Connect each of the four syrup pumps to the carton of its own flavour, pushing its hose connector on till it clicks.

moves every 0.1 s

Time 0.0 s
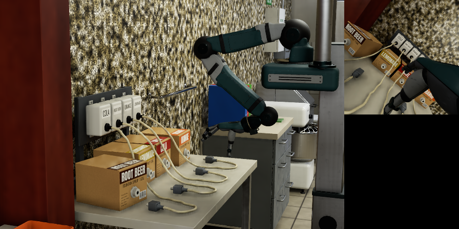C509 R544615770455588513418453532096t515488623i521606624m504606625e533519778

hold
B500500498
B499500493
B498500486
B496500478
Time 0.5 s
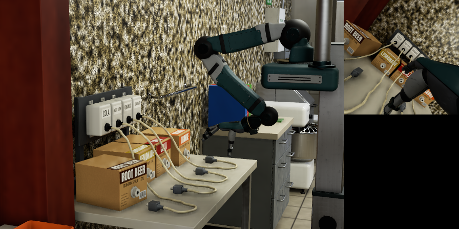C509 R544615770455588513418453533096t515488623i521606624m504606625e534519779

B495500471
B494500464
B494500457
R500500501 B493500450
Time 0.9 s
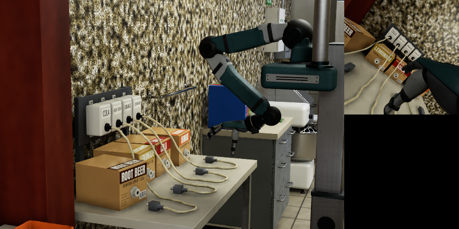C509 R550615778457588518422453541096t515488623i521606624m504606625e540519787

B492500444
B491501439
B490501434
B489501429
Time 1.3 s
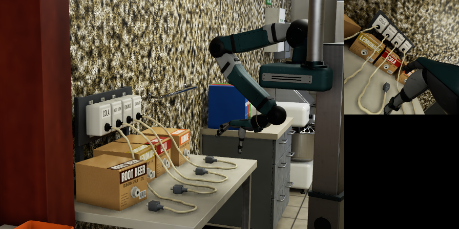C509 R560615789460588525430453554096t515488623i521606624m504606625e552519800

B488501425
B488501421
R501500500 B487501418
B487501415
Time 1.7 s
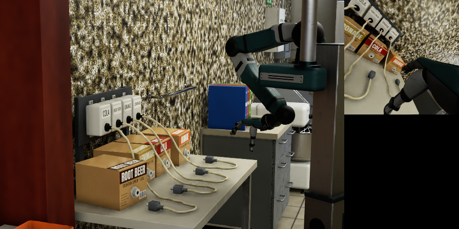C509 R576615801467588533444453568096t515488623i521606624m504606625e570519813

B486501413
B487501412
R500500500500500500500 B486501411
B486501410
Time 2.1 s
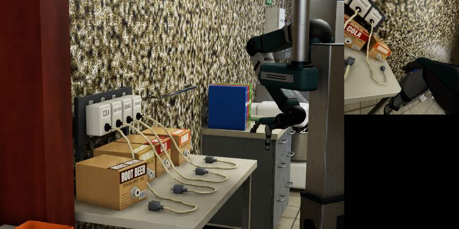C509 R596615809476588540463453580096t515488623i521606624m504606625e594519822

B486501411
B487501412
B487501413
B487501415
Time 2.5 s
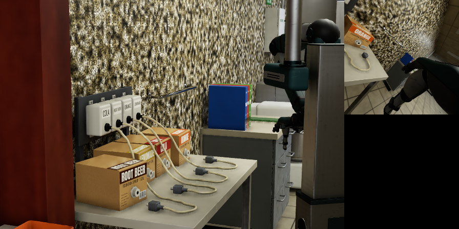C509 R615615812486588545481453586096t515488623i521606624m504606625e619519826

B488501419
B488501422
B488501425
B489501430
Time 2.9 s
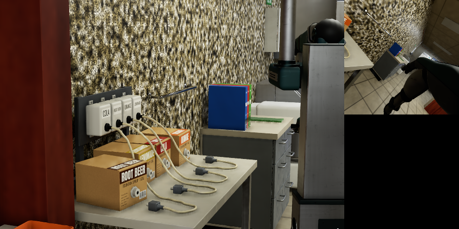C509 R638615810498588547504453588096t515488623i521606624m504606625e642519823

B490501435
B491501441
B492501446
B493501452
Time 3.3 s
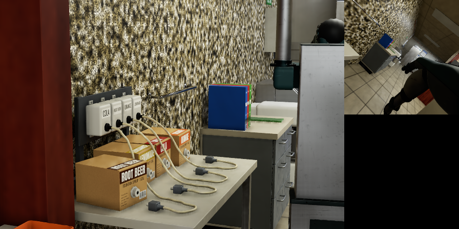C509 R652615805506588546519453586096t515488623i521606624m504606625e659519818

B494501458
B494501466
B496501473
B497501480
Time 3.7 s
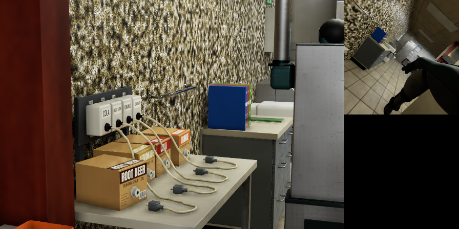C509 R661615801511588546528453584096t515488623i521606624m504606625e668519813

B498501487
R499500501 B499501493
hold
hold
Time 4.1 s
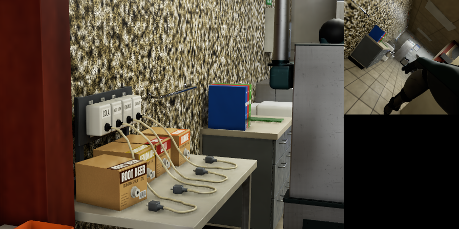C509 R662615801511588545530453583096t515488623i521606624m504606625e670519812

hold
R496496511501499503500t500510501i500490501m500489500 B500500500
R491492523502498507500t500512501i500488501m500488500
R484488535502497511500t500512501i500486501m500488500
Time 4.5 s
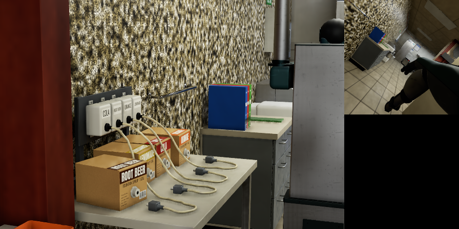C509 R661613805507588547531454583087t515496624i521597626m504598625e667514813

R478486542503496513500t500503500i500501500m500500499
R473485544503496514500t500513501i500493501m500495500
R469485543502496515500t500504500i500497500m500495500
R466484541501496515500i500498499
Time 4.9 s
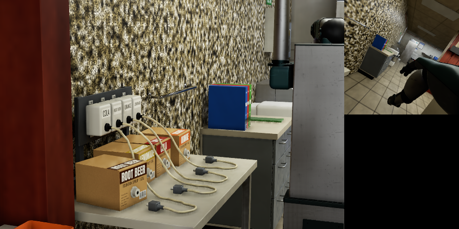C509 R651608820490587549534457583074t515504625i521592626m504594625e655499816

R463485539501496515500i500499499
R460486536501496515500t500513500i500493500m500495500
R458486534500496515500t500501500i500499500m500499500
R456486532500496514500t500498500
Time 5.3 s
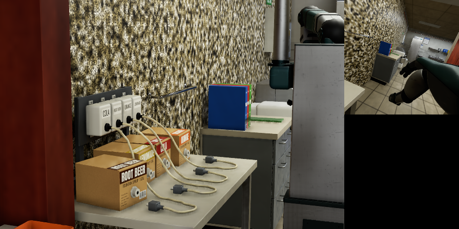C509 R635602836469582549538464585062t515510625i521587626m504588625e641487815

R454487529499496514500i500503500m500502500
R453488527498496513500
R452488525498496513500
R451488522498496513500
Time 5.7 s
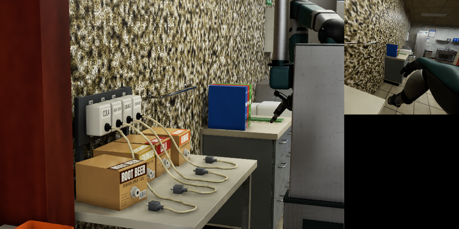C509 R615597847451575544539474588069t515505625i521589626m504589625e629479811

R449489520497496513500
R448490517496496512500
R447490516496496512500
R447491513496496511500
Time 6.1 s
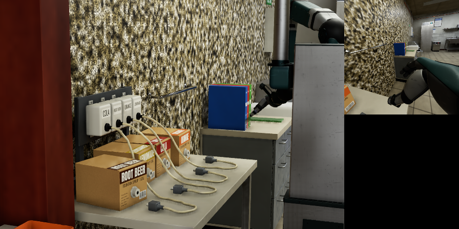C509 R591592856434566537538486592069t515505625i521589626m504589625e618476807

R447492511496496511500
R449493509496496510500
R452495508496497509500
R462498505497497507500
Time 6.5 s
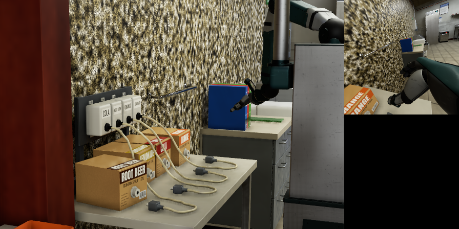C509 R572589859425558530535496594069t515505625i521589626m504589625e609475803

R473500503498498504500
R486501502
R495500501
R499500500500500500500
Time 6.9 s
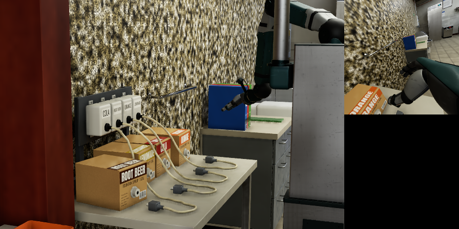C509 R562589860421555527532500595069t515505625i521589626m504589625e606477802

hold
hold
R501502500
R501507500e500508500
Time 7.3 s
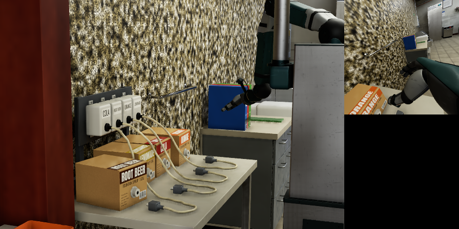C509 R562589860421555527532500595069t515505625i521589626m504589625e605477802

R501514500e500514500
R500519499e500520500
R500523500e499523501
R500525500e499526501
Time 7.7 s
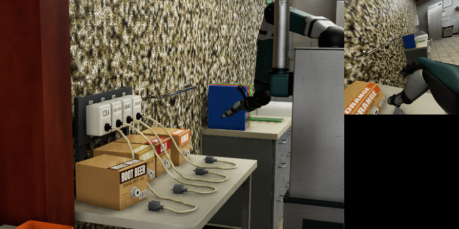C509 R562598860421555527532500595069t515505625i521589626m504589625e605484802

R500525500e500525501
R500523500e500523500
R500521500e500522500
R501521500e500521500
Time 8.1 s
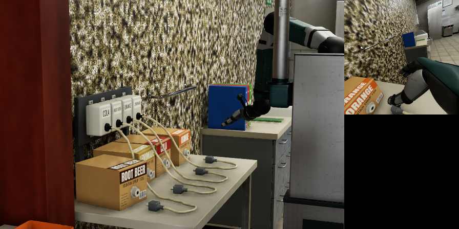C509 R562608860421555527532500595069t515505625i521589626m504589625e605494802

R501520499e500521500
R500520499e500520500
R500519500e500519500
R500519500e500520500
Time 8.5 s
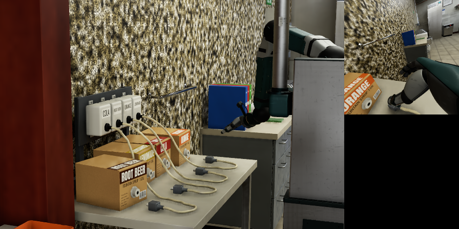C509 R562616860421555527532500595069t515505625i521589626m504589625e605502802

R500520500e500521500
R500520500e500520500
R500519500e500519500
R500519500e500520500
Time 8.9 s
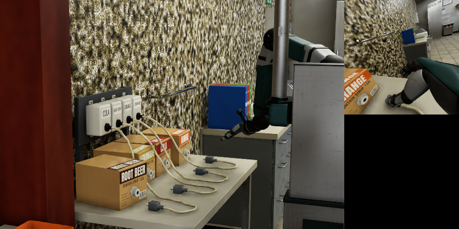C509 R562624860421555527532500595069t515505625i521589626m504589625e605511802

R501520500e500520500
R501519500e500519500
R500519500e500519500
R500519499e500520500
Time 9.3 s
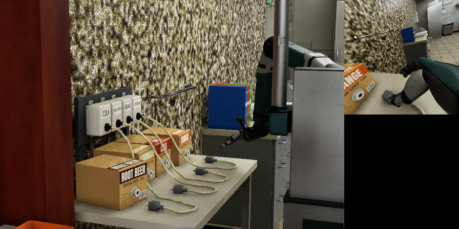C509 R562632860421555527532500595069t515505625i521589626m504589625e605519802

R500519499e500520500
R500517500e500518499
R500513500e501514498
R500508500
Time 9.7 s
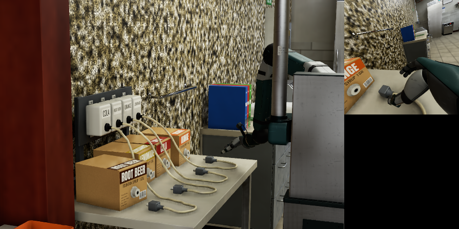C509 R562639860421555527532500595069t515505625i521589626m504589625e605526802

hold
hold
hold
hold
R493506503500499500500t500504500i500496500m500495500
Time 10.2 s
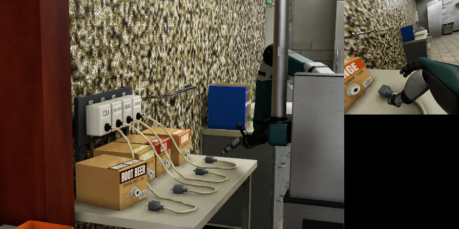C509 R562639860421555527532500595069t515505625i521589626m504589625e605526802

R484512506500498500500
R478516508500497500500m500495500
R476517509500497500500t500504500i500496500m500495500
R476517509500497501500i500496500m500495500
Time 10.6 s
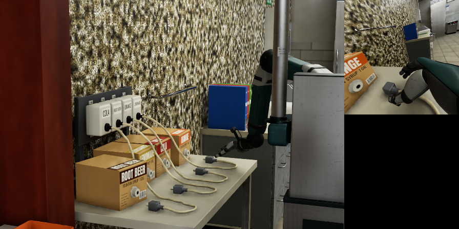C509 R554644863420555524529500596061t515509625i521585626m504583625e602533802

R477516508500497501500t500503500i500496500m500495500
R482513506t500504500i500495500m500495500
R487509504500498500500i500495500m500495500
R494505502t500504500i500495500m500495500
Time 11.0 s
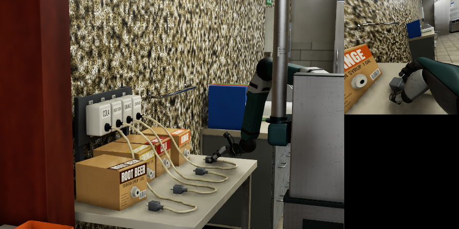C509 R546650865419554521526500597051t515513625i521579626m504577625e599541802

Rt500504500i500495500m500495500
Rt500504500i500494500m500495500
Rt500504500i500494500m500495500
Rt500505500i500494500m500495500
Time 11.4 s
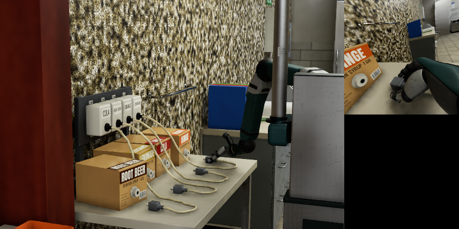C509 R545650866419554521526500597040t515517625i521572626m504571625e598541802

Rt500505500i500494500m500495500
Rt500505500i500494500m500495500
Rt500505500i500494500m500495500
Rt500506500i500494500m500495500
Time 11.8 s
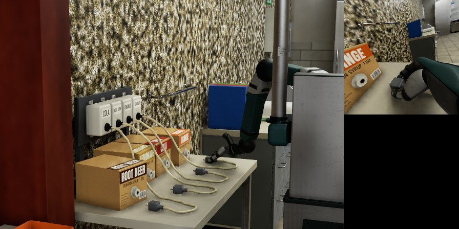C509 R546650866419554521526500597029t515522625i521566626m504565625e599541802

Rt500501500i500499500m500495500
Rt500508498i500495498m500498499
Rt501519495i499488496m500496497
R500498500t502530490i499482493m500493496
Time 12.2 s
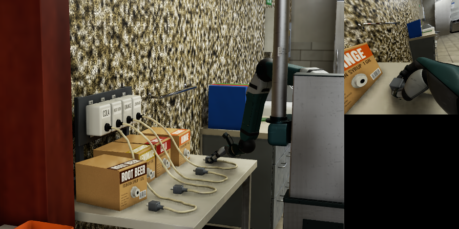C509 R546650866419555521526500597026t515524624i521564625m504564625e599541802

R502487499500500500500t503530490i499481493m500491496
R505474497i499480493m500490496
R508461495
R508452493500500500500
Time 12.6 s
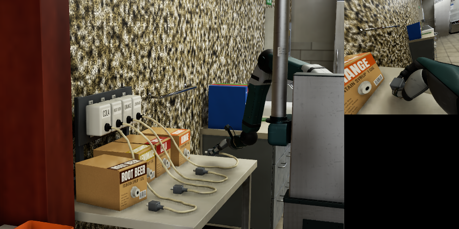C509 R548639864419555522526500597024t515525624i520564626m504564625e600532801

R507448492
R506446490500500499500
R505446488500499499500
R503446486
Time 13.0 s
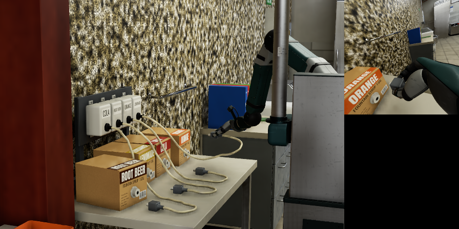C509 R551620861420555522526500597024t515525624i520564626m504564625e605512794

R501447484500498499500
R499450483499498499500
R498458484499498499500
R498468487500498499500
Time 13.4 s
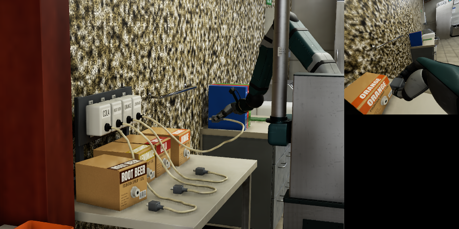C509 R551598854420557519523500597024t515525624i520564626m504564625e611495782

R498482492
hold
hold
hold
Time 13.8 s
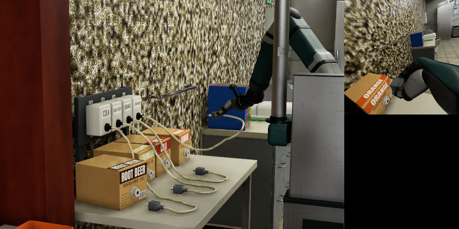C509 R551595853420557519522500597024t515525624i520564626m504564625e612491779

hold
hold
hold
hold
B499500500
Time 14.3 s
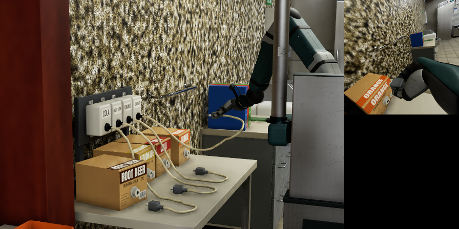C509 R550595852420557519522500597024t515525624i520564626m504564625e612491779

B495500500
B486500500
B475500499
B465500499
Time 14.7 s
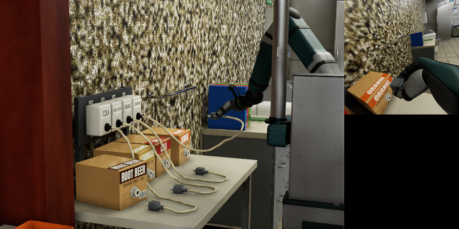C509 R549595846420557519523500597024t515525624i520564626m504564625e611491774

B457500499
B449500499
B442500499
B436500499
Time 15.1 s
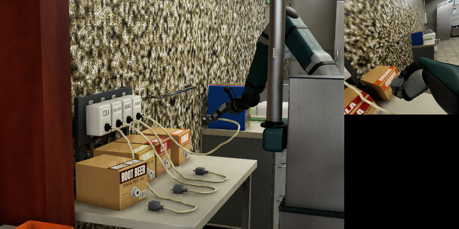C509 R542595826420557519523500597024t515525624i520564626m504564625e604491755

B432500498
Rt502528490 B428500498
B427500498
B426500498
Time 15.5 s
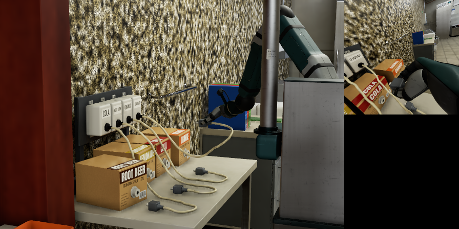C509 R534595802420557519523500597024t514525624i520564626m504564625e595491728

B428500497
B430500497
B435500498
B441500498
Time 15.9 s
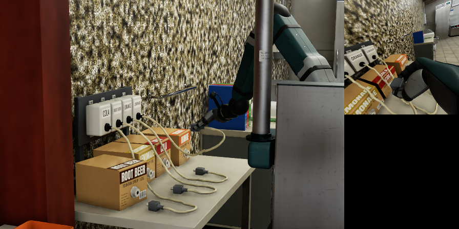C509 R525595776420557520524500597024t514525624i520564626m504564625e586491701

B447500498
B455500498
R501500501499500500500 B463500499
R500500500 B473500500
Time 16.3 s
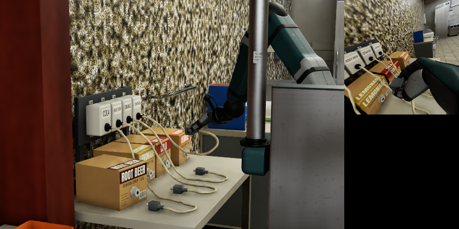C509 R518595757420557520525500597024t514525624i520564626m504564625e579491683

B483500500
B493500500
hold
hold
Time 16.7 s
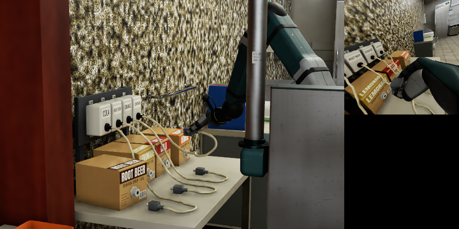C509 R518595754420557520525500597024t514525624i520564626m504564625e578491679

hold
hold
hold
hold
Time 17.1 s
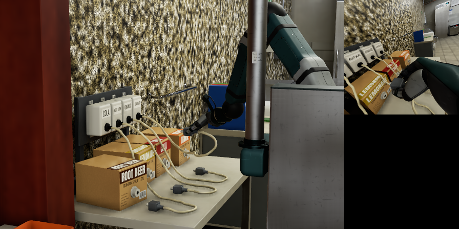C509 R517595754420557520524500597024t514525624i520564626m504564625e578491679

R499512499498501501500
R498526497495502503500
R495541497493503504500
R492548498492503505500
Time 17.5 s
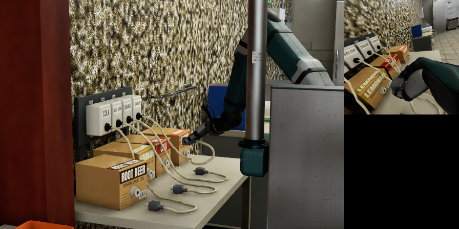C509 R516604753419555519527507596024t514525624i520564626m504564625e574497684

R487552499492502504500
R482550503493502504500
R476547508494500503500
R473544511
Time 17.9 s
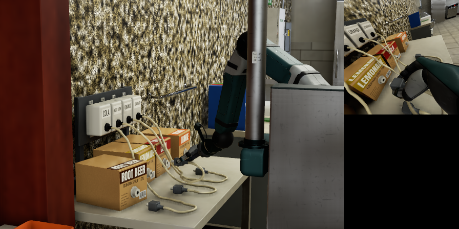C509 R507627755416553514528519594024t514525624i520564626m504564625e565513692

R474538516498499501500
R475533519
R478523522499499500500
R481517523t504530490i500479492m501489496
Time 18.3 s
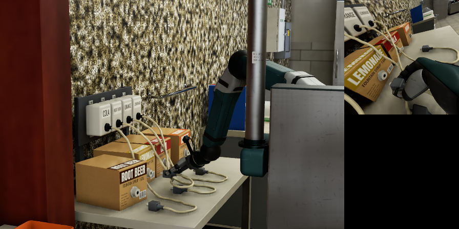C509 R498639761416552512526520594024t514525624i520564626m504564625e559529696

R484510523
R487506520
R491503517
R494501512
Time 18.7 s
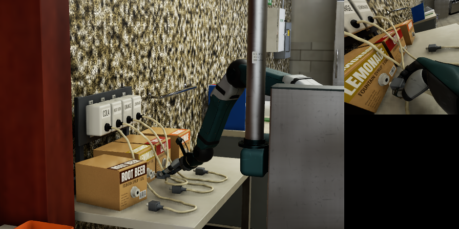C509 R491642770416553512526520594024t515525624i520564626m504564625e558537697

R497500507
hold
R501500501
hold
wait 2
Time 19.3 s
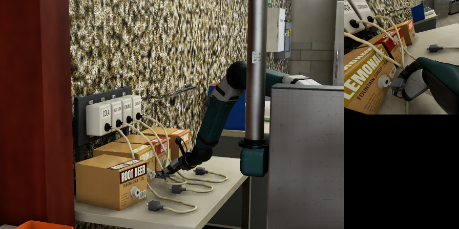C509 R491642771416552513527520594024t515525624i520564626m504564625e558538698

hold
R499498502
R497498504
R495498504
R495500503
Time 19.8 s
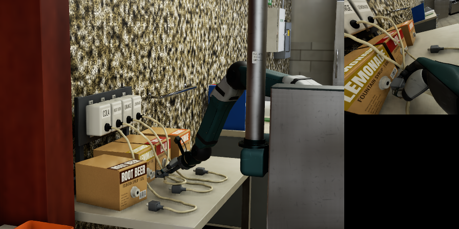C509 R490642772416552512527520594024t515525624i520564626m504564625e558539698

R493500503498500501500
R493500503497501501500
R495499502
hold
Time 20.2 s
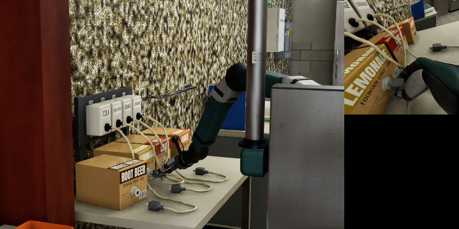C509 R487642773415552512527523593024t514525624i520564626m504564625e558540698

hold
hold
hold
R487499504491505504500
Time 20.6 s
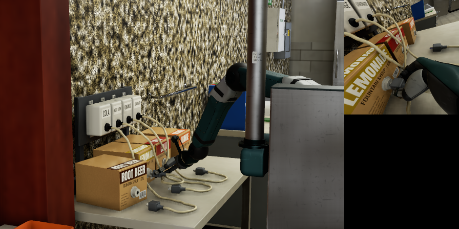C509 R487642773415552512527523593024t514525624i520564626m504564625e558540698

R477499508484509507500
R480499507488507506500
R486499505
R489499503
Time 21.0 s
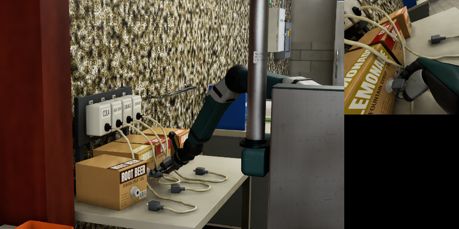C509 R484642774413549511533539586024t509525624i519563625m504565625e556541697

R489499503
hold
R495499501500500500500
R501500499
R502500499
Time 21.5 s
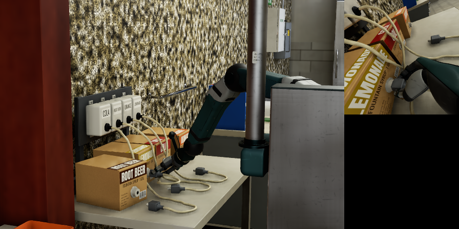C509 R484642774414549511533539586024t511525624i520563625m504565626e557540697

R502500500
R501500500500500500500
hold
R501500500
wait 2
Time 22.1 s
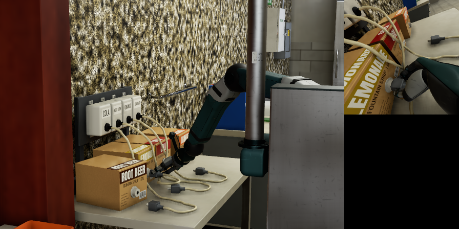C509 R484642774414549512533538586024t511525624i520563625m504565626e557540697

hold
Rt506527492i500483494m500491496
R501500500t505509498i501500499m500504499
Rt504488501i501519501m500515501
R500500500t504480500i501526500m500520500
Rt503477500i501525500m500524500
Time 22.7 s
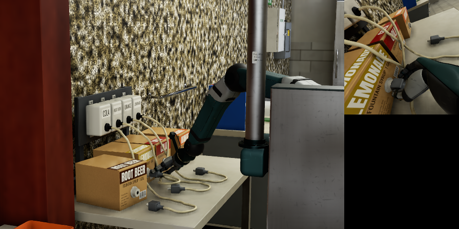C509 R485642774414549512534539586045t514517625i521577626m504576626e557540697

R501499500t501486499i500512499m500520498
R508491498500501500500t500496500m500515498
R517481498500502500500m500510498
R527471499501503500500m500505499
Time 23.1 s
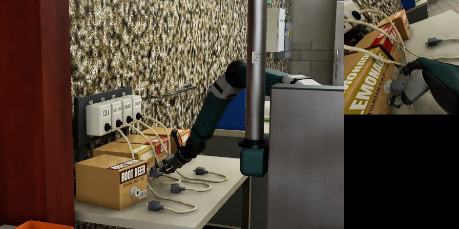C509 R488639774414549513535539585074t515504624i521589625m504596624e558536697

R534467502502503500500m500499501
R538467506504503499500m500493502
R541470512506503498500m500492502
R544476517507503497500
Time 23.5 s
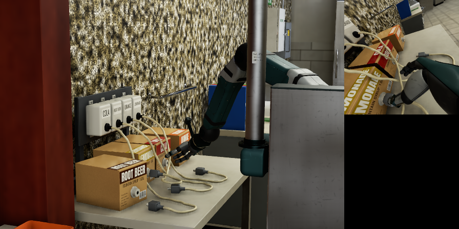C509 R503625777415549519539534586072t515504625i521589625m504592625e566521697

R545482521508503497500m500497500
R545489524508503496500
R545495526509503496500
R546502528509504495500
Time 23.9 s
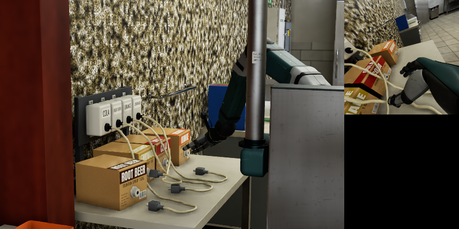C509 R521620787419551529544521587070t515504625i521589625m504589625e575518700

R545508529509504495500
R543515529509503494500
R540521527509503494500
R533528523507503496500
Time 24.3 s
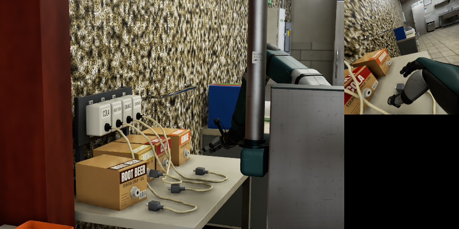C509 R538626799425553539549506587070t515504625i521589625m504589625e582525707

R526533518505502497500
R516531511503501498500
R509524505502501499500
R504513501
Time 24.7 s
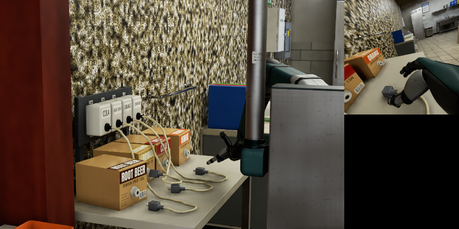C509 R545638804427553543551500586070t515504625i521589625m504589625e584538711

hold
R501500500
hold
hold
R494505505500499500500t500504500i500495500m500495500
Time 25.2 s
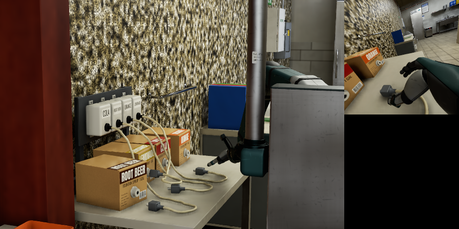C509 R546639804427553544552500586070t515504625i521589625m504589625e584539712

R488511509
R483516513500498500500t500504500i500495500m500495500
R481517514500498500500t500504500i500495500m500495500
R481516513500498500500t500504500i500495500m500495500
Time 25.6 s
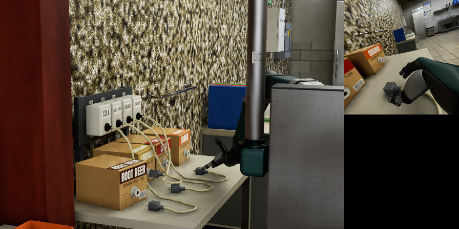C509 R540644808426553542550500587061t515508625i521584625m504584625e582548712

R482515512500498500500t500504500i500495500m500495500
R485512509500498500500t500504500i500495500m500495500
R490508506t500504500i500495500m500495500
R495503503t500504500i500495500m500495500
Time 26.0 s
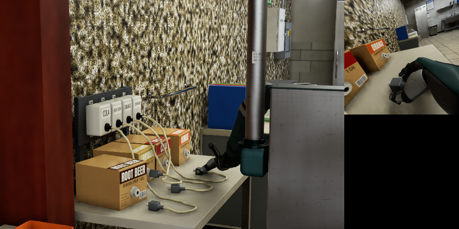C509 R532650812425553540547500588049t515513625i521577625m504577625e580558711

R499501501t500504500i500495500m500495500
Rt500504500i500495500m500495500
Rt500504500i500495500m500495500
Rt500505500i500495500m500495500
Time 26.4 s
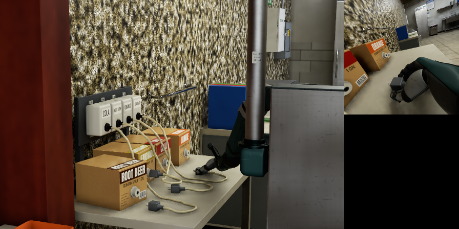C509 R532650813425553540547500588039t515518625i521571625m504571625e580559711

Rt500505500i500495500m500495500
Rt500505500i500495500m500495500
Rt500505500i500495500m500495500
Rt500505500i501495500m500495500
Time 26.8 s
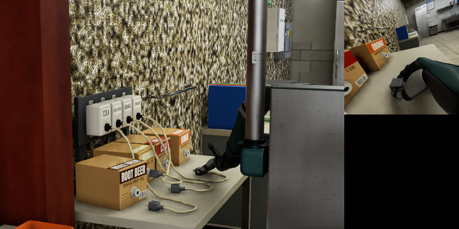C509 R532650813425553540547500588029t515522625i521566625m504566626e580559711

Rt500501500i501495500m500500499
Rt500511497i500494498m500497498
Rt502522494i499488496m500493497
R500498500t503531489i499483493m500490496
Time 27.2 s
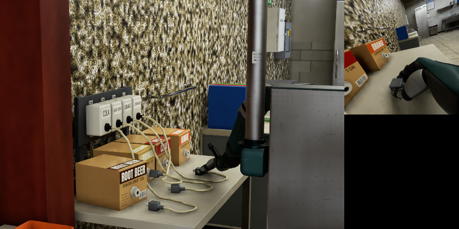C509 R532650813425553540547500588027t515523625i521564626m504565625e580559711

R500487498t503529490
R500474494500499499500t503529490i499482493m500489496
R497463484500498499500
R493459473499497498500
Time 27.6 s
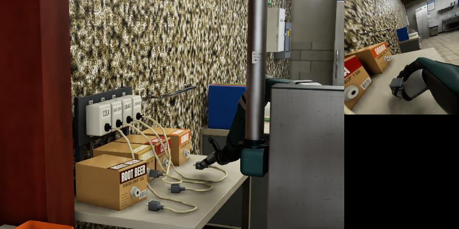C509 R532641810425553539546500589024t515525624i521564625m504565625e579548711

R488460464499496498500
R485466460498495497500
R485474463499495497500
R487482470499495498500
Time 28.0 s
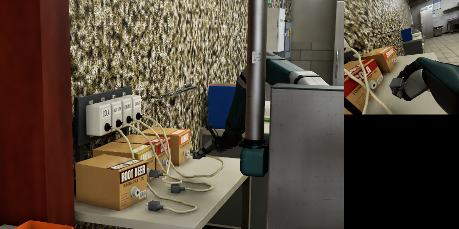C509 R528627795425557534541500591024t515525624i521564625m503565625e577527706

R492491482
R495497492
hold
hold
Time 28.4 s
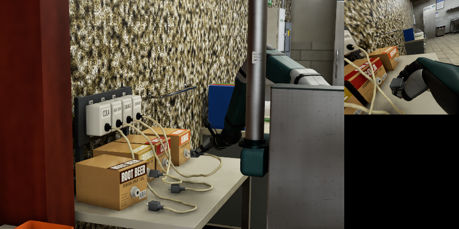C509 R526625791424557532538500592024t515525624i521564625m503565625e576523704

hold
hold
hold
B506500500
B517500500
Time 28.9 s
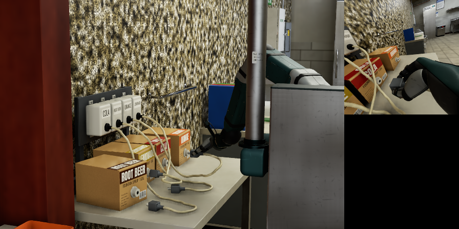C509 R525625790424557532538500592024t515525624i521564625m503565625e576524704

B531500501
B543500501
B553500502
B560500502
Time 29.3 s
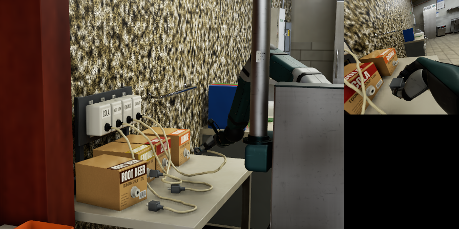C509 R531625806424557531538500592024t515525624i521564625m503565625e581523719

B566500503
B568500503
B568500503
B566500502
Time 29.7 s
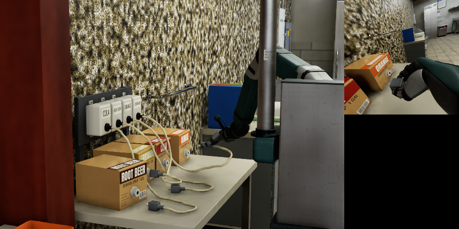C509 R539625831424557531537500593024t516525624i521564625m503565625e590523744

B561500502
B554500502
B544500502
B533500501
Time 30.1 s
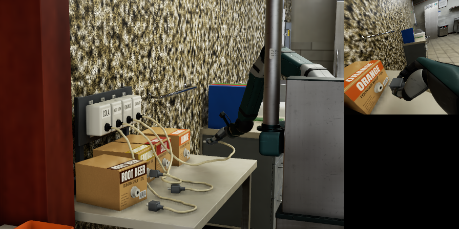C509 R546625852424557530537500593024t516525624i521563625m503564625e597523766

B519500500
hold
hold
hold
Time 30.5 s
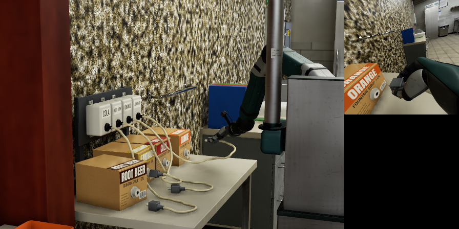C509 R547625856424557530537500593024t516525624i521563625m503564625e599523770

Rt501529490i499481493
hold
hold
hold
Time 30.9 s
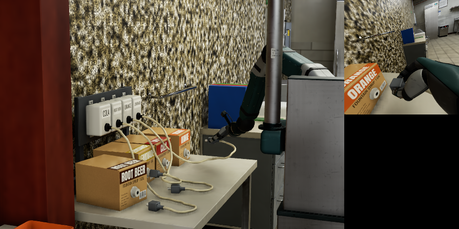C509 R547625856424557530537500593024t515525624i520563625m503564625e599523770

R501505499498502502500
R501512500495503504500
R490524504494503506500
R478531509494501505500
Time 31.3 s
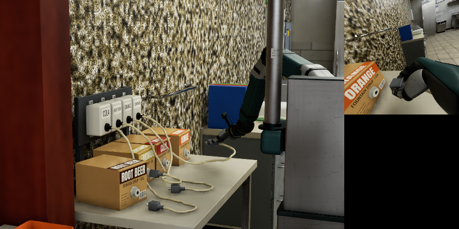C509 R546630857422555530540507592024t515525624i520563625m503564625e598527771

R470532512495499504500
R470526513
R475517510499498501500
R482510507500498500500
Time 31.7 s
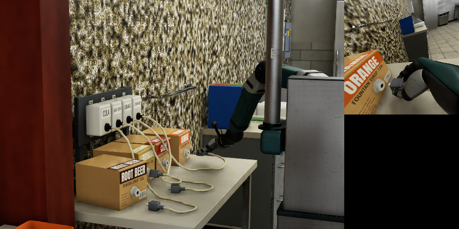C509 R534641861420554526538513592024t515525624i520563625m503564625e593542773

R491504504
R497502501
hold
hold
hold
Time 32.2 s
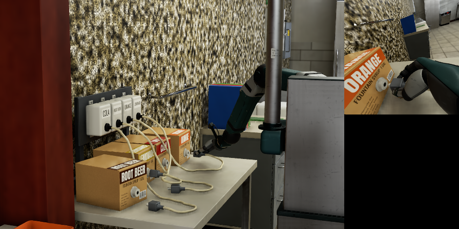C509 R531642862419554525537512592024t515525624i520563625m503564625e592545773

R497499501
R494498503
R493498503500499500500
R494499503
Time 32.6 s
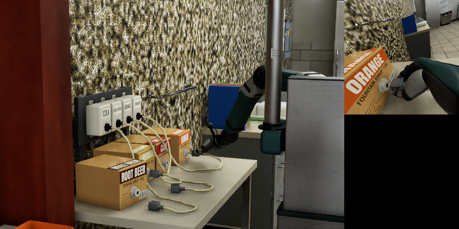C509 R529641863419554524536512592024t515525624i520563625m503564625e591546772

R494500502496501500500
R493499502493502501500
hold
R498499501
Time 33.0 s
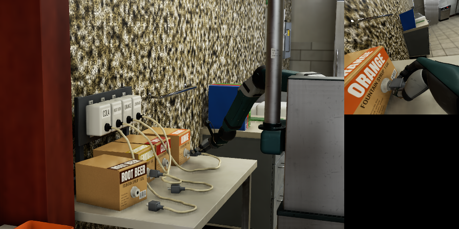C509 R527642864419554522537518591024t514525624i520563625m503565625e591547772

hold
hold
R499499500500500500500
hold
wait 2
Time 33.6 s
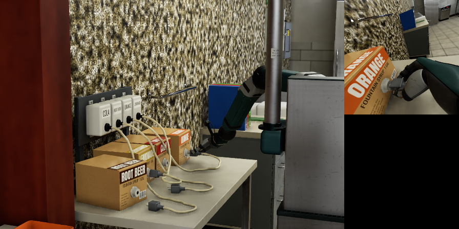C509 R527642864419555522537519591024t514525624i520563625m503565625e591547772

R487499504489505504500
R477498507480509507500
R480498506484508505500
hold
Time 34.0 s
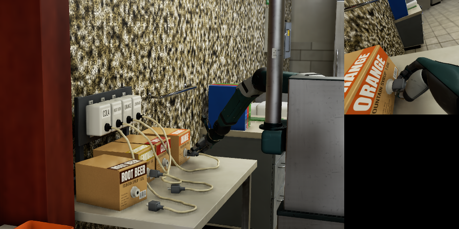C509 R524641865418554519544537582024t508526623i520563625m503566625e590549772

R489499502
hold
hold
hold
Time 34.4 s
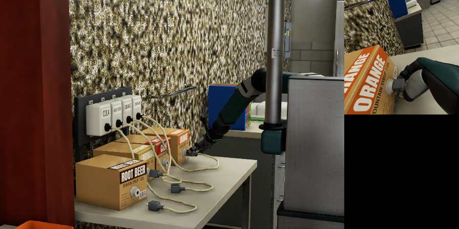C509 R522641865418554519544538581024t508526623i520563625m503567625e589549771

hold
R500499500
R506499499500501500500
R507499499
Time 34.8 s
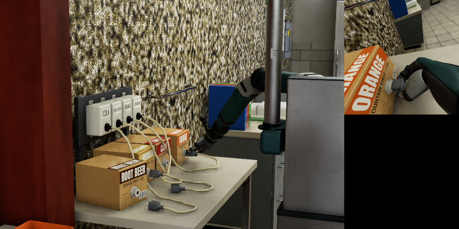C509 R522641865418554519544538581024t509526624i520563625m503566626e589548771

hold
R505499500
hold
Rt506529491i500483494m501489496
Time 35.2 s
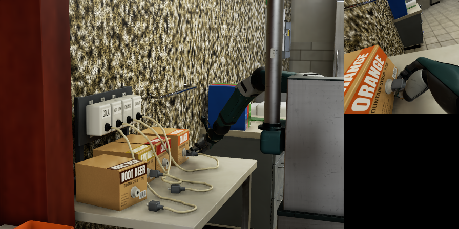C509 R523641865418554520544538581024t510525624i521563625m504566626e589548771

hold
hold
R503498500
R502498499
hold
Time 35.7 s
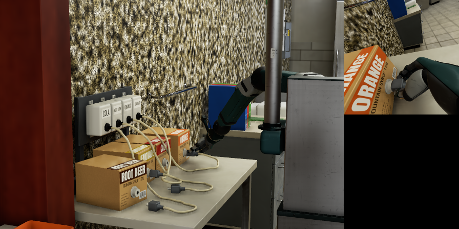C509 R524642865418554520545538581024t510525624i522563625m504566626e590548772

hold
hold
hold
R499499500t503516496i499490497m500493498
R498499500500499500500t500502500i500499500m500499500
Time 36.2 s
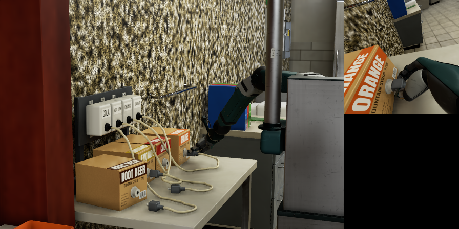C509 R524641865418554520545538581025t510525624i522563625m504566626e590548772

Rt500498500i500502500m500502500
R498500500t500496500i500504500m500504500
R498500500t502492499i500510499m500509499
R501499499500500500500t504481500i500524499m500518499
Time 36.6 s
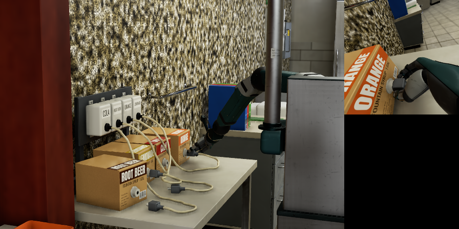C509 R523641865418554519544538581033t510521624i522568626m504571626e589548771

R511491497501500500500t504482500i500523499m500519499
R521482495502501499500t503487501i499515500
R529474490505500498500t502495500m500506500
R533470485508498497500m500501500
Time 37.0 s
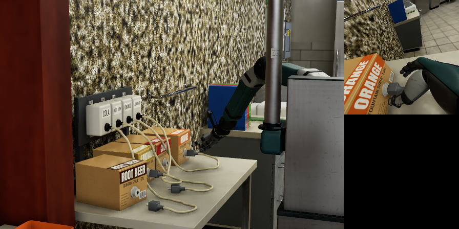C509 R530635863419554521545535582071t514504624i521590625m504589625e592537771

R536469481511496495500t501501500
R535470479514495494500
R532474480515495493500
R527478481514495493500
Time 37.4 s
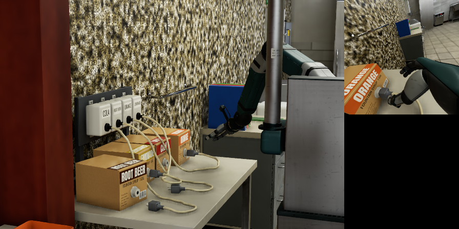C509 R545623855421556527542515590070t515505624i521589625m504589625e598520769

R521482485512496494500
R516487488509497495500
R508493493505498497500
hold
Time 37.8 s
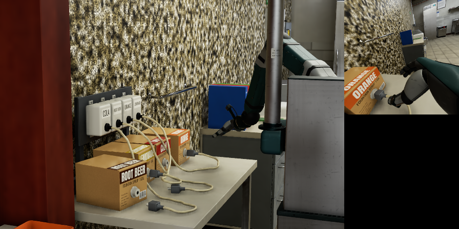C509 R552617851424557531538500593070t515505624i521589625m504589625e602514767

R499500500
hold
hold
B497500500
B490500500
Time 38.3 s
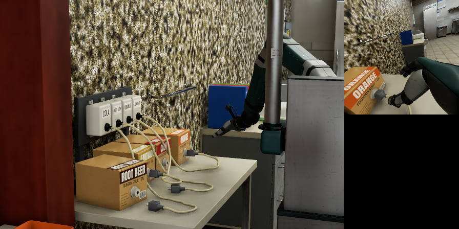C509 R552618851424557531538500593070t515505624i521589625m504589625e601514766

B483500500
B476500500
B469500499
B462500499
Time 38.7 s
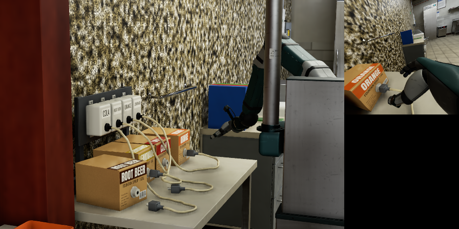C509 R549618842424557531538500593070t515505624i521589625m504589625e598514758

B455500499
B450500499
B445500499
B440500499
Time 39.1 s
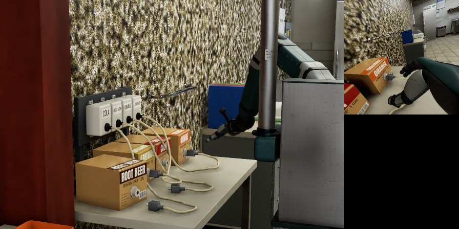C509 R543617826424557531538500592070t515505624i521589625m504589625e592514739

B435500499
B431500499
B428500499
B426500499
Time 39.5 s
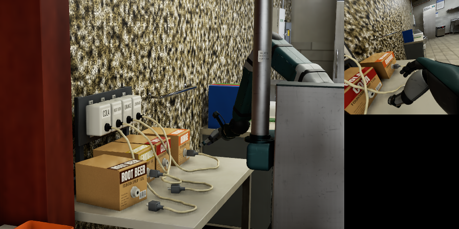C509 R533618797424557531538500592070t515505624i521589625m504589625e583514713

B425500499
B424500499
B422500499
B422500499
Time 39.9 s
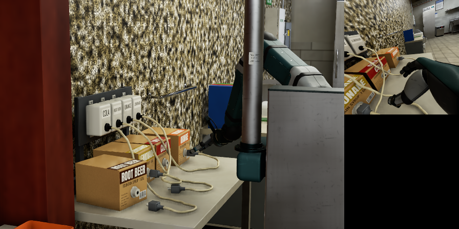C509 R523618768424557531539500592070t515505624i521589625m504589625e572514684

B424500499
B426500498
B428500498
B431500499
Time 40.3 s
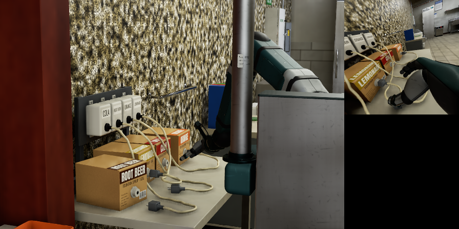C509 R513617739425557532539500592070t515505624i521589625m504589625e562514655

B435500499
B439500499
B444500499
B449500500
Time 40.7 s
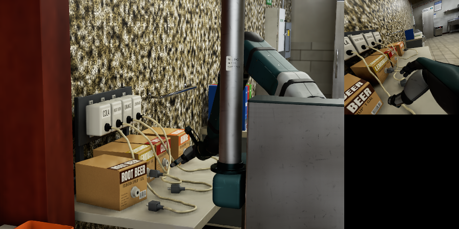C509 R505617716425557532539500592070t515505624i521589625m504589625e554514631

B455500499
B461500499
B468500499
B475500500
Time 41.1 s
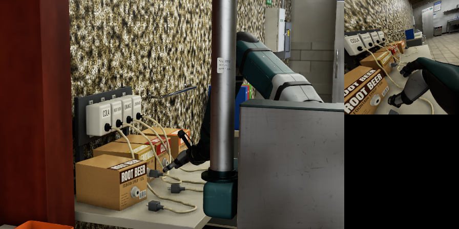C509 R500617700425557532539500592070t515505624i521589625m504589625e548514616

B482500500
B489500500
hold
hold
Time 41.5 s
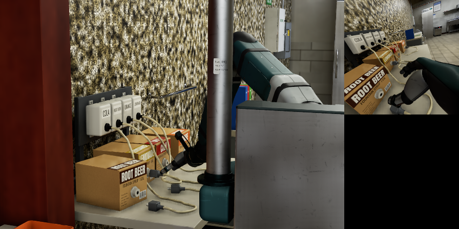C509 R498617695425557532539500592070t515505624i521589625m504589625e546514611

hold
hold
hold
R503513495500500501500
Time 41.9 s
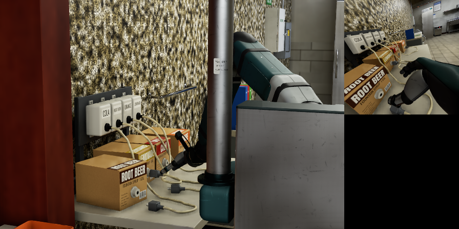C509 R498617696425557532539500592070t515505624i521589625m504589625e546514611

R506527491501501502500
R509539487502502503500
R509542487502502503500
R507539489501501503500
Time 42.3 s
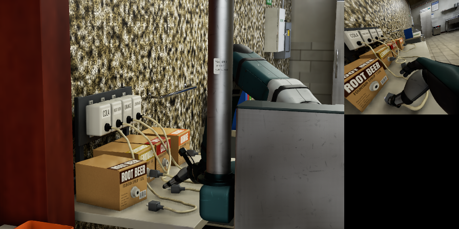C509 R501631691423554534541500591070t515505624i521589625m504589625e545524615

R503529494
R501515498
R501505499500500500500
hold
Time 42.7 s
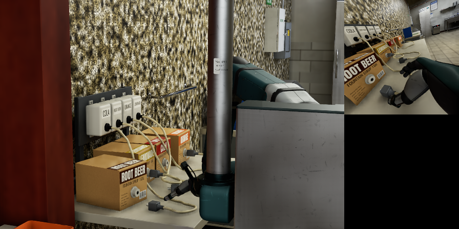C509 R502639690423553535541500591070t515505624i521589625m504589625e544531617

hold
hold
hold
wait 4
R494505504500499500500t500505500i500495500m500495500
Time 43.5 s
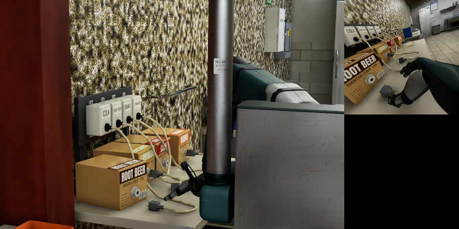C509 R502639690423553535541500591070t515505624i521589625m504589625e544531617

R487511508
R481516511500498500500i500495500m500495500
R478517511500497500500t500504500i500495500m500495500
R478517511500497500500t500504500i500495500m500495500
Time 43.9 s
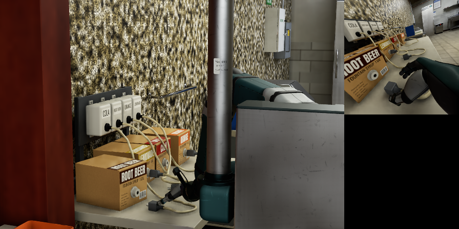C509 R493645694422553532538500592058t515510624i521583625m504582625e541538618

R480515510t500504500i500495500m500495500
R484512508500498500500t500504500i500495500m500495500
R488508505t500504500i500495500m500495500
R494504502t500504500i500495500m500495500
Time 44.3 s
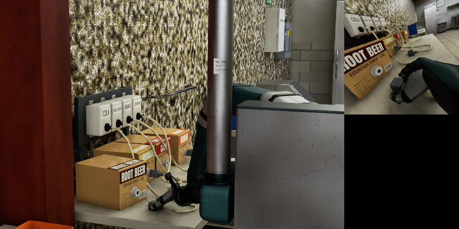C509 R487650697421553530536500593047t515515624i521577625m504576625e538546618

Rt500504500i500495500m500495500
Rt500504500i500495500m500495500
R501500500t500504500i500495500m500495500
Rt500504500i500495500m500495500
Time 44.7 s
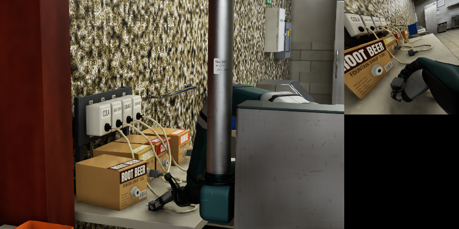C509 R487650697421553530536500593037t515519624i521571625m504570625e538546618

Rt500504500i500495500m500495500
Rt500505500i500495500m500495500
R500500500t500505500i500495500m500495500
Rt500505500i500495500m500495500
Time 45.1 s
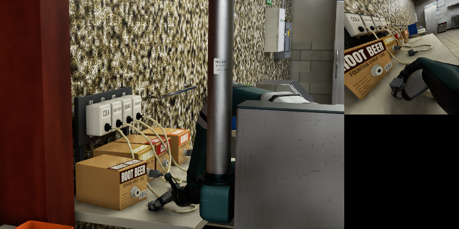C509 R487650697421553530536500593028t515523625i521566626m504566626e538546618

Rt500502500i500499500m500499500
R500500500500500500500t501512497i500493498m500497498
Rt502523493i500487495m500494496
R500498500t503530490i499482493m500491496
R501488500t502528490
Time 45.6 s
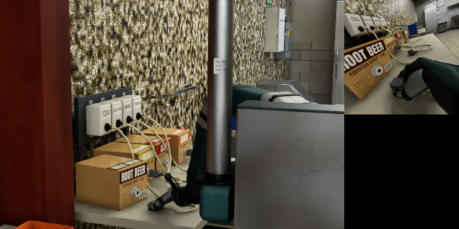C509 R487650697421553530536500593025t515525624i521565625m504565625e538546618

R502475499i499481493m500489496
R503461498
R503453498
R502448498500500499500
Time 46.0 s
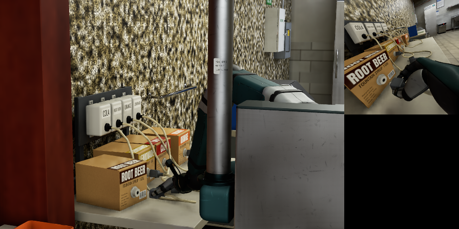C509 R488639696421553531536500593024t515526624i521565625m504565625e539533616

R502447497
R502445496499499499500
R501446495499499498500
R500447495
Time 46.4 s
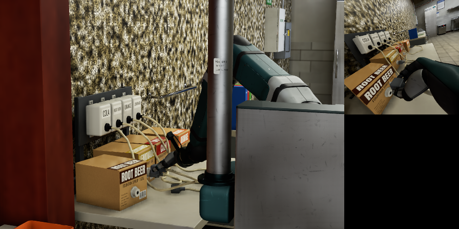C509 R489614695422555530536500593024t515526624i521565625m504565625e543514609

R499450495499499498500
R499457495499499498500
R499466496499499498500
R499481497
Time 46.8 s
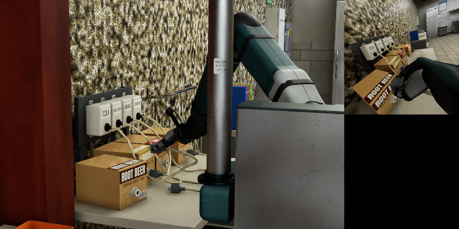C509 R489597693423557528535500594024t515526624i521565625m504565625e547501601

R499493499
hold
hold
hold
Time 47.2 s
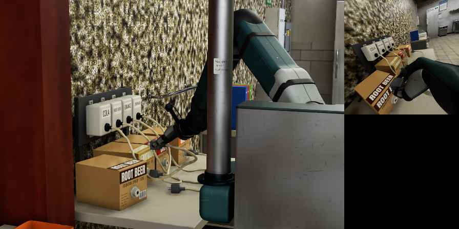C509 R489595693423557528534500594024t515526624i521565625m504565625e547500600

hold
B504500500
B512500500
R501500501 B522500500
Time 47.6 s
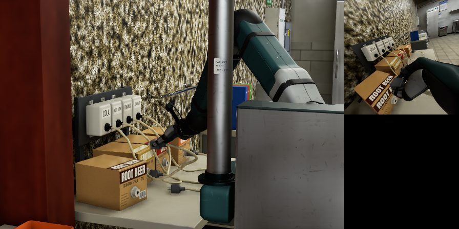C509 R489595694423557528534500594024t515526624i521565625m504565625e548500602

R502501502500500500500 B531500500
B539500500
B546500500
B553500500
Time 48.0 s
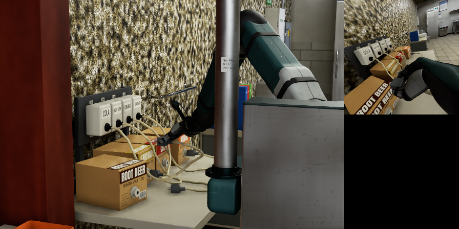C509 R495595708423557528534500594024t515526624i521565625m504565625e553500616

B559500500
R500500501 B565500500
B569500500
B571500500
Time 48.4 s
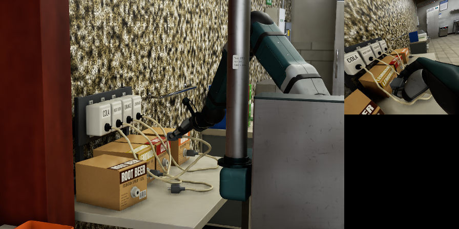C509 R504595733423557528534500594024t515526624i521565625m504565625e562500640

B574500500
B575500500
B575500499
B573500499
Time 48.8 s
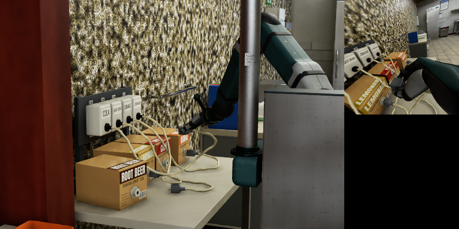C509 R514595761423557528534500594024t515526624i521565625m504565625e573500669

B570500500
B567500500
B562500500
B557500500
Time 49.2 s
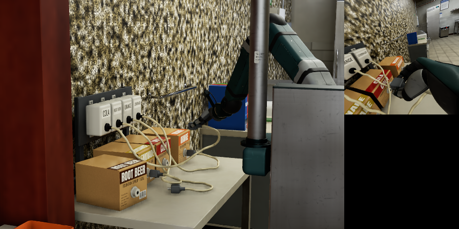C509 R524595787423557528534500594024t515526624i521565625m504565625e582500695

B550500500
B543500500
B535500500
B526500500
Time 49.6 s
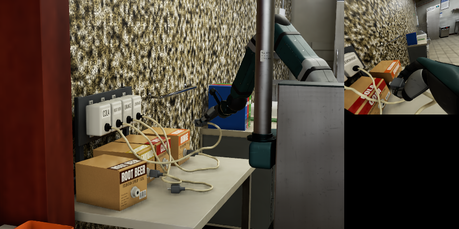C509 R530595803423557528534500594024t515526624i521565625m504565625e589500712

B517500500
hold
hold
hold
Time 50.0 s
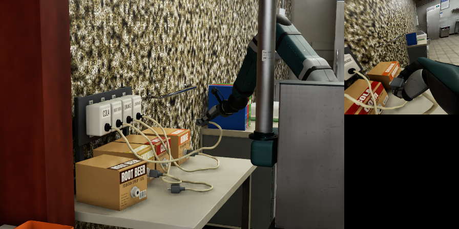C509 R532595809423557528534500594024t515526624i521565625m504564625e590500716

hold
hold
hold
hold
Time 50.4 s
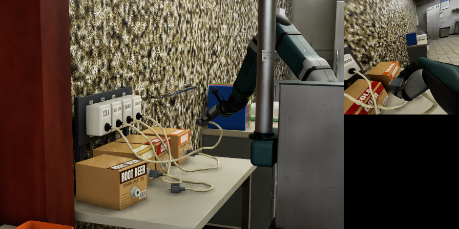C509 R532595809423557528534500594024t515526624i521565625m504564625e590500716

R499511496499500501500
R497524492
R495537488498500502500
R493543486497500502500
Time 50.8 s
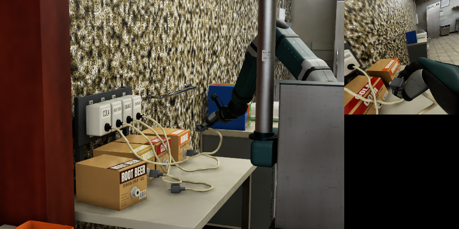C509 R531601806422557527534502594024t515526624i521565625m504564625e588504719

R491549486497499502500
R490550488497499502500
R488551491498499502500
R484549495498499502500
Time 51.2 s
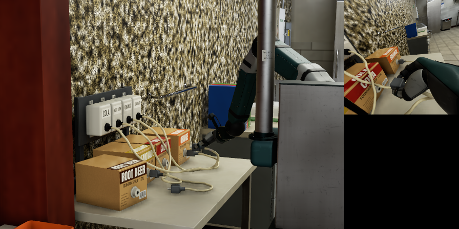C509 R527624801420555524533507594024t515526624i521565625m504565625e582517724

R478546500498498501500
R472540505499497501500
R467529510500497501500
R465518513500497500500
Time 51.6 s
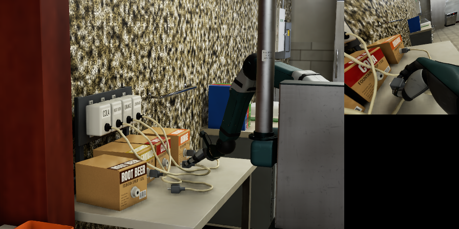C509 R517639801419554520530509595024t515526624i521565625m504565625e575535727

R468509515500497500500
R473503516500498500500
R486499518
R497497519500501500500
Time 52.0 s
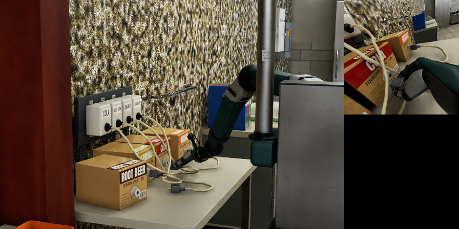C509 R504643808418554517526510596024t515526624i521565625m504565625e572544727

R505497517500502500500
R507497513t503529490i499480493
R505498507501501500500
hold
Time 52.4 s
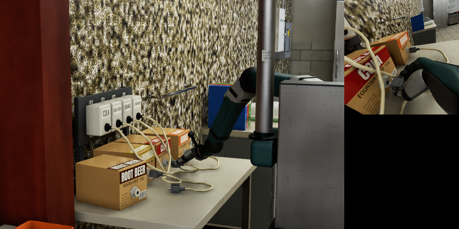C509 R506642813418554519529509595024t515525624i520565625m504564625e573545728

hold
hold
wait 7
R498500500
R497500501
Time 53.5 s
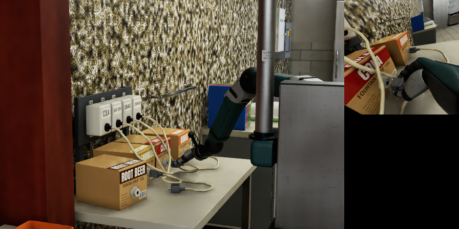C509 R506642814418554519528509595024t515525624i520565625m504564625e573546728

R496500501
R495500502500500500500
R493500503
R493500503499500501500
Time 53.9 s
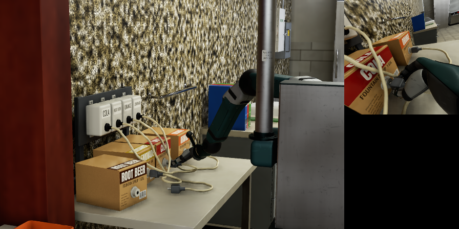C509 R504642814418554519528509596024t515525624i520565625m504564625e573547728

R496500502
hold
hold
hold
hold
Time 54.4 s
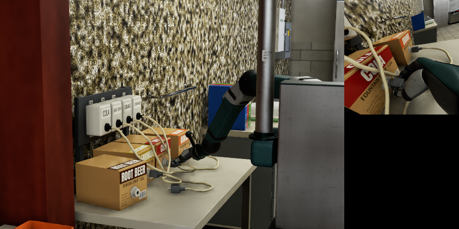C509 R503642815418554518528511595024t515525624i520565625m504564625e572548728

R487500506494502503500
R477499509488505506500
R480499508490504505500
R487499505
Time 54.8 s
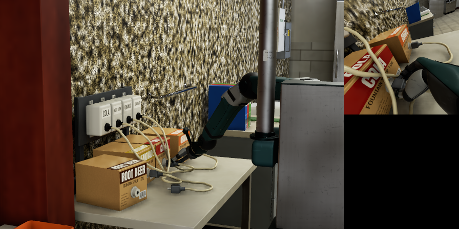C509 R500642816416551517532523592024t511525624i520563625m504564625e572550728

R488500504
R488500503
hold
R495500501500500500500
R501499499
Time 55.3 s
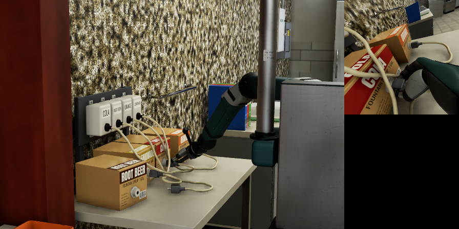C509 R500642816416552516532524592024t511525624i520563625m504565625e572550728

R501500499
R500500499
R500499499500500500500
R500499499
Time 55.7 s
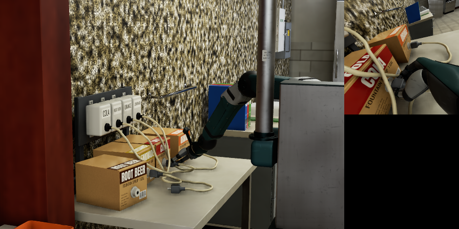C509 R500642816416552517533523592024t512525624i520564625m504565625e572549728

hold
R500499500
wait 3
R500500499t505519495i500492497m500497498
Rt503497501i501511501m500512501
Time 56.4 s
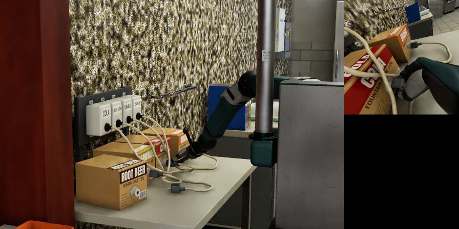C509 R500642816416552517533523592025t512525624i520563625m504565625e572549728

R499499499t503482501i501524501m500519501
Rt503478500i501526500m500518500
R501499500t502480499i500522498m500516499
R509492496t500491499i500514498
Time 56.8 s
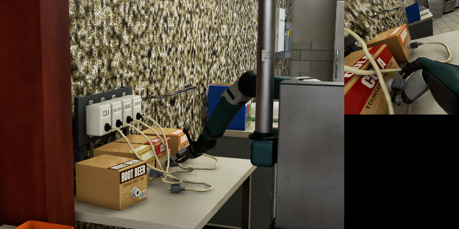C509 R500641816416552517533524592061t515509625i521586626m504583626e572548728

R518483492501501499500t500498500m500505500
R526474484503500499500i500499500
R530472477505499498500i500494501
R531470470506498496500
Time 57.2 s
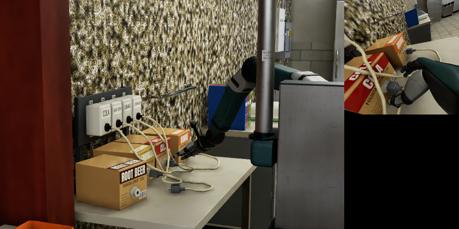C509 R508634812417552519534520592073t515504624i521594624m504589625e575533727

R530471465507496495500
R528472462508496495500
R525475462508495495500i500499500
R520480467508496495500
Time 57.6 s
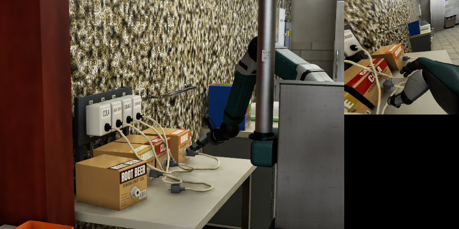C509 R521623798419555521530508595071t515504624i521589625m504589625e580515722

R515485474506496496500
R508492484503498498500
hold
hold
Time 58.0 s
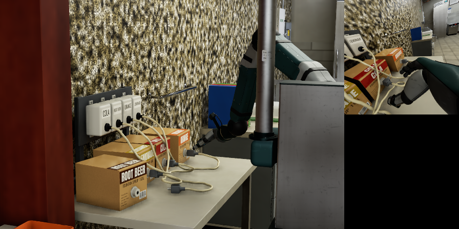C509 R527617789421557522526500596070t515504624i521589625m504589625e582509719

hold
hold
hold
B496500500
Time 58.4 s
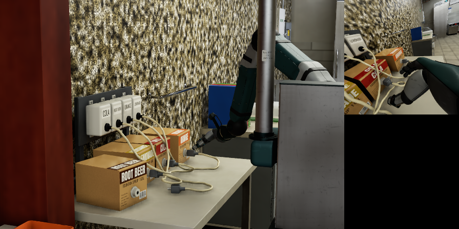C509 R526617789421557521526500596070t515504624i521589625m504589625e581510719

B486500499
B471500497
B456500495
B445500494
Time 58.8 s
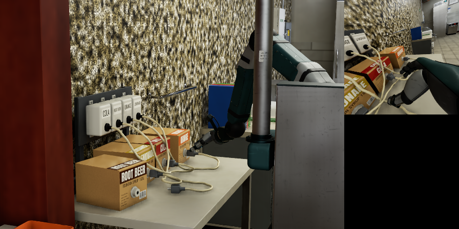C509 R524618780421557522527501596070t515504624i521589625m504589625e578510710

B439500494
B439500494
B443500494
B452500495
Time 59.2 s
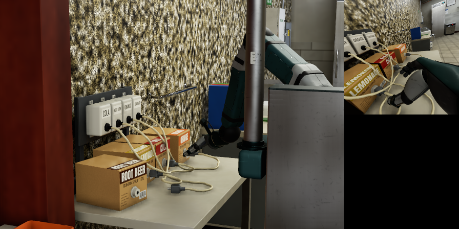C509 R516617756421557523529500596070t515504624i521589625m504589625e571510687

B464500496
B480500498
hold
hold
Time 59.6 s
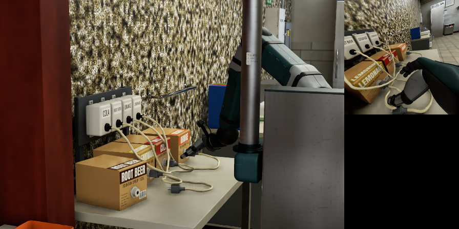C509 R515617750422557524529500596070t515504624i521589625m504589625e567510678

hold
hold
hold
hold
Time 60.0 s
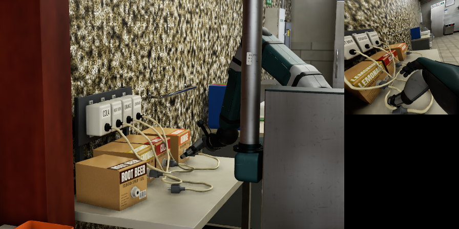C509 R514617750422557524529500596070t515504624i521589625m504589625e567510679

hold
hold
hold
R503508497
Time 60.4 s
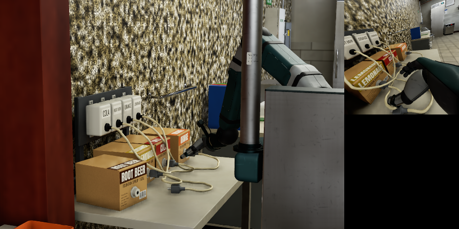C509 R514617750421557524529500596070t515504624i521589625m504589625e567510679

R506518493
R510527488501501501500
R512532486501501502500
R511533486
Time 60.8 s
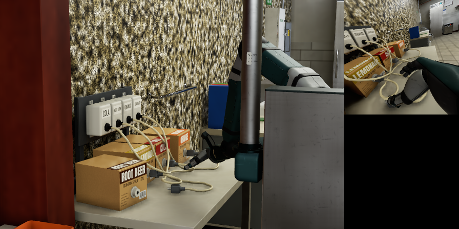C509 R518629745421556525530500595070t515504624i521589625m504589625e566516682

R509531489500501501500
R506525493
R503518496
R501510498
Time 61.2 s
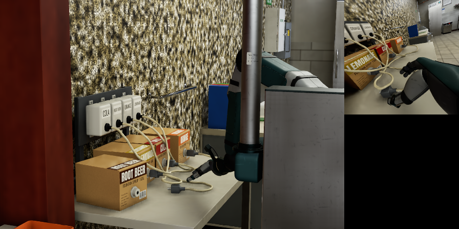C509 R520638743421555525531500595070t515504624i521589625m504589625e564525685

hold
hold
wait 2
R497510502t500505500i500494500m500495500
R494521504
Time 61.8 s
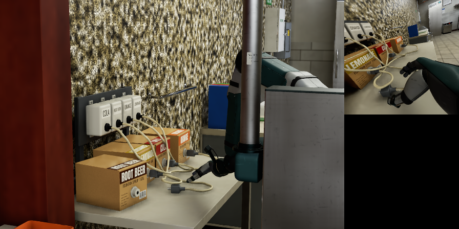C509 R520639743421555525531500595070t515504624i521589625m504589625e564527686

R488526507500499500500m500495500
R482523508501498500500t500504500i500495500m500495500
R476516509501497500500t500504500i500495500m500495500
R474509509500497500500t500504500i500495500m500495500
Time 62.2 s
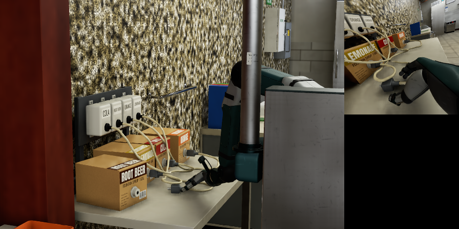C509 R513649746420555523528500596056t516510624i521581625m504582625e560538687

R477504507500497500500t500504500i500495500m500495500
R483502505500498500500t500504500i500495500m500495500
R490500503t500504500i500496500m500495500
Rt500504500i500496500m500495500
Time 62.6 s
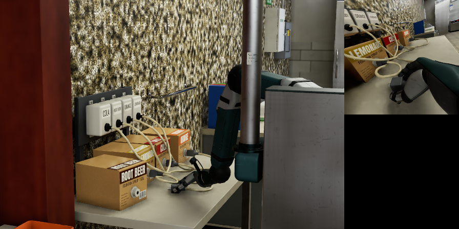C509 R506650748419555521525500597045t516515624i521573625m504576625e558540686

Rt499504500i500496500m500495500
R500499500t499504500i500497501m500495500
Rt500505500i501497501m500495500
Rt500505500i501497501m500495500
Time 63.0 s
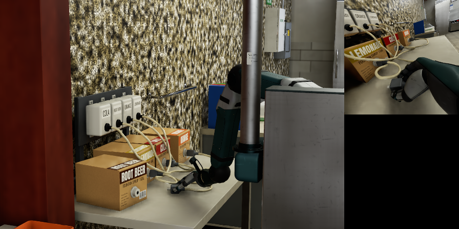C509 R505650748419555521525500597034t515519624i521567625m504570625e558540686

Rt500505500i500495500m500495500
Rt500501500i500495500m500495500
Ri500499500m500495500
Rt501512498i500493498m500496499
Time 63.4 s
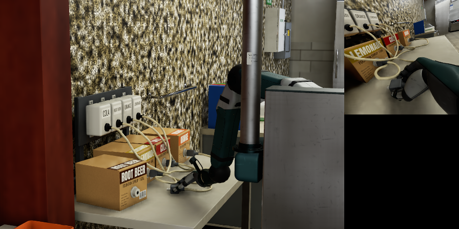C509 R505650748419555521525500597029t515520625i521563626m504566626e558540686

Rt502524494i499486495m500494497
Rt503533490i499481493m500491496
hold
hold
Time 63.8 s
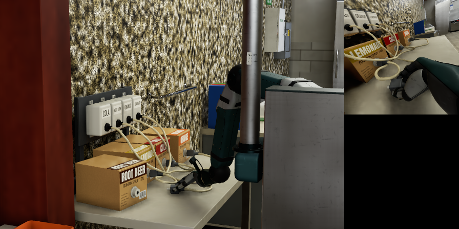C509 R505650748419555521525500597026t515523624i521562625m504564625e558540686

R505495499t503531490i499481493m501490497
R512487498500502500500m501490496
R517476502500503500500
R519469510500504499500t503532489i498480492m500489496
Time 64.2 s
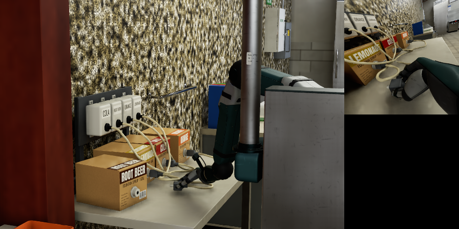C509 R508647748419555522526500597025t515523625i522561626m504564625e560535686

R517468522500504499500
R514472533499505499500
R512479542499505499500
R511486546500505499500
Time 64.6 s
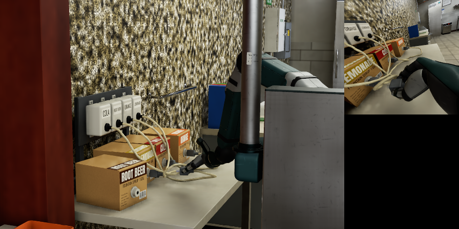C509 R515634760422556527533500594025t515523625i521562625m504564625e566527687

R510492547500505499500
R509496546500504499500
R509500540500504499500
R508501533500503500500
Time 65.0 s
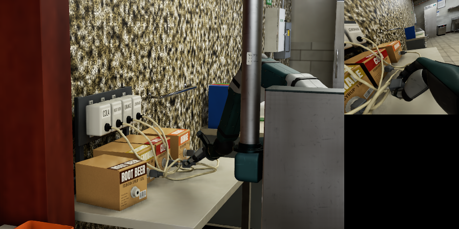C509 R518632778424557531538500593025t515523625i520561625m504564625e569532690

R507501521
hold
hold
R502499500
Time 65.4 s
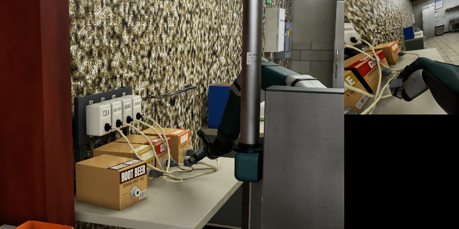C509 R519633784425557532540500592025t515523625i520562626m504564625e571534692

R501499500500500500500
R501500500
hold
B497500500
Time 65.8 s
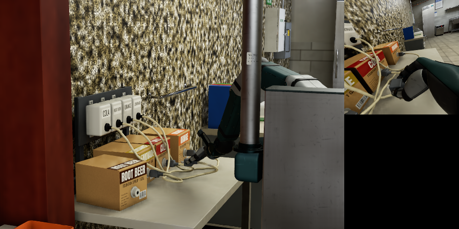C509 R519633784425557532540500592025t515523625i520562626m504564625e571534692

B488500500
B477500500
B465500500
B455500501
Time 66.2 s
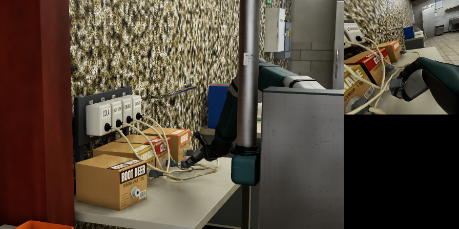C509 R515633774425557532540500592025t515523625i520562626m504564625e567534684

B446500501
B440500501
B434500501
B431500501
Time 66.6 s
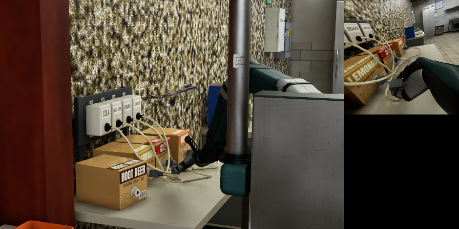C509 R507633754425557532539500592025t515523625i520562626m504564625e558534662

B429500501
B429500501
B430500502
B434500502
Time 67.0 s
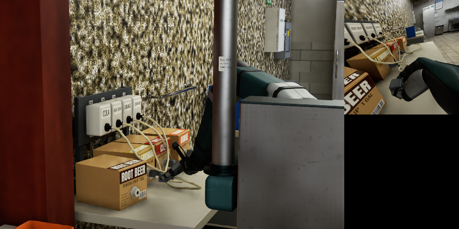C509 R494632723425557532539500592025t515523625i520562626m504564626e547534635

B440500502
B447500501
B457500501
B467500501
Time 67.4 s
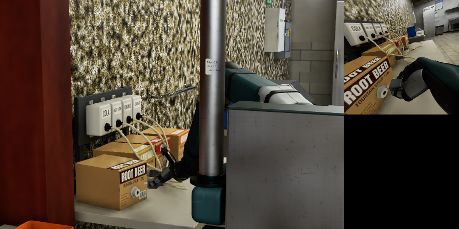C509 R486632704424557532539500592025t515523624i520562626m504564626e539534614

B477500500
B489500500
hold
hold
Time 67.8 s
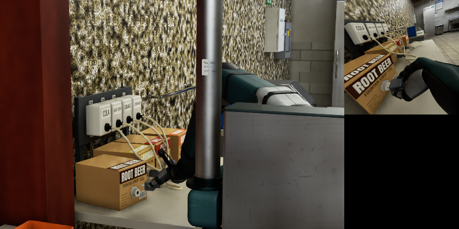C509 R484633700424557532539500592025t515523624i520562626m504564626e536534608

R501500501
hold
hold
hold
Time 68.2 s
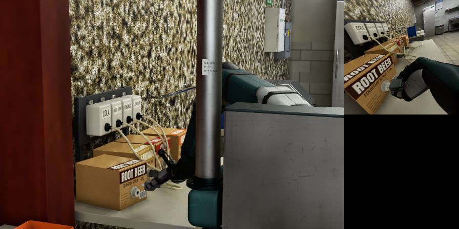C509 R484632700424557531539500592025t515523624i520562626m504564626e536534609

R503501500497502501500
R505502498493504503500
R507503498489506505500
R509504498487508506500
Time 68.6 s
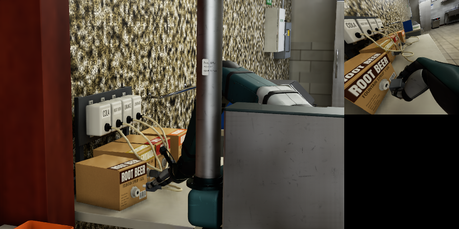C509 R486634699423557530543512589025t515523624i521562626m504564626e537533608

R510505498485509506500
R510505498485509505500
R508505499486509505500
R507505499486509505500
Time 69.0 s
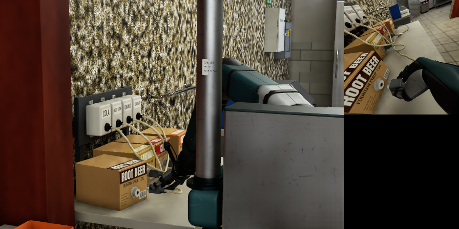C509 R488635699422557528551531580025t515523624i521562626m504564626e538531608

R505506500486509504500
R503506501487509504500
R499507502489508503500
R494507504491506503500
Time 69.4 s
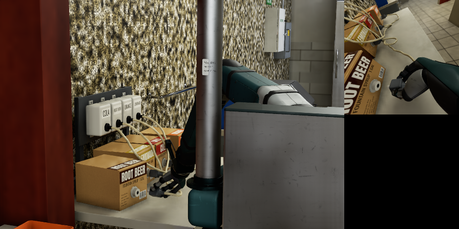C509 R488639699422557527558549565025t515523624i521562626m504564626e538532609

R489508507492504502500
R486509508494503501500
R487507509
R490504507499500500500
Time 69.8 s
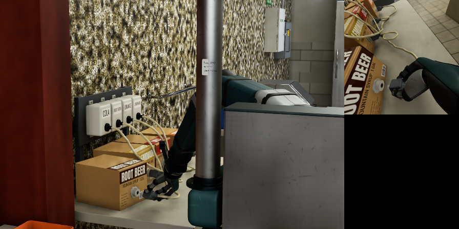C509 R483642702422558525559554559025t515523624i521562626m504564626e535539609

R495502503499500500500
R499500501
hold
hold
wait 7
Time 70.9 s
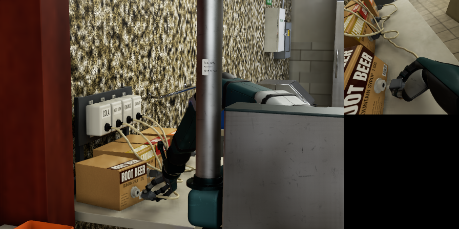C509 R482642703422558525559554559025t515523624i521562626m504564626e535541609

R500498504
R499497507
R498498507
R496499505
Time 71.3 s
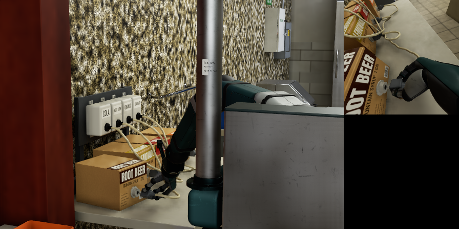C509 R481642705422558524560554559025t515523624i521562626m504564626e535543610

R494500503500502502500
R494501502501503503500
R496501501
R499500501500501501500
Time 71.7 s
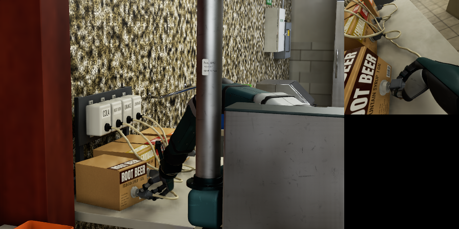C509 R479642706421556526559556558025t515523624i521562626m504564626e534545610

hold
hold
hold
R489499506496506504500
R479499511493510507500
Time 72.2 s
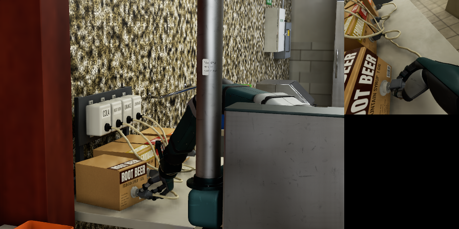C509 R478642707421555528560558555025t514523624i520562626m504564626e534546609

R481500509495508506500
R487500506
R490499505500501501500
hold
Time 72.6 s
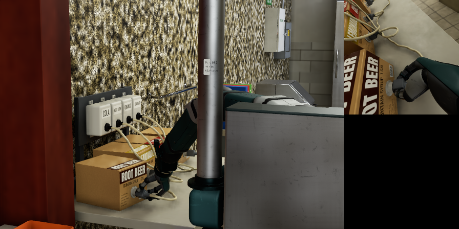C509 R475642708421553531561564547024t508526623i520562626m503567626e533550609

hold
R497500502
R502500499500501500500
R503500499
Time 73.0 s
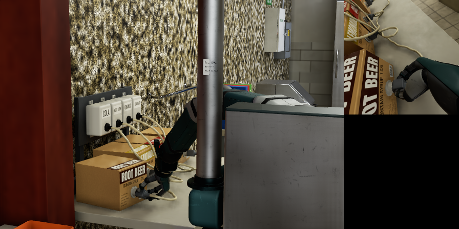C509 R476642708421553531561564547024t508526623i521562626m504567626e533549609

R503500500
Rt508529491
hold
R502500500
hold
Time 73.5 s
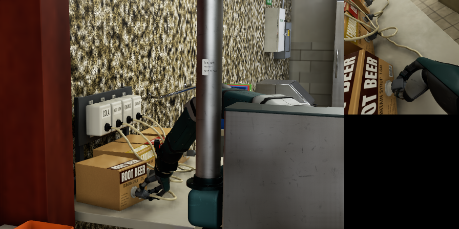C509 R476642708421553531561564547025t509525624i521562626m504566626e533548609

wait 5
Rt504516497i500490497m500494498
R502500500t500501500i500500501m500499500
Rt500498500i500502500m500502500
Rt500496500i499504500m500504500
Rt502491500i500513499m500510499
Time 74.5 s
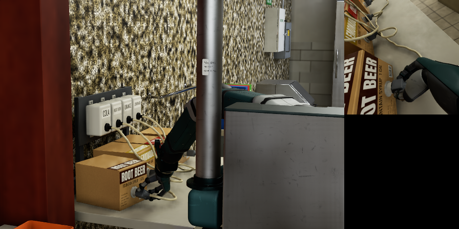C509 R476642708421553531561564547030t508522624i521564626m504569627e533548609

R503498500t505479499i500526498m500521498
R509490497t506482500i500523499m500519499
R517480493500501500500t504489500
R525469488500502500500t502498500i500504500
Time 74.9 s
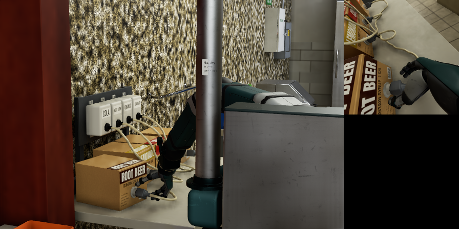C509 R480638706421553532562564546071t514503624i521589625m504589626e534542609

R530462485500503500500m500501500
R531458483500503500500t501501500
R531457483500503500500
R531457482499504500500
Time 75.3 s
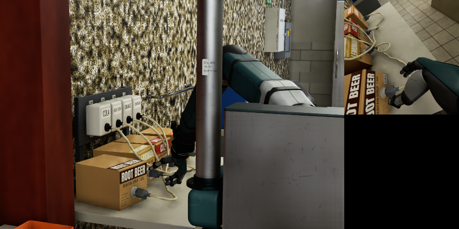C509 R492622700423553536564564544070t515504624i521589625m504589626e540520605

R530456482499504500500
R528458483500503500500
R525461485500503500500
R520469488
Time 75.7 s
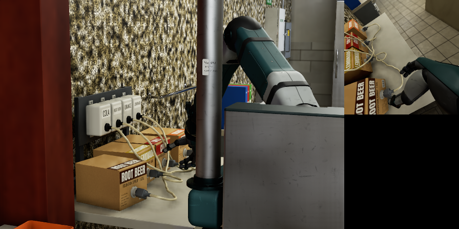C509 R504605693424552540565564540070t515504624i521589625m504589626e547502597

R514478491
R507489495499501500500
hold
R500500501500500500500
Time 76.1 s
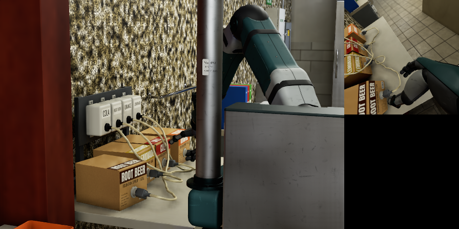C509 R508599691425553541566564539070t515504624i521589625m504589626e550497593

hold
hold
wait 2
R499500500
hold
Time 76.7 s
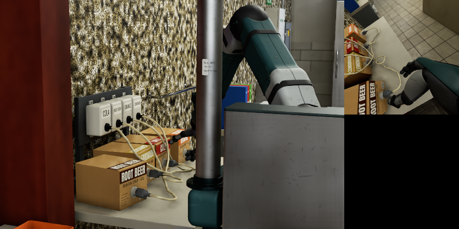C509 R508599691425553541566564539070t515504624i521589625m504589626e550497593

R499500499
hold
hold
hold
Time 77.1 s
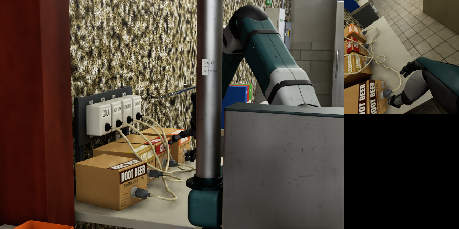C509 R508600691425553541566564539070t515504624i521589625m504589626e550497593

hold
hold
hold
hold
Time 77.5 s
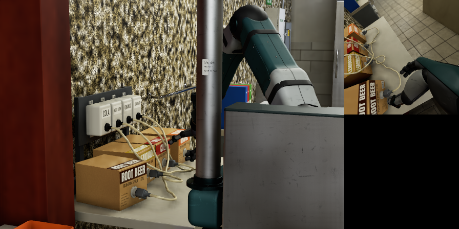C509 R508600691425553541566564539070t515504624i521589625m504589626e550497593

hold
hold
hold
hold
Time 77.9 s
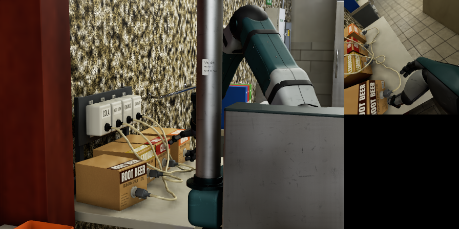C509 R508600691425553541566564539070t515504624i521589625m504589626e550497593

done
